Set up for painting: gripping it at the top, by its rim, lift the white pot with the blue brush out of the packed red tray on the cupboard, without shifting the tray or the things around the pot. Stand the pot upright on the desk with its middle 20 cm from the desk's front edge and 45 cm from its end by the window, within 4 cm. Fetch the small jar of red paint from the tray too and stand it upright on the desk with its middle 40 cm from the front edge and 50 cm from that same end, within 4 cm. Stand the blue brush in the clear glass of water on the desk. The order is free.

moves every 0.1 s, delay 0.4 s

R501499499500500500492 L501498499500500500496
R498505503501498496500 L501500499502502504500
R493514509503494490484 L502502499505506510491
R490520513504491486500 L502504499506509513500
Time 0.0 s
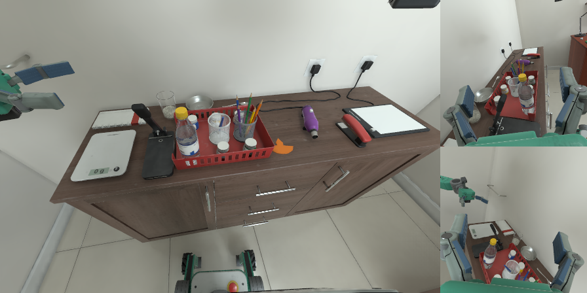C549 R525497319410507543543493590116e647492253 L430534318590507543544499410116e336539224

R490522515504490485491 L502505500507509514495
R489521514504491485500 L502504499507509515500
R489521513504491485492 L502504498507510515495
R490521513504491485500 L501504499507510514500
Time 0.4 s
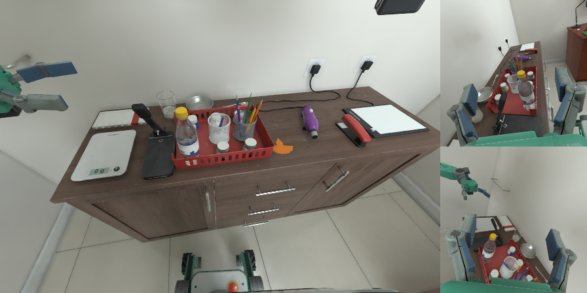C549 R523501322409515538536486592100e646491256 L430535318591513539538507408107e336537225

R490521514504491486492 L502504500507509514496
R490521514504491486500 L502504500507509515500
R490521514504491485492 L502504499507509515496
R490521514504491485500e473492523 L502503499507509514500
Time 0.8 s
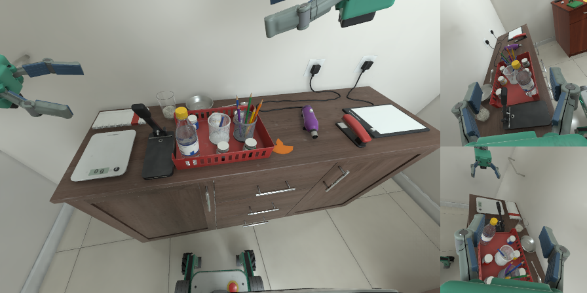C549 R518512329410534526518474595083e639488266 L431538318591530527521523405098e337528230

R490521513504491485492e472494523 L502504499507509514495
R491521514504491485500 L502504500507509514500
R491521514504491485492 L502504499507509514496
R490521514504491485500 L502504499507509515500
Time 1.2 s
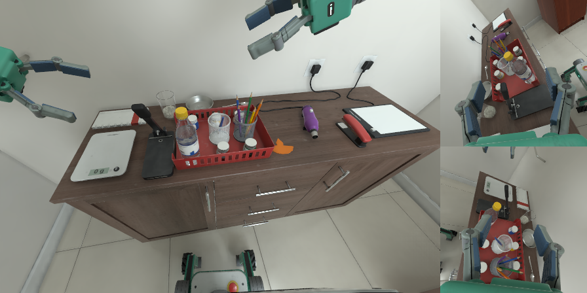C549 R513521335416552516498467594067e628483275 L431540318586547519501536407090e339520236

R490521514505491485492 L501504499507509515496
R491521514505491485500 L501504499507509514500
R491520514504491485492 L502504500507509514495
R490520514504491486500 L502504500507509514500
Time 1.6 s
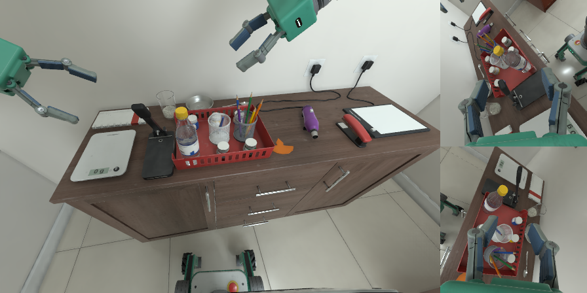C549 R509530341427568509479464591050e615480285 L432542318578561514482543411081e342511240

R490521514504491486496e463504517 L502504500507509515500
R491521514505492485500e462506516 L502504499507509515500
R491520514505492485500e460507514 L502503499507509514500
R491520514505491485500e458508513 L501503499507509514500
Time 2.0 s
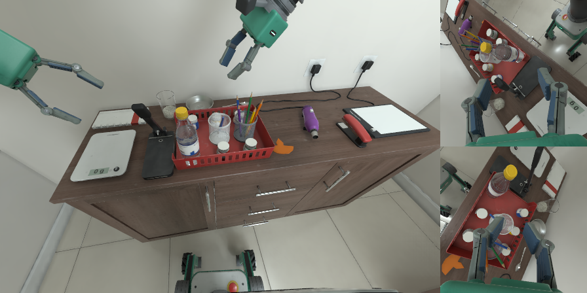C549 R504541349445584504455467583034e600478292 L432545319563577511458546422072e346503244

R491520514504491485500 L501503500507509514497e511486510
R491522514504491485500 L502504500507509514500
R492522513505491486500 L502504500507509514500
R492527512504492489500 L501503500507509515500
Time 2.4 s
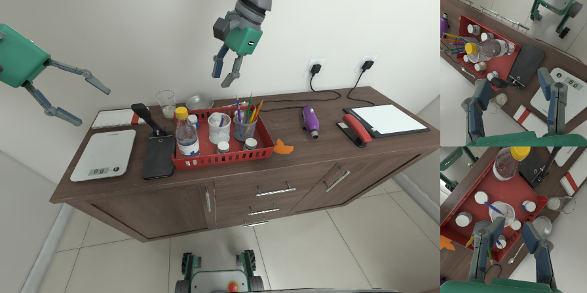C549 R499551355465594504438474574030e583480298 L432547319546588512438542433072e351495248

R492532512503495493500 L501503500507509515497
R494536510502498496500 L502503500507509514500
R496533506e487524511 L502503500507509514500
R499523502 L502501500505507511500
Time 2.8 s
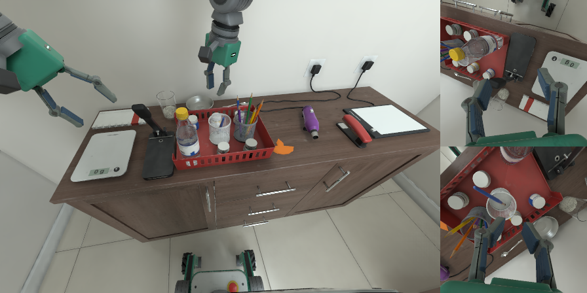C549 R495562362485599506424485563030e566485302 L432550319529594517422533447070e357488251

L502499499
R500499499
hold
hold
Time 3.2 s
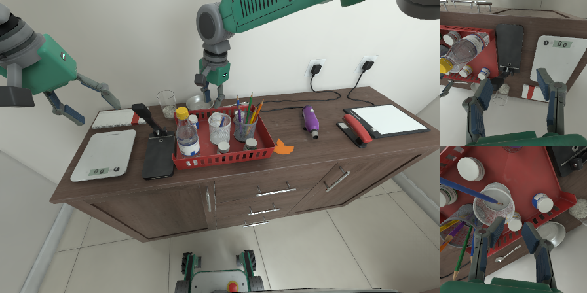C549 R492577366491599507421488560030e557493307 L432552320511597524410520462069e364481253

hold
R502498498
R503497498 L502498498
L502497498
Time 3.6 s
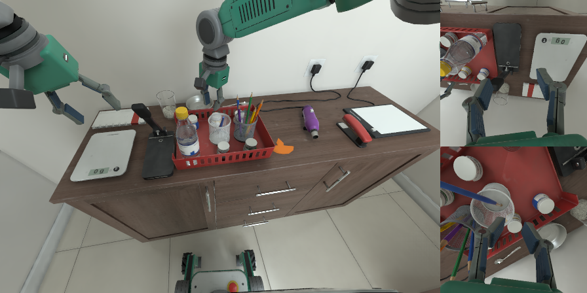C549 R492578366490599508421488560030e557495307 L432552320509597524409518463069e365479253

hold
L502498499
hold
R501500498
R500511499
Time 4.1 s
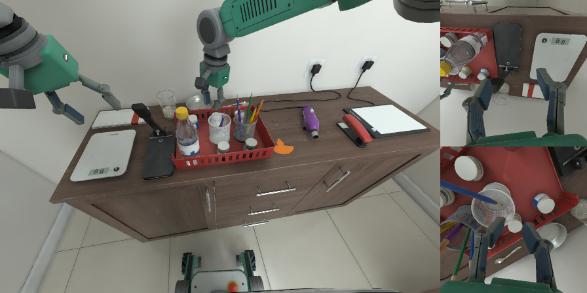C549 R492577366490599508421488560030e557494307 L433552320509597524409518463069e365479253

R499524500
R499529500
R500526500
R500520499500500500500
R500514499
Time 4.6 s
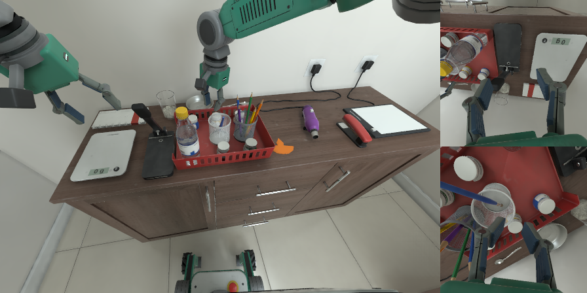C549 R492579366490599508421488560030e556495308 L433551320509597524409518463069e365479253

R500507500
hold
hold
R501498498500500500470
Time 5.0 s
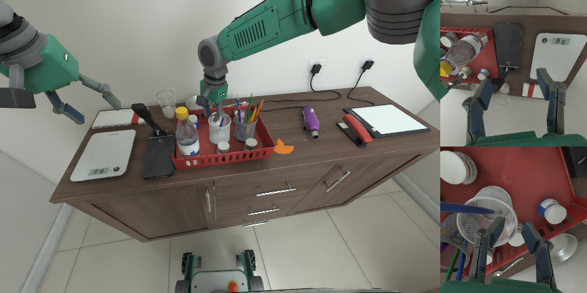C549 R491591366491599507421488560030e554501310 L433551320509597524409518463069e365479253

hold
R501499499
hold
hold
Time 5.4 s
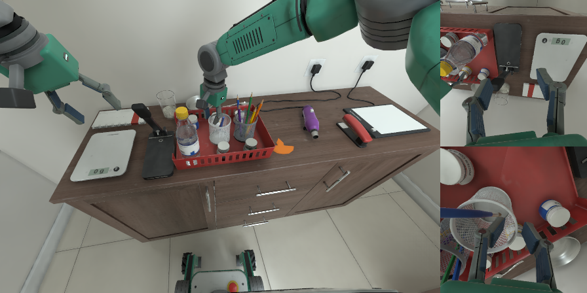C549 R491593366491599507421488560030e553503310 L433551320509597524409518463069e365479253

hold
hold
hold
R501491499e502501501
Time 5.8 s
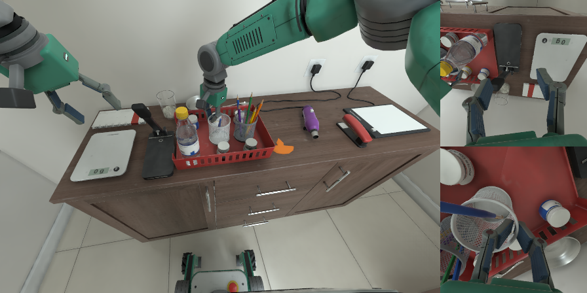C549 R491594366491599507421488560004e553503310 L433551320509597524409518463069e365479253

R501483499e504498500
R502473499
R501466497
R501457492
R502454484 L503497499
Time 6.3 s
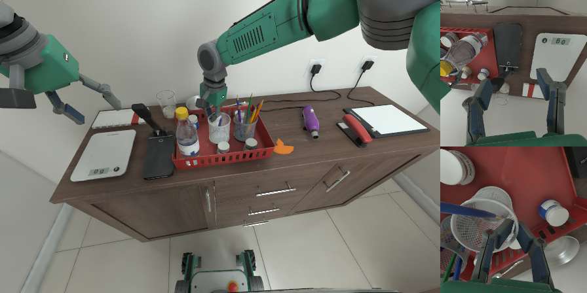C549 R491593366491599507421488560004e554503310 L433552320509597524409518463069e365479253

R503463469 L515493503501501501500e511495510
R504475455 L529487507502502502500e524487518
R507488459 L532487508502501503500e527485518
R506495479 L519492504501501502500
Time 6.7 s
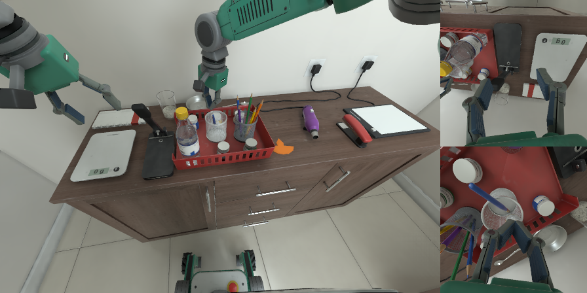C549 R491576364491599508421488560000e556495307 L433552320509597524409518463069e365479253

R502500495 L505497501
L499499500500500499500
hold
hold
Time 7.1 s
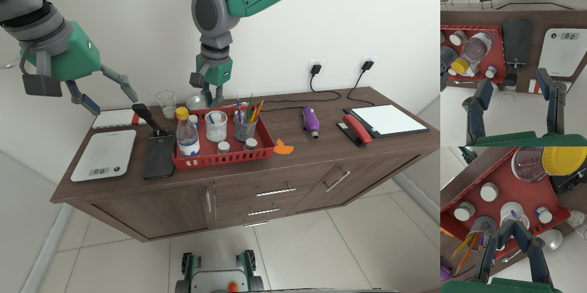C549 R493567349491599508421488560000e561480299 L443548323507596526408516465069e373474259

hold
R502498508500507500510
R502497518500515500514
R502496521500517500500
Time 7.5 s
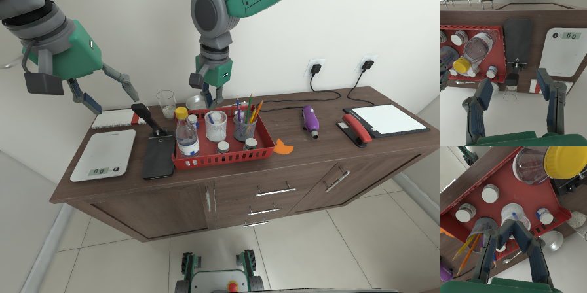C549 R492567349491599507421488560000e561480298 L443548323507596526408516465069e374474259

R502497521500517500521
R503498521501518500500
R502499520501517501508
R502502520501517500500
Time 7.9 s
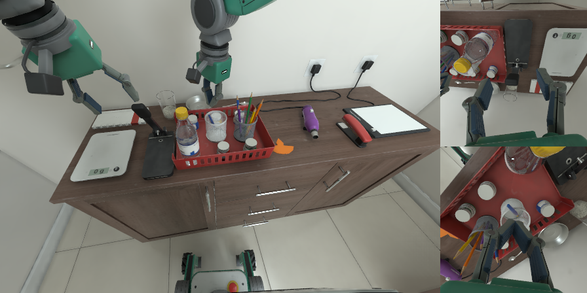C549 R492567354492599508430488571000e559481299 L443548323507596526408516465069e374474259

R502505519500517500500e488518509
R502509517501517500500
R502514514501517500500
R501518510501512500500
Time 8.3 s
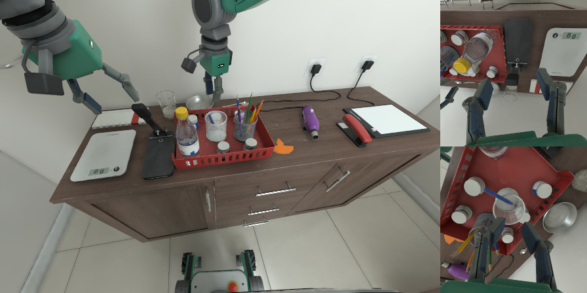C549 R493567364494599510451488586029e554484300 L443548323507596526408516465069e374474259

R501521506500507500500
R501513502
hold
hold
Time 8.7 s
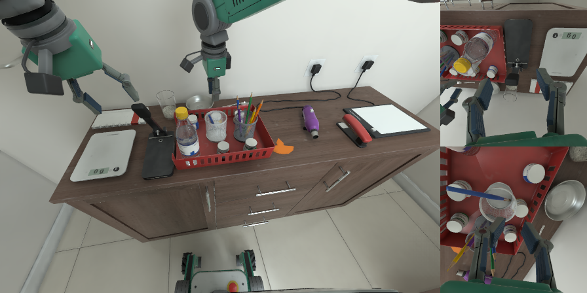C549 R493572371497599512474488596029e549490303 L443548323507596526408516465069e374474259

hold
hold
R501513501501500501500
R501527501
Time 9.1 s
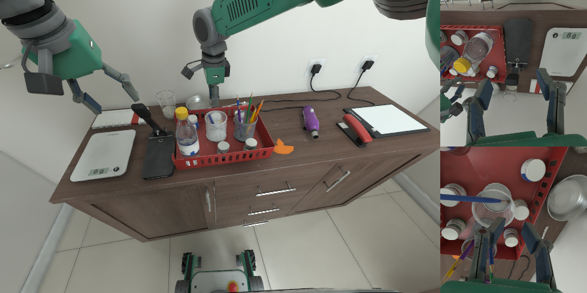C549 R493577372498599511478488597029e547494304 L443548323507596526408516465069e374474259

R501530501
R501524501
R500519500e498517507
R500514500
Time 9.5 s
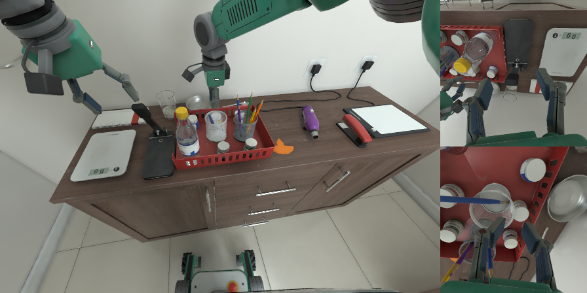C549 R493582373497599512478487597029e546495305 L443547323507596526408516465069e374474259

R501507500
hold
hold
R501498498500500500471
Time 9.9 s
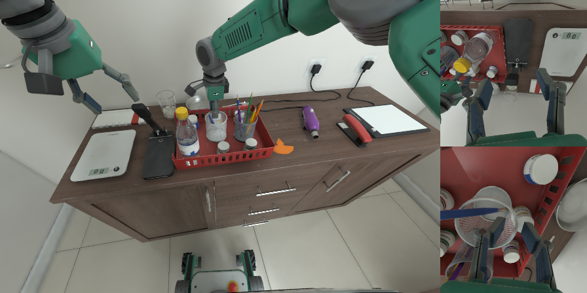C549 R493592373497599512478488597029e545501308 L443548323507596526408516465069e374474259

hold
hold
hold
hold
hold
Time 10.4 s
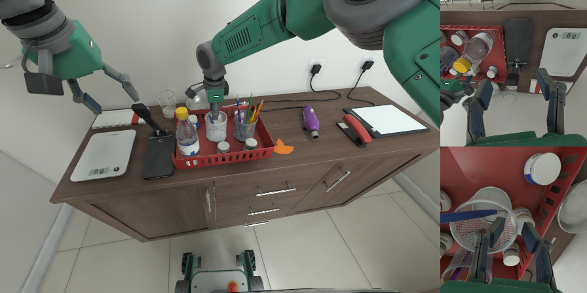C549 R493594374497599512478487597029e545503308 L443548323507596526408516465069e374474259

hold
hold
R502491497
R502482495
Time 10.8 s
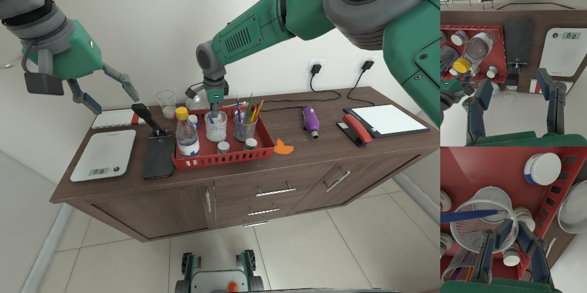C549 R493594373497599512478487597006e545503308 L443548323507596526408516465069e374474259

R501472494
R501465492
R502457489
R502455483e508474487
R502463469e510469483
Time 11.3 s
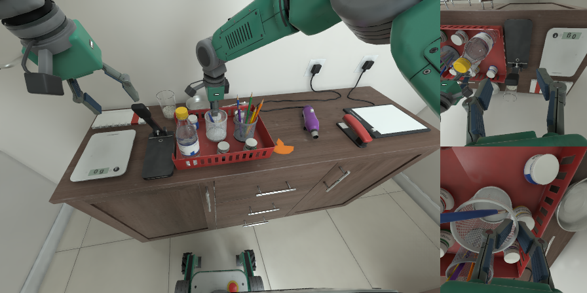C549 R493590373497599512478487597006e545500307 L443548323507596526408516465069e374474259

R504475455e510466477
R508486448e511467475
R514494448e513470476 L503498499
R526498453498500500500e519474479 L515495504501501501500
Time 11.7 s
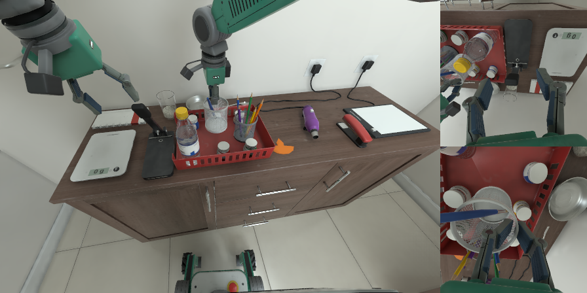C549 R493574368497599513478487597006e548489302 L443548323507596526408516465069e374474259

R537499460e526478482 L529491508501501502500
R547498469497500500500e533482485 L541488511501502504500
R553498476e536487487 L548487513502503504500
R555498481498500499500e538490489 L551491514502502504500
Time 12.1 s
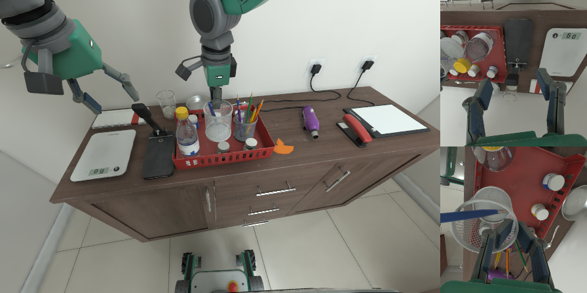C549 R496567348497599513478486597006e554473290 L443547323507596526408516465069e374474259

R555497484498500499500e539493489 L550494514502502503500
R554497485497500499500e539495487 L550499514502503503500
R553498484e539497486 L549506514503503503500
R553497484498501499500e539498484 L545515513503502503500
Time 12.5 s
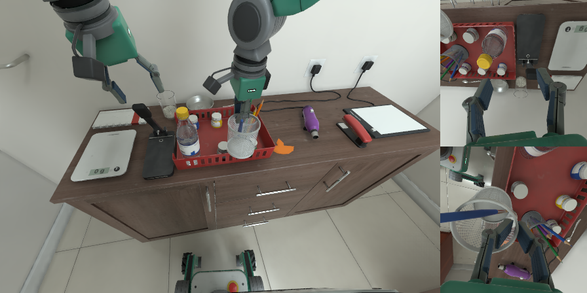C549 R512567335497599511478489597006e568463281 L456544327504596527406513468069e390468267

R553497485498501499500e540500483 L542523512503502503500
R553497485498500499500e540502481 L535534510502503503500
R550497486498500499500e537503480 L528541508502503503500
R543497487e531505482 L519546506503503503500
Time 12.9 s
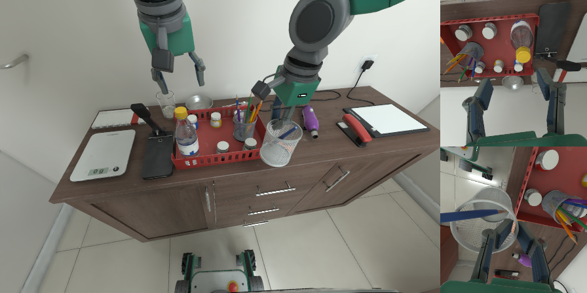C549 R535566328497600508478492597006e585460274 L478543334500596529405508471069e411466277

R534497489499500499500e524505486 L512548504503502503500
R518497494e512503494 L505549501502502502500
R504498498499500498500e502502501 L501547500501501501500
Re499502504 L498541500
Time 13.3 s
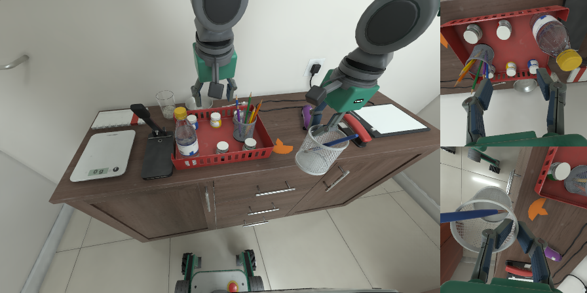C549 R560566321497600505478494597006e603460264 L496558339495595532403503475069e430472285

R498498500 L498533499
L499517498
hold
L499498499
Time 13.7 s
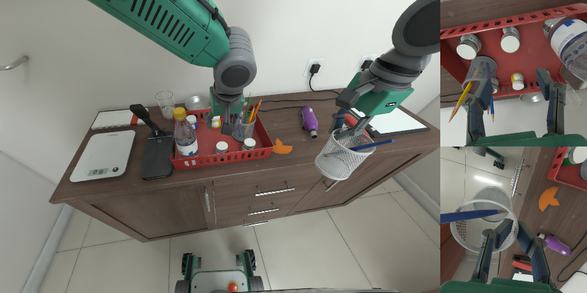C549 R569566318498600504478496597006e609461260 L500580341492594535403500478069e441480291

hold
hold
hold
R498498499 L498498499
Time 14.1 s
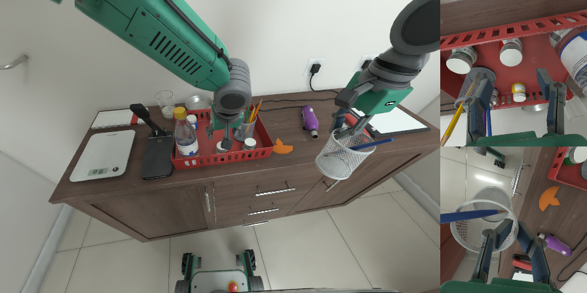C549 R569566318499600504478496598006e609461260 L500589341492593535403500478069e445484293

R497498499 L497498499
hold
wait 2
L499511499500501501500
L499524499
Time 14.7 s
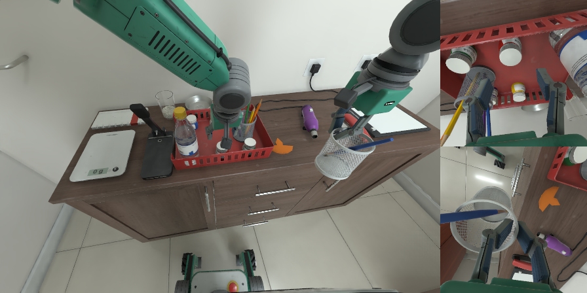C549 R569566318499600504478496598006e609461260 L500589341492593535403500478069e445484293

R499498499 L499530499e512518509
L499529499501500500500e505522513
L499524498e499523515
L499519498e500519511
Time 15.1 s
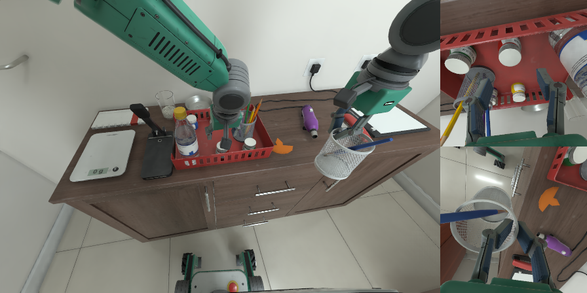C549 R569566318499600504478496598006e609461260 L500591341492593535402500478069e446484293

L499515499e501515508
L499512498e499514507
L499506499e498509505
hold
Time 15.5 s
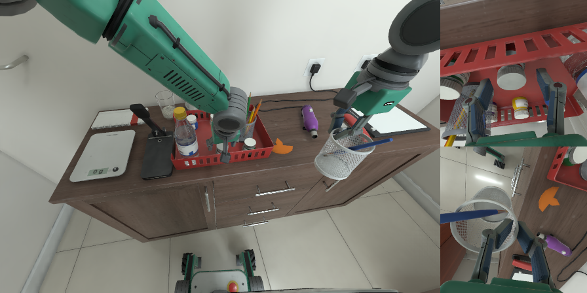C549 R569566318499600504478496598006e608461260 L500604341492593535402499478069e449493298

L499498499
L499498498500500500467
hold
hold
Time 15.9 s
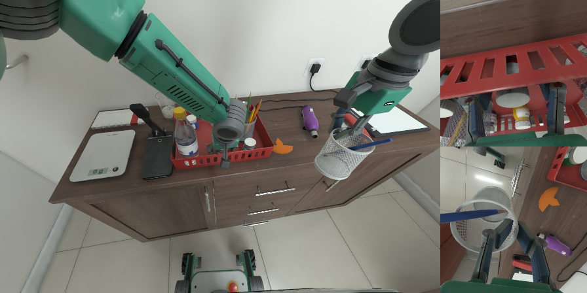C549 R569566318499600504478496598006e608461260 L500609341492593535402499479069e449498301

hold
hold
hold
hold
hold
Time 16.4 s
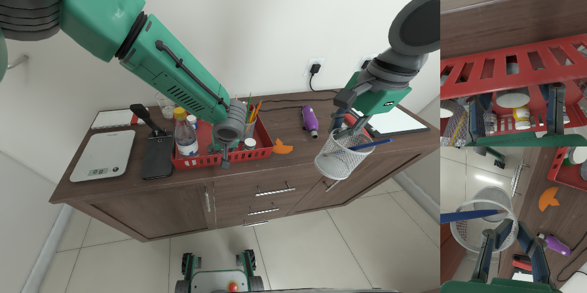C549 R569566318499600504478496598006e608461260 L500610341492593535402499479058e449498301

L499492499
L499485499
L499478499
L499472499
L499464498e487484494
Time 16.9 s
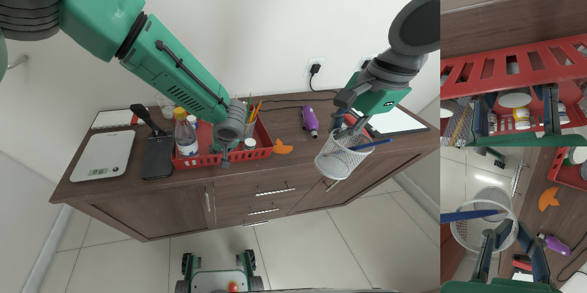C549 R569566318499600504478496598006e608461260 L500610341492593535402499479047e449498301

L499457496e484481492
L499455490500502500500e485478489
L500456482500504500500e485476486
L501463470500506500500e488476484
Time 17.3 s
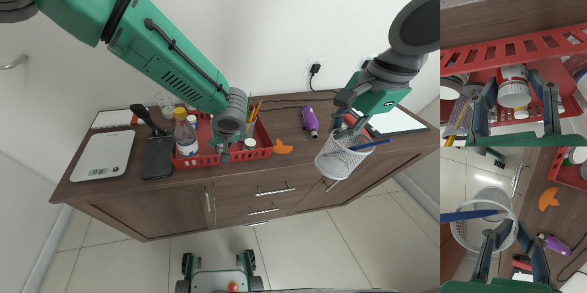C549 R569566318499600504478496598006e608461260 L500601341492593535402499479047e446492298

L500474461500508500500e491478483
L497485455500508500500e493481483
L492492455500508500500e492484485
L479492468499508500500e480487489
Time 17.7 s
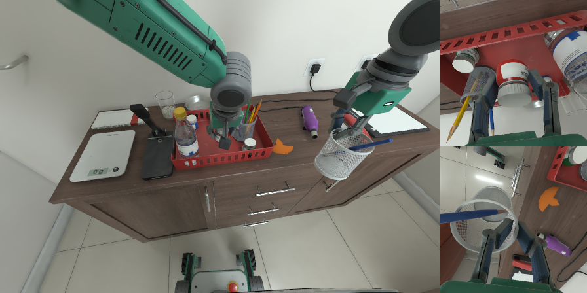C549 R569566318499600504478496598006e609461260 L500583337493593536402500482047e439482293

L467491485499507500500e466490492
L465491500499506500500e462497496
L470493507500505500500e468501499
L483495505500503500500
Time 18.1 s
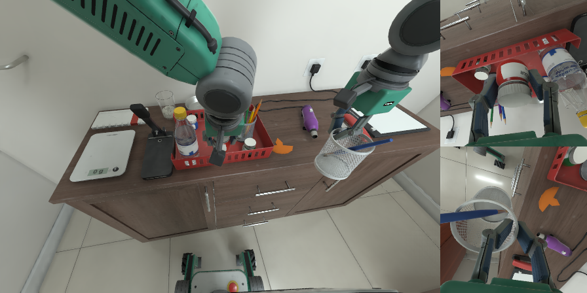C549 R569566318499600504478496598006e609461260 L499575321497593537400500492047e435472285

hold
hold
hold
hold
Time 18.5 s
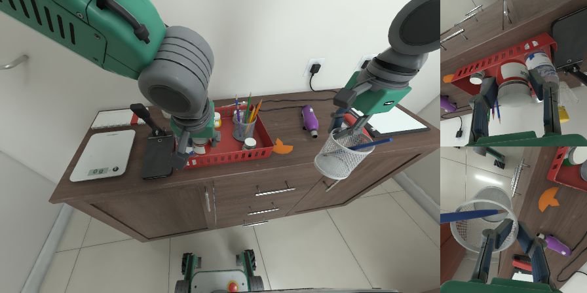C549 R569565318499600504478496598006e609461260 L486572317501593536400500504047e420469282

hold
hold
B498497498
B496493495
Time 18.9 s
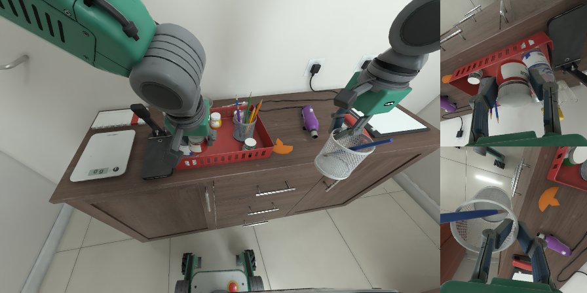C549 R569566318499600504478496598006e609461260 L485572317501593536400500504047e419469282

B494489492
B492485490
B489481488
B487478486
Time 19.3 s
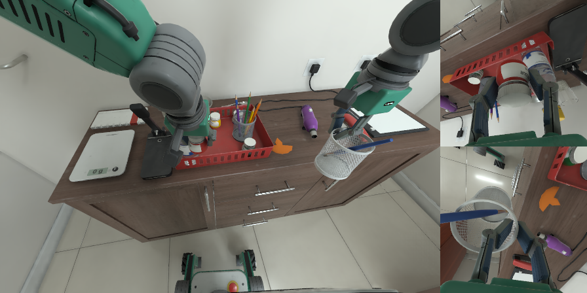C549 R569566318499600504478496598006e609461261 L485572317502593536400500504047e419469281

B486475483
L501498499 B484472480
B482469478
B480466476
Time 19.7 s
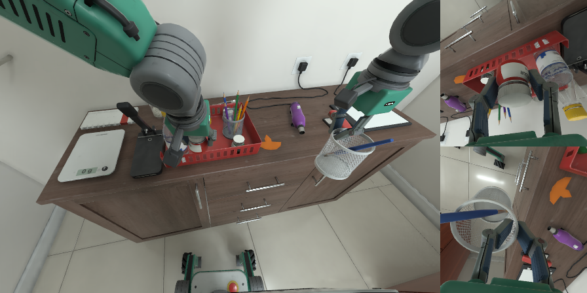C549 R569565318499600504478496598006e609461261 L485572317502593536400500504047e418469282

B478463474
B476460472
B474456471
B473454469
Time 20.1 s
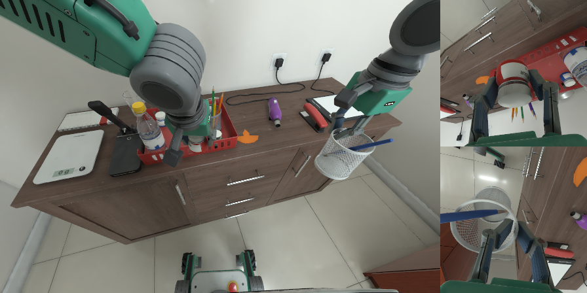C549 R569566318499600504478496598006e608461262 L485572317502593536400500504047e417469282

B471452467
B470450465
B468447463
B467445462
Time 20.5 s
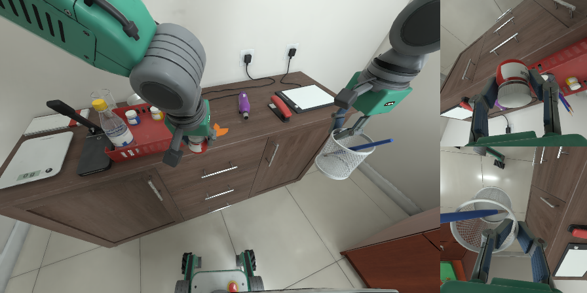C549 R569565318499600504478496598006e607461263 L485572317502593536400500504047e416469282

B466443461
B465442460
B464440458
B463439457
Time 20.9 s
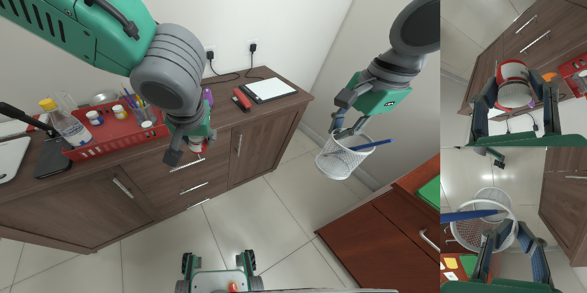C549 R569566318499600504478496598006e606461263 L485572317501593536400500504047e415469282

B463439457
B462438457
B461437456
B461436456
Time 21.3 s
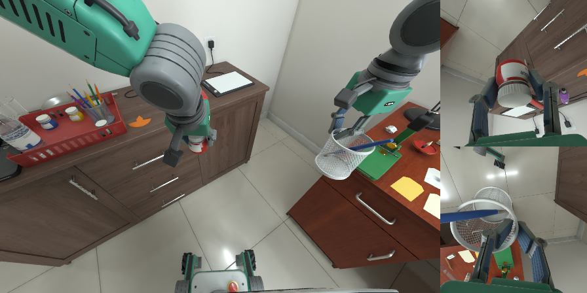C549 R569566318499600504478496598006e605461264 L485572317501593536400500504047e415469282

B461436456
B461436455
B461436455
B461436456
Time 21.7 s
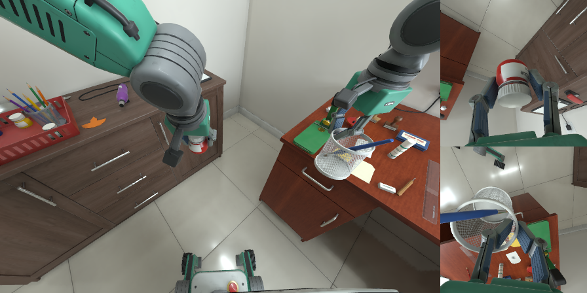C549 R569566318499600504478496598006e609461260 L485572317501593536400500504047e419469281

B462437457
B462438457
B463439457
B463440458
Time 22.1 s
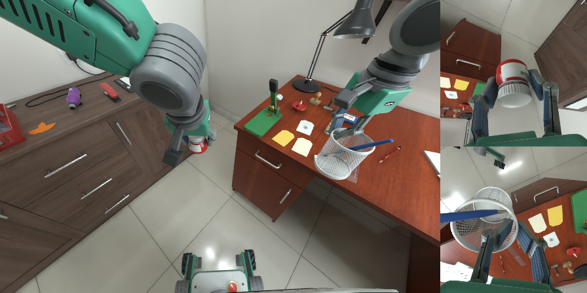C549 R569566318499600504478496598006e605461264 L485572317501593536400500504047e414469282

B464441459
B465443460
B467445461
B468447463
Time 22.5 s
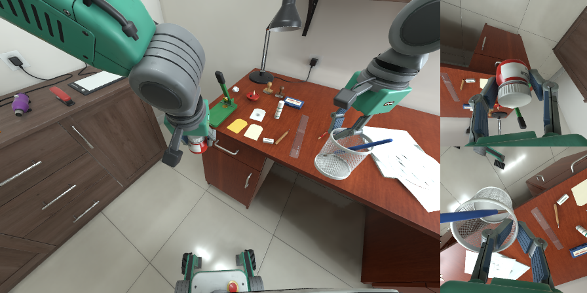C549 R569566318499600504478496598006e604461264 L484572317501593536400500504047e414469282

B469448464
B470450466
B472452467
B473455469
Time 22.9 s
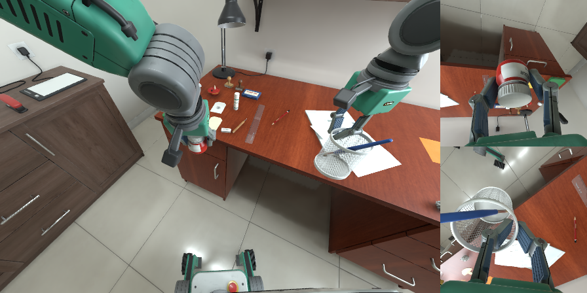C549 R568566318499600504478496597006e604461263 L484572317501593536400499504047e414469282

B475458471
B477461473
B479464475
B481467477
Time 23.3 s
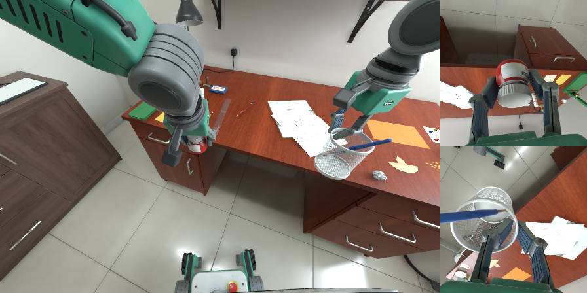C549 R568566318499600504478496598006e605461263 L484572317501593536400500504047e414469282

B483470479
B485474482
B486477484
B488480486
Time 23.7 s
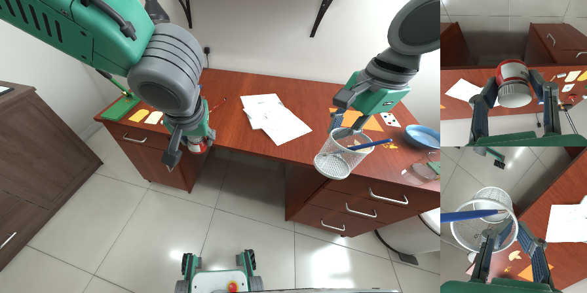C549 R568566318499600504478496597006e605461262 L484572317501593536400500504047e415469282

B491484489
B493487492
B495491494
B497495496
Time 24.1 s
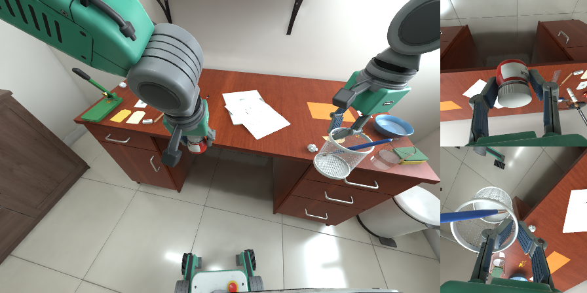C549 R568566318499600504478496598006e606461262 L484572317501593536400500504047e416469282

hold
hold
hold
hold
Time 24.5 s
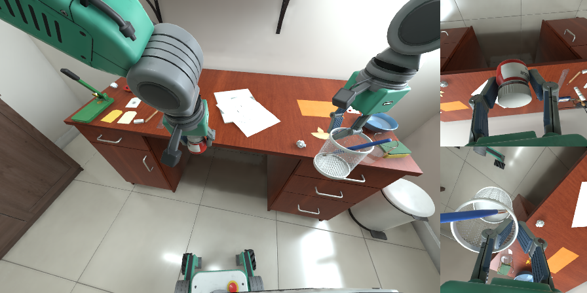C549 R568566318499600504478496598006e607461261 L484572317501593536400500504047e417469282

hold
hold
B502498499
B506491496
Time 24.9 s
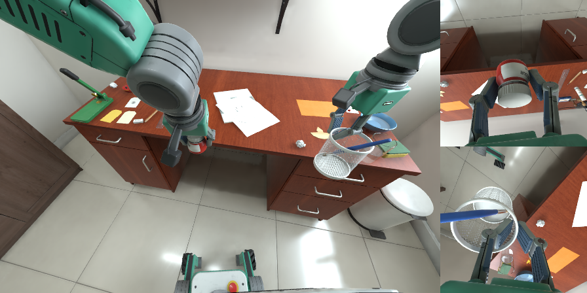C549 R568566318499600504478496598006e608461260 L484572317501593536400500504047e418469281

B511482492
B517473489
B523465486
B527459483
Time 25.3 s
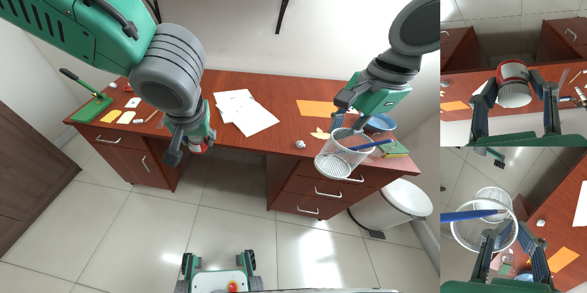C549 R569565318499600504478496598006e609461261 L485572317501593536400500504047e419469281

B530453480
B533449478
B535446476
B536445476
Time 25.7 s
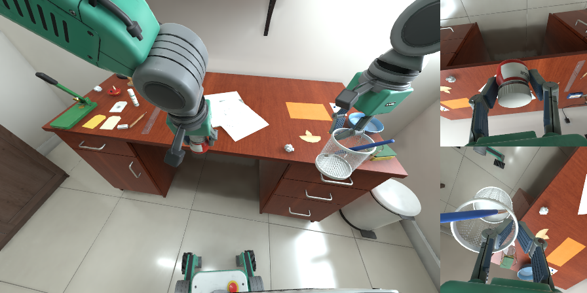C549 R570565318500600504478496598006e612461261 L486572318502593536400500505047e422469282

B536444476
B535445476
B533448477
B531452479
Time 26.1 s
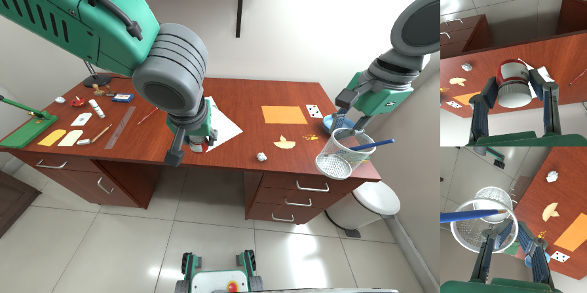C549 R570566318499600504478496598006e611461260 L486572317501593536400500504047e420469282

B528457481
B524463484
B519471487
B514479491
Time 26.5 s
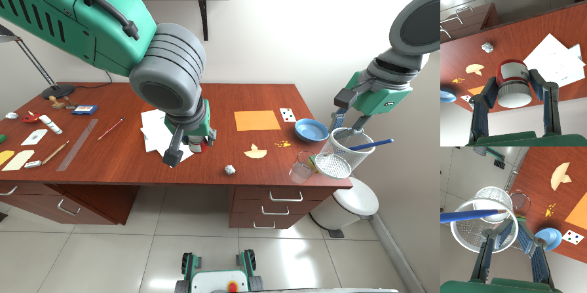C549 R569566318499600504478496598006e606461259 L485572317501593536400499504047e415469279

B508488495
hold
hold
hold
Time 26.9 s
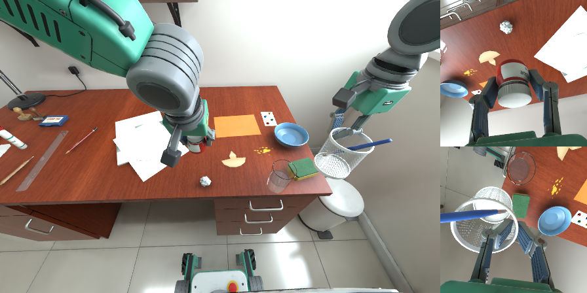C549 R568566318499600504478496598006e605460259 L483572317501593536400499504047e415469280

hold
hold
hold
hold
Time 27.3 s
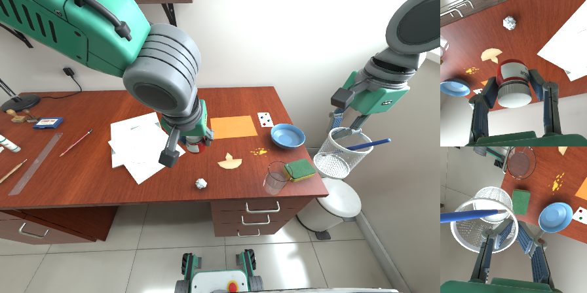C549 R567565318499600504478496597006e607460261 L483572317501593536400500504047e416469281

hold
hold
hold
R485498504500496500500 L495501514500503500500
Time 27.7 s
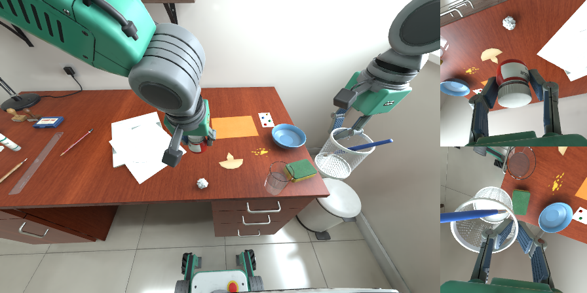C549 R569566318499600504478496598006e609461260 L485572317501593536400500504047e419469282

R470499510500492500500 L491505530500506500500
R459500516501490500500e478504528 L487508543500508500500e483522520
R453501518501488501500e477507530 L485508548500509499500e482526521
R451500518501487501500e474508531 L486508550501509499500e483527520
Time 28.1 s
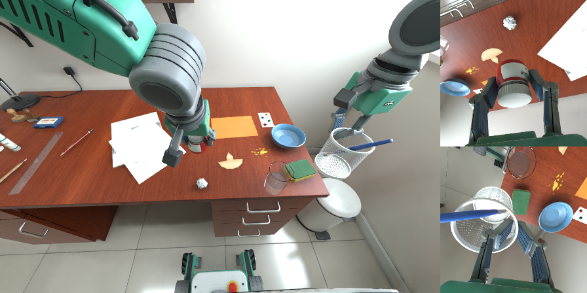C549 R568566319499600504478496597006e609461260 L484572318501593536400500505047e418469282

R451500517501487501500e472510530 L487508550501509500500e486529520
R451500518501487501500e472511529 L487509551501510500500e488531520
R451500518501487501500e471513529 L487510551501510500500e490533520
R451500518501486501500e470515527 L487512550501510500500e493535519
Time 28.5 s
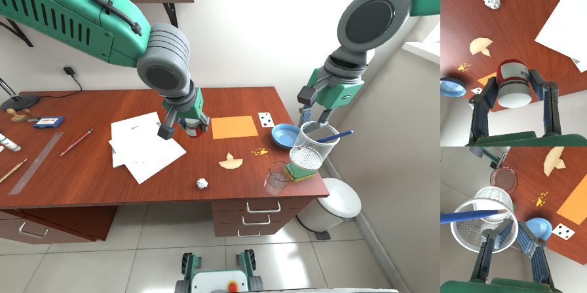C549 R550567325498600504462495592006e599462271 L479576337506594535401500517047e412477288

R450501518502486501500e469517526 L487515549501510500500e496538519
R451501518502487501500e469519525 L488518548501510500500e499540519
R451501518501487501500e468521524 L489522546501509499500e503543518
R452504518501487501500e466524524 L490527543501510499500e507546518
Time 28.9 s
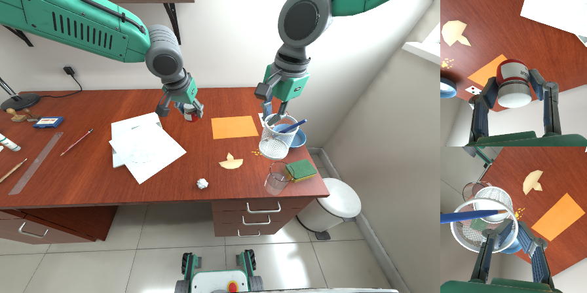C549 R529567334497600505444494583006e586466283 L474581360511594534405500532047e406490297

R453508518501487501500e466527523 L491531541501510500500e512548516
R454513517501486501500e466530522 L492535536502507500500e517549514
R456519516502486501500e465535521 L494539532502504500500e521550512
R461525515502487501500 L496537525
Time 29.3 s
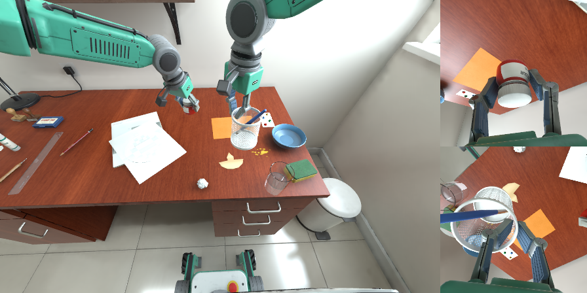C549 R507569342495600505428493569006e572473293 L469591381516594531411500545047e406507305

R465531513501489501500 L497533518
R470536512501493501500 L500525512501500500500
R474539510 L501519506
R481537507 L501509502
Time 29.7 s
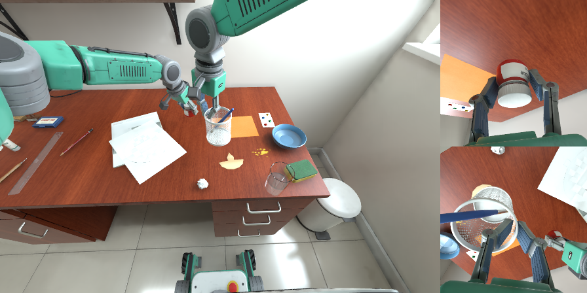C549 R487577350493600505416491553006e557485301 L465608397519594530416500554047e412528310

R486533505e482536507
R492526503
R495519502 L502497497
R499509501
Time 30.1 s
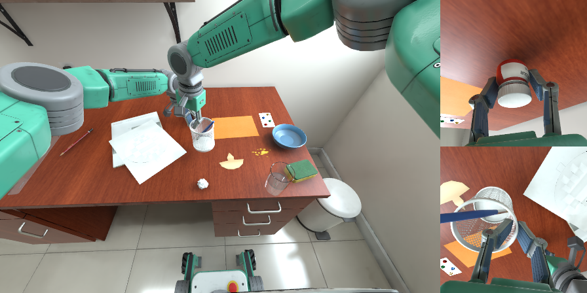C549 R474593355492600504411491545006e544502307 L464620402519593531416500554047e419540312

R501502499
hold
hold
hold
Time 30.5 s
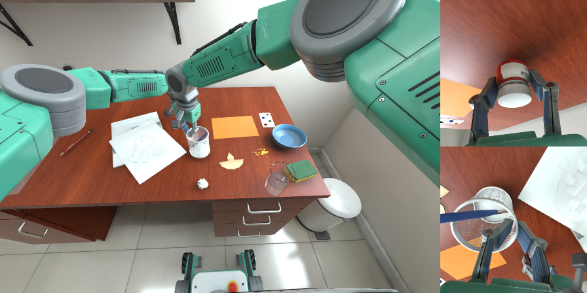C549 R470604357491600505412490546006e538513308 L464620402519593531416499554047e420541312

hold
R502498499 L502497498
R504497498 L503497498
L503497497
R502498499
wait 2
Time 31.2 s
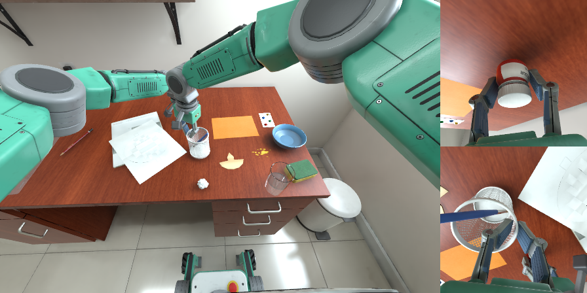C549 R470605357491599505412490546006e537514309 L464620402519593531416499554047e420541312

hold
R501500498 L501500498
R501502498 L501501498
R501502499 L501502498
R502502499 L500502498
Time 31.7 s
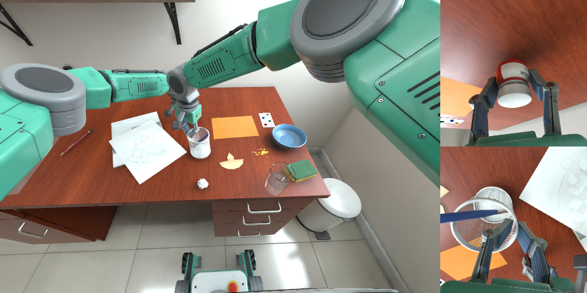C549 R470605357491600505412490546006e538513309 L465619402519593531416499554047e420541312

R502502498 L501502498
R501502498 L501502498
R501502499 L501502498
R501498499 L501497498
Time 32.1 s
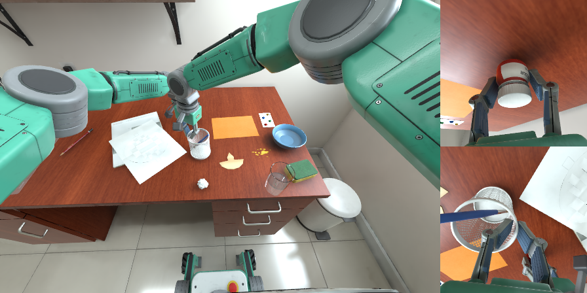C549 R470606357491600505412490546006e537514309 L465621402519593531416499554047e421542312

hold
hold
hold
hold
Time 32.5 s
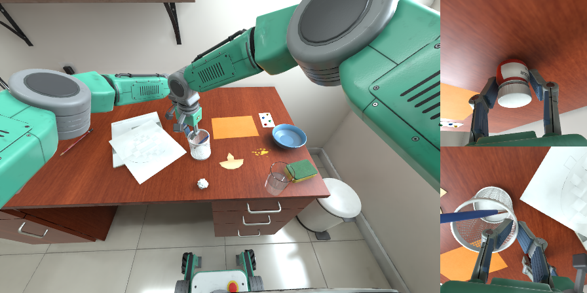C549 R470607357491600505412490546006e537515309 L465623402519593531416499554047e422543312

hold
R502498498500500500516 L501498498500500500518
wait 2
R501498499
hold
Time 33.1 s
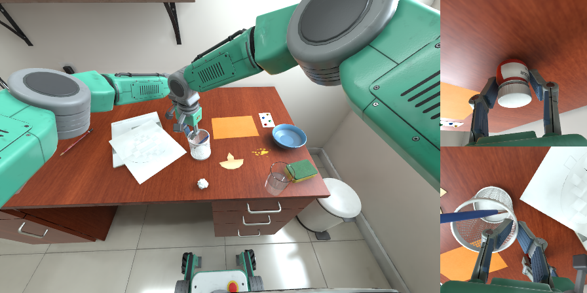C549 R470607357491600505412490546006e537515309 L465622402519593531416499554047e421543312

hold
R501498499 L500497498
R502486498 L499487496
R503470497501500500500 L498473493
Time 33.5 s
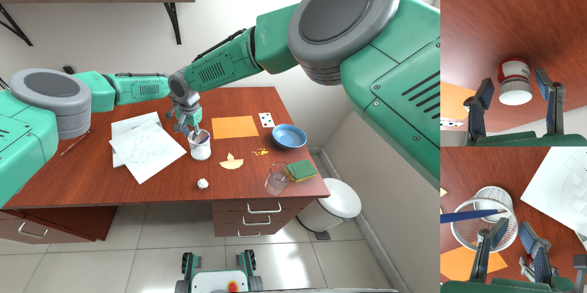C549 R471607357491600505412490546019e537514309 L465622402519593531416500554065e422543312

R504465497502496500500 L496460490
R504471496503490499500 L495454486
R505479496504485498500 L494454482e477468494
R505483495505482498500 L494455477
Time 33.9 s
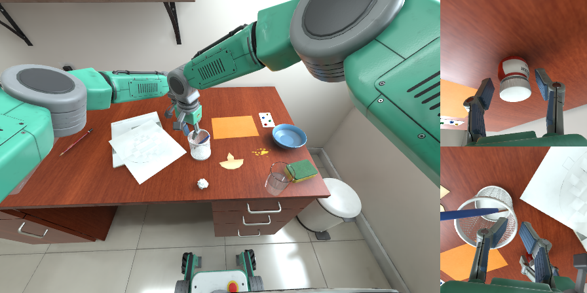C549 R471603356492600505412490546022e538513308 L464619401519593531416500554065e420541311

R506485493505482498500 L494458472
R508486493505482498504e512491500 L494463469
R509488492505482499500 L495470469
R509490491505482499506 L496477473
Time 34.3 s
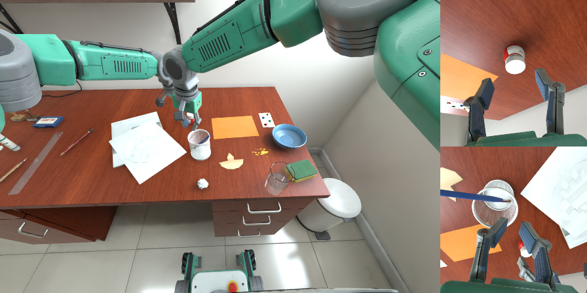C549 R472592355492599509405490529022e540504306 L462600395519593531416499554065e411525310

R510490490506482498500 L498486483
R510491489506482498507 L500494493
R510494489505482498500
R511495489505482498500e514494500
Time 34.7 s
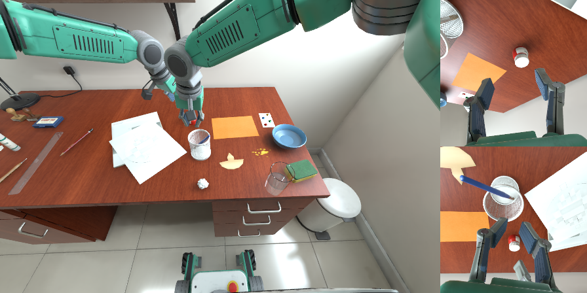C549 R475587352491599515400491502022e546497306 L459586383519593531416499554065e400510303

R511495488505482498500 L501498499
R511495488505482498505
R511496488505482498500
R512497488505482498500
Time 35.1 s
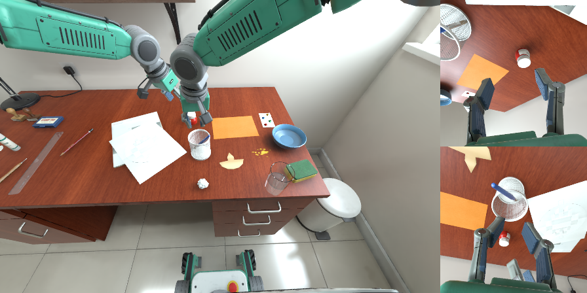C549 R479585348489597521404495473031e551490303 L459584380519593531416499554065e397506301

R511497488505482498500
R511497488505483499504e515497500
R511496488505482499500
R511496488505482498500
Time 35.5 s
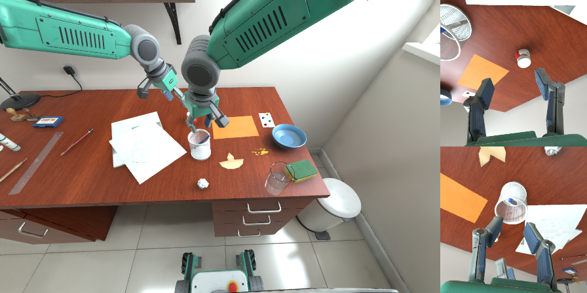C549 R484583343486596525415501448036e557486302 L459584380519593531416500554065e397506301

R507497492503488498500
R503498496
R501499498500500500500
hold
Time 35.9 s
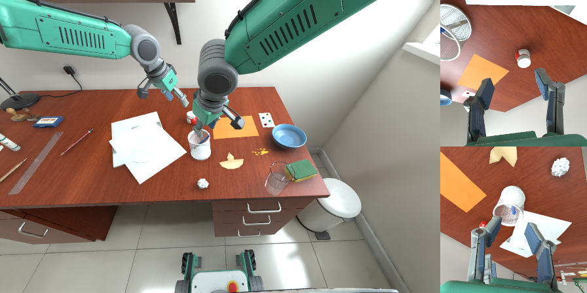C549 R488582339481594528430507429040e563482300 L458584380519593531416500554065e397506301

R501499499
hold
hold
hold
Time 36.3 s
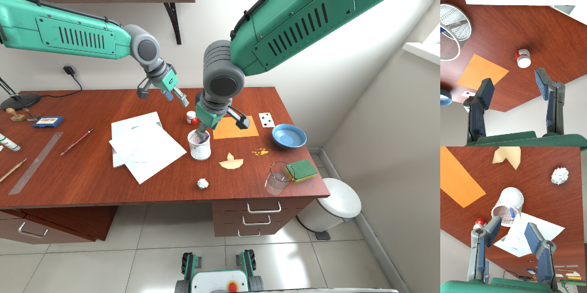C549 R489582337480594528438510422040e565481299 L458584380519593531416500554065e397506301

R500499499 L500499500
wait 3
R499509503
R498519506500499500500
R497521507
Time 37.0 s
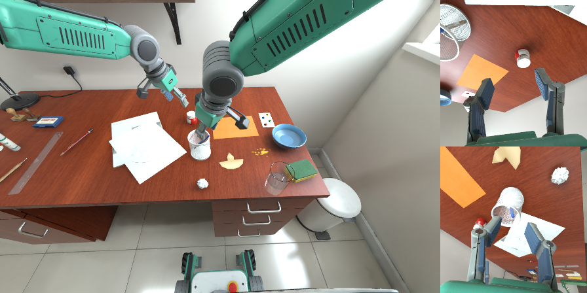C549 R489582337480594528438510423040e565481299 L458584381519593531416500554065e397506301

R498517506e495516511
R498513503500500501500
R499509502
R500505501
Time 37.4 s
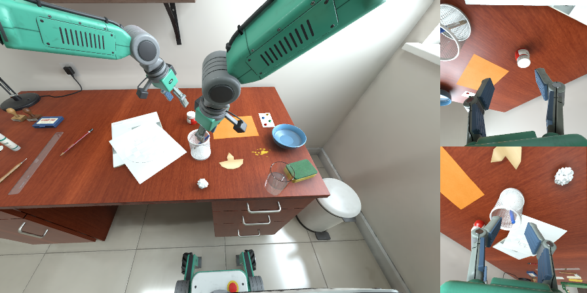C549 R488588339480594528438510422040e563483301 L458584381519593531416500554065e397506301

hold
hold
R501498499500500500460
R501498499
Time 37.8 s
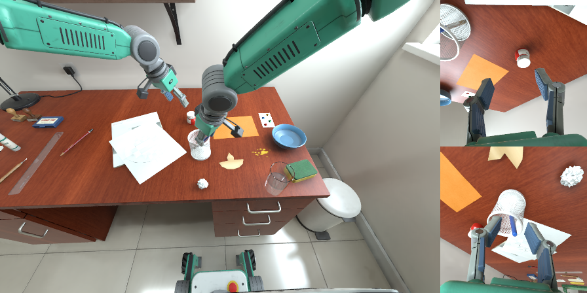C549 R487594341479594527438509422040e560488304 L458584381519593531416500554065e397506301

hold
hold
hold
hold
hold
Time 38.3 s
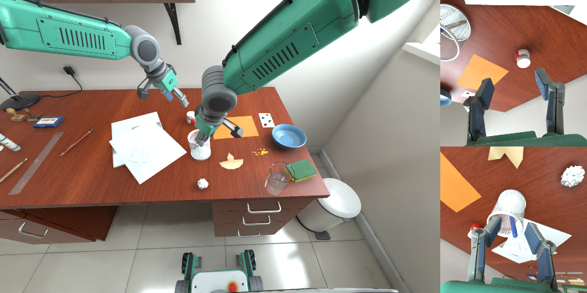C549 R487594341479594527438509422040e560489304 L458584381519593531416500554065e397506301

hold
hold
hold
R502491498
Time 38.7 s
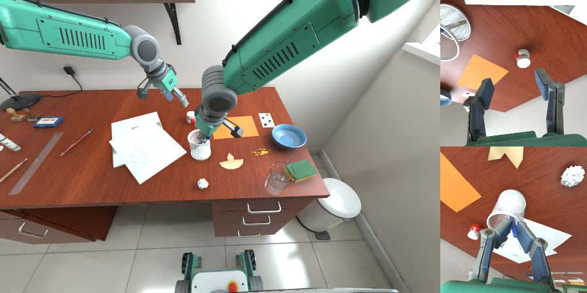C549 R487594341479594527438509422008e560489304 L458584381519593531416500554065e397506301

R503481497
R504471495
R505464494
R506456493e521486491
R507450492e524486489
R513448489499500499500e526485487
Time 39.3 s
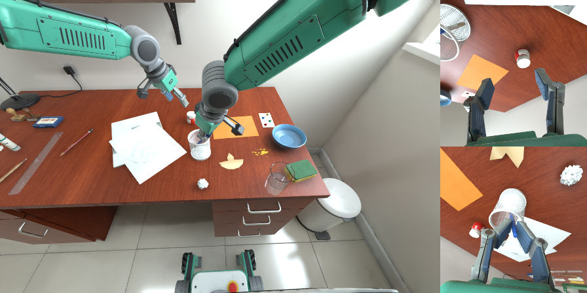C549 R487590341479594528438509422007e562487303 L458584381519593531416500554065e397506301

R520451486498500498500e528486487
R532464482497500497500e533488486
R542477477496500497500e539491485
R548488475496500497500e542494485
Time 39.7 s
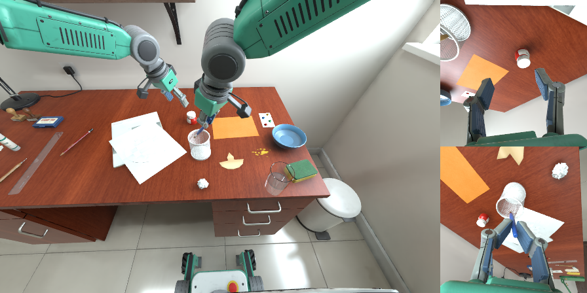C549 R489572338479594528438509422007e570479298 L458584381519593531416500554065e397506301

R551494474496500496500e542497484
R552497474496500496500e542501483
R551497474496501496500e543503481
R551497474496500496500e543505479
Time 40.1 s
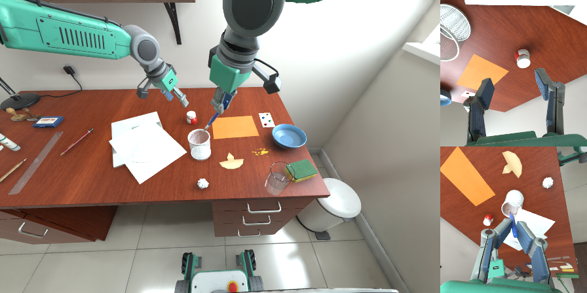C549 R502556331482595524439509422007e586472290 L458584381519593531416500554065e397506301

R551497474496500496500e543508477
R549498474496500496500e542511476
R546501476496501496500e538514478
R536509481
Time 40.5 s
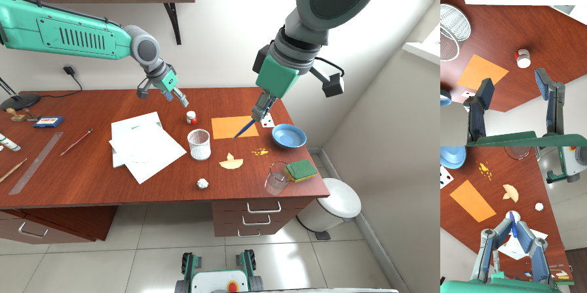C549 R524554320487597519439507421007e605471281 L458584381519593531416500554065e397506301

R524516487498500498500
R512511493
R503503497500500499500
R499499499
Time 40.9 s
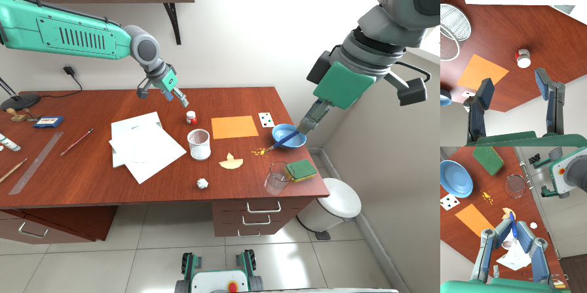C549 R542554311491598515439506421007e624475270 L458584381519593531416499554065e396506302

hold
hold
hold
hold
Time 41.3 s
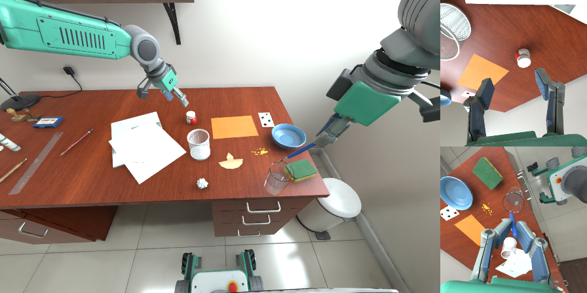C549 R551558306493599513439506421007e629478267 L458584381519593531416499554065e396506301

R498498499
hold
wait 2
R499511499
R499525499
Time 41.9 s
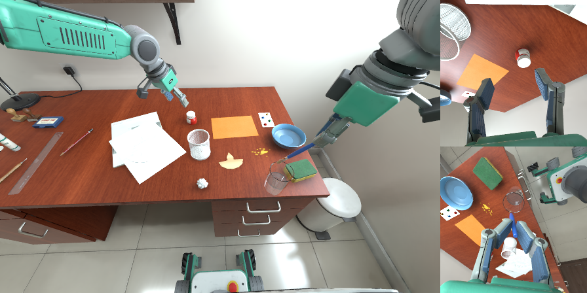C549 R551558307493599513439506421007e629478267 L458584381519593531416499554065e396506302

R500535499e494508520
R500538499e493511523
R500536499
R500531499
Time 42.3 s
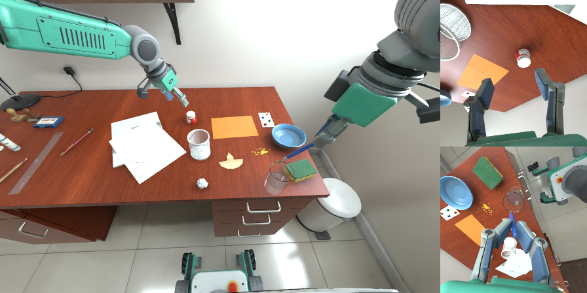C549 R551560307493599513439506421007e628478268 L458584381519593531416499554065e396506302

R499524499500500500500
R499519498
R500515499
R500511499e498508509
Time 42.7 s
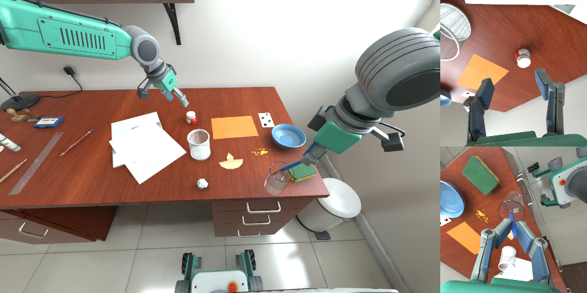C549 R551577307493599512439506421007e625482277 L458584381519593531416499554065e396506302

R499505499
hold
hold
hold
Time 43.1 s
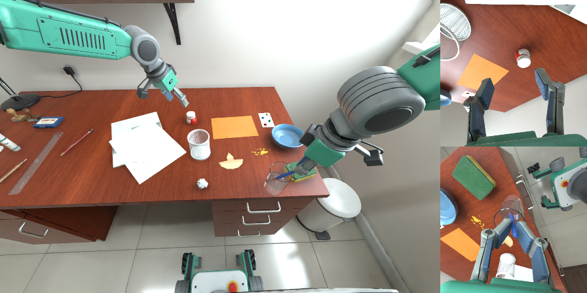C549 R551586307493599512439506421007e622484282 L458584381519593531416499554065e396506302

R500499499500500500526
hold
hold
hold
hold
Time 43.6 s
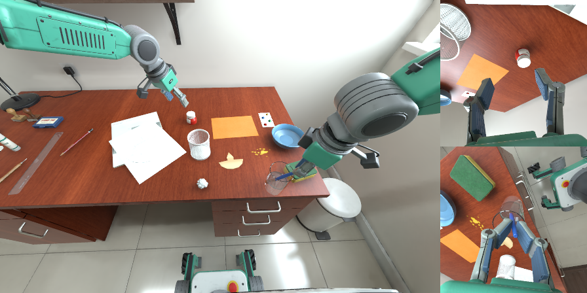C549 R551588307493599512439506421007e621485283 L458584381519593531416499554065e396506301

hold
R499496499
R500486497
R501473496
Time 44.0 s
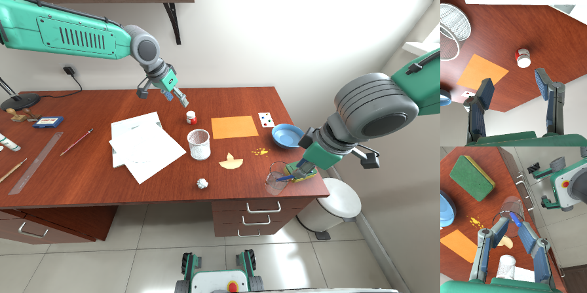C549 R551589307493599512439506421030e622485283 L458584381519593531416499554065e396506301

R502463495
R502458493e514492475
R503458487e516495475
R504462482e515496474
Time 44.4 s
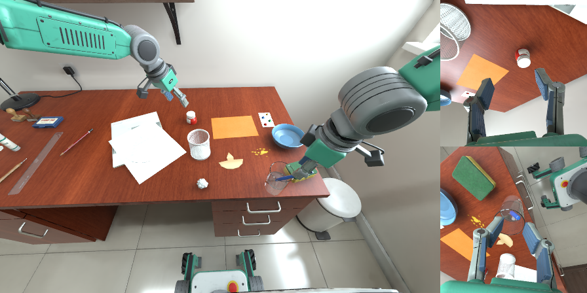C549 R551585306493599512439506421034e622484282 L458584381519593531416499554065e396506301

R505470479e513498477
R505479479e513504485
R502488487e509506495
Re502503501
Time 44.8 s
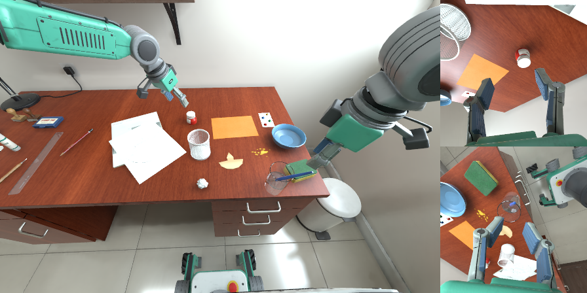C549 R553567302493599513439506421034e629480270 L458584381519593531416500554065e396506301

hold
R499499499
hold
hold
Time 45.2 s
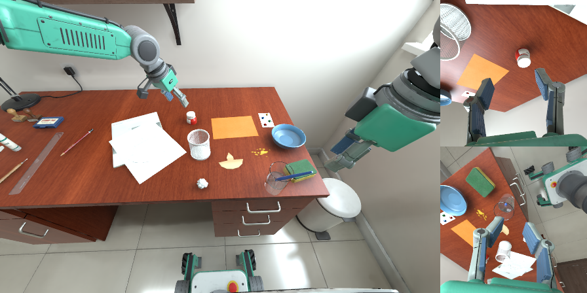C549 R554560296493599513439506421034e635481262 L458584381519593531416499554065e396506302

hold
hold
hold
hold
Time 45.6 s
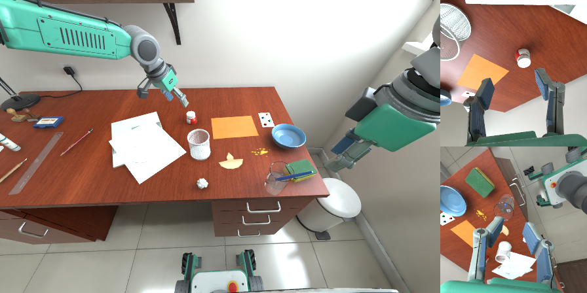C549 R555560296493599512439506421034e634481262 L458584381519593531416499554065e396506302

hold
hold
hold
hold
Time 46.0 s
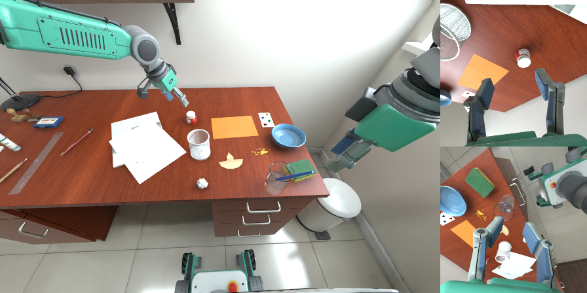C549 R555560296493599512439506421034e634481262 L458584381519593531416499554065e396506302

hold
hold
hold
hold
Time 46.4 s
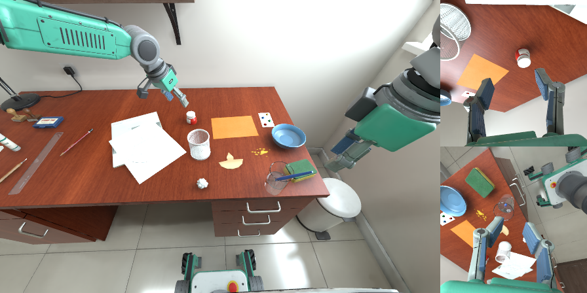C549 R555560296493599512439506421034e634481262 L458584381519593531416499554065e396506302

done
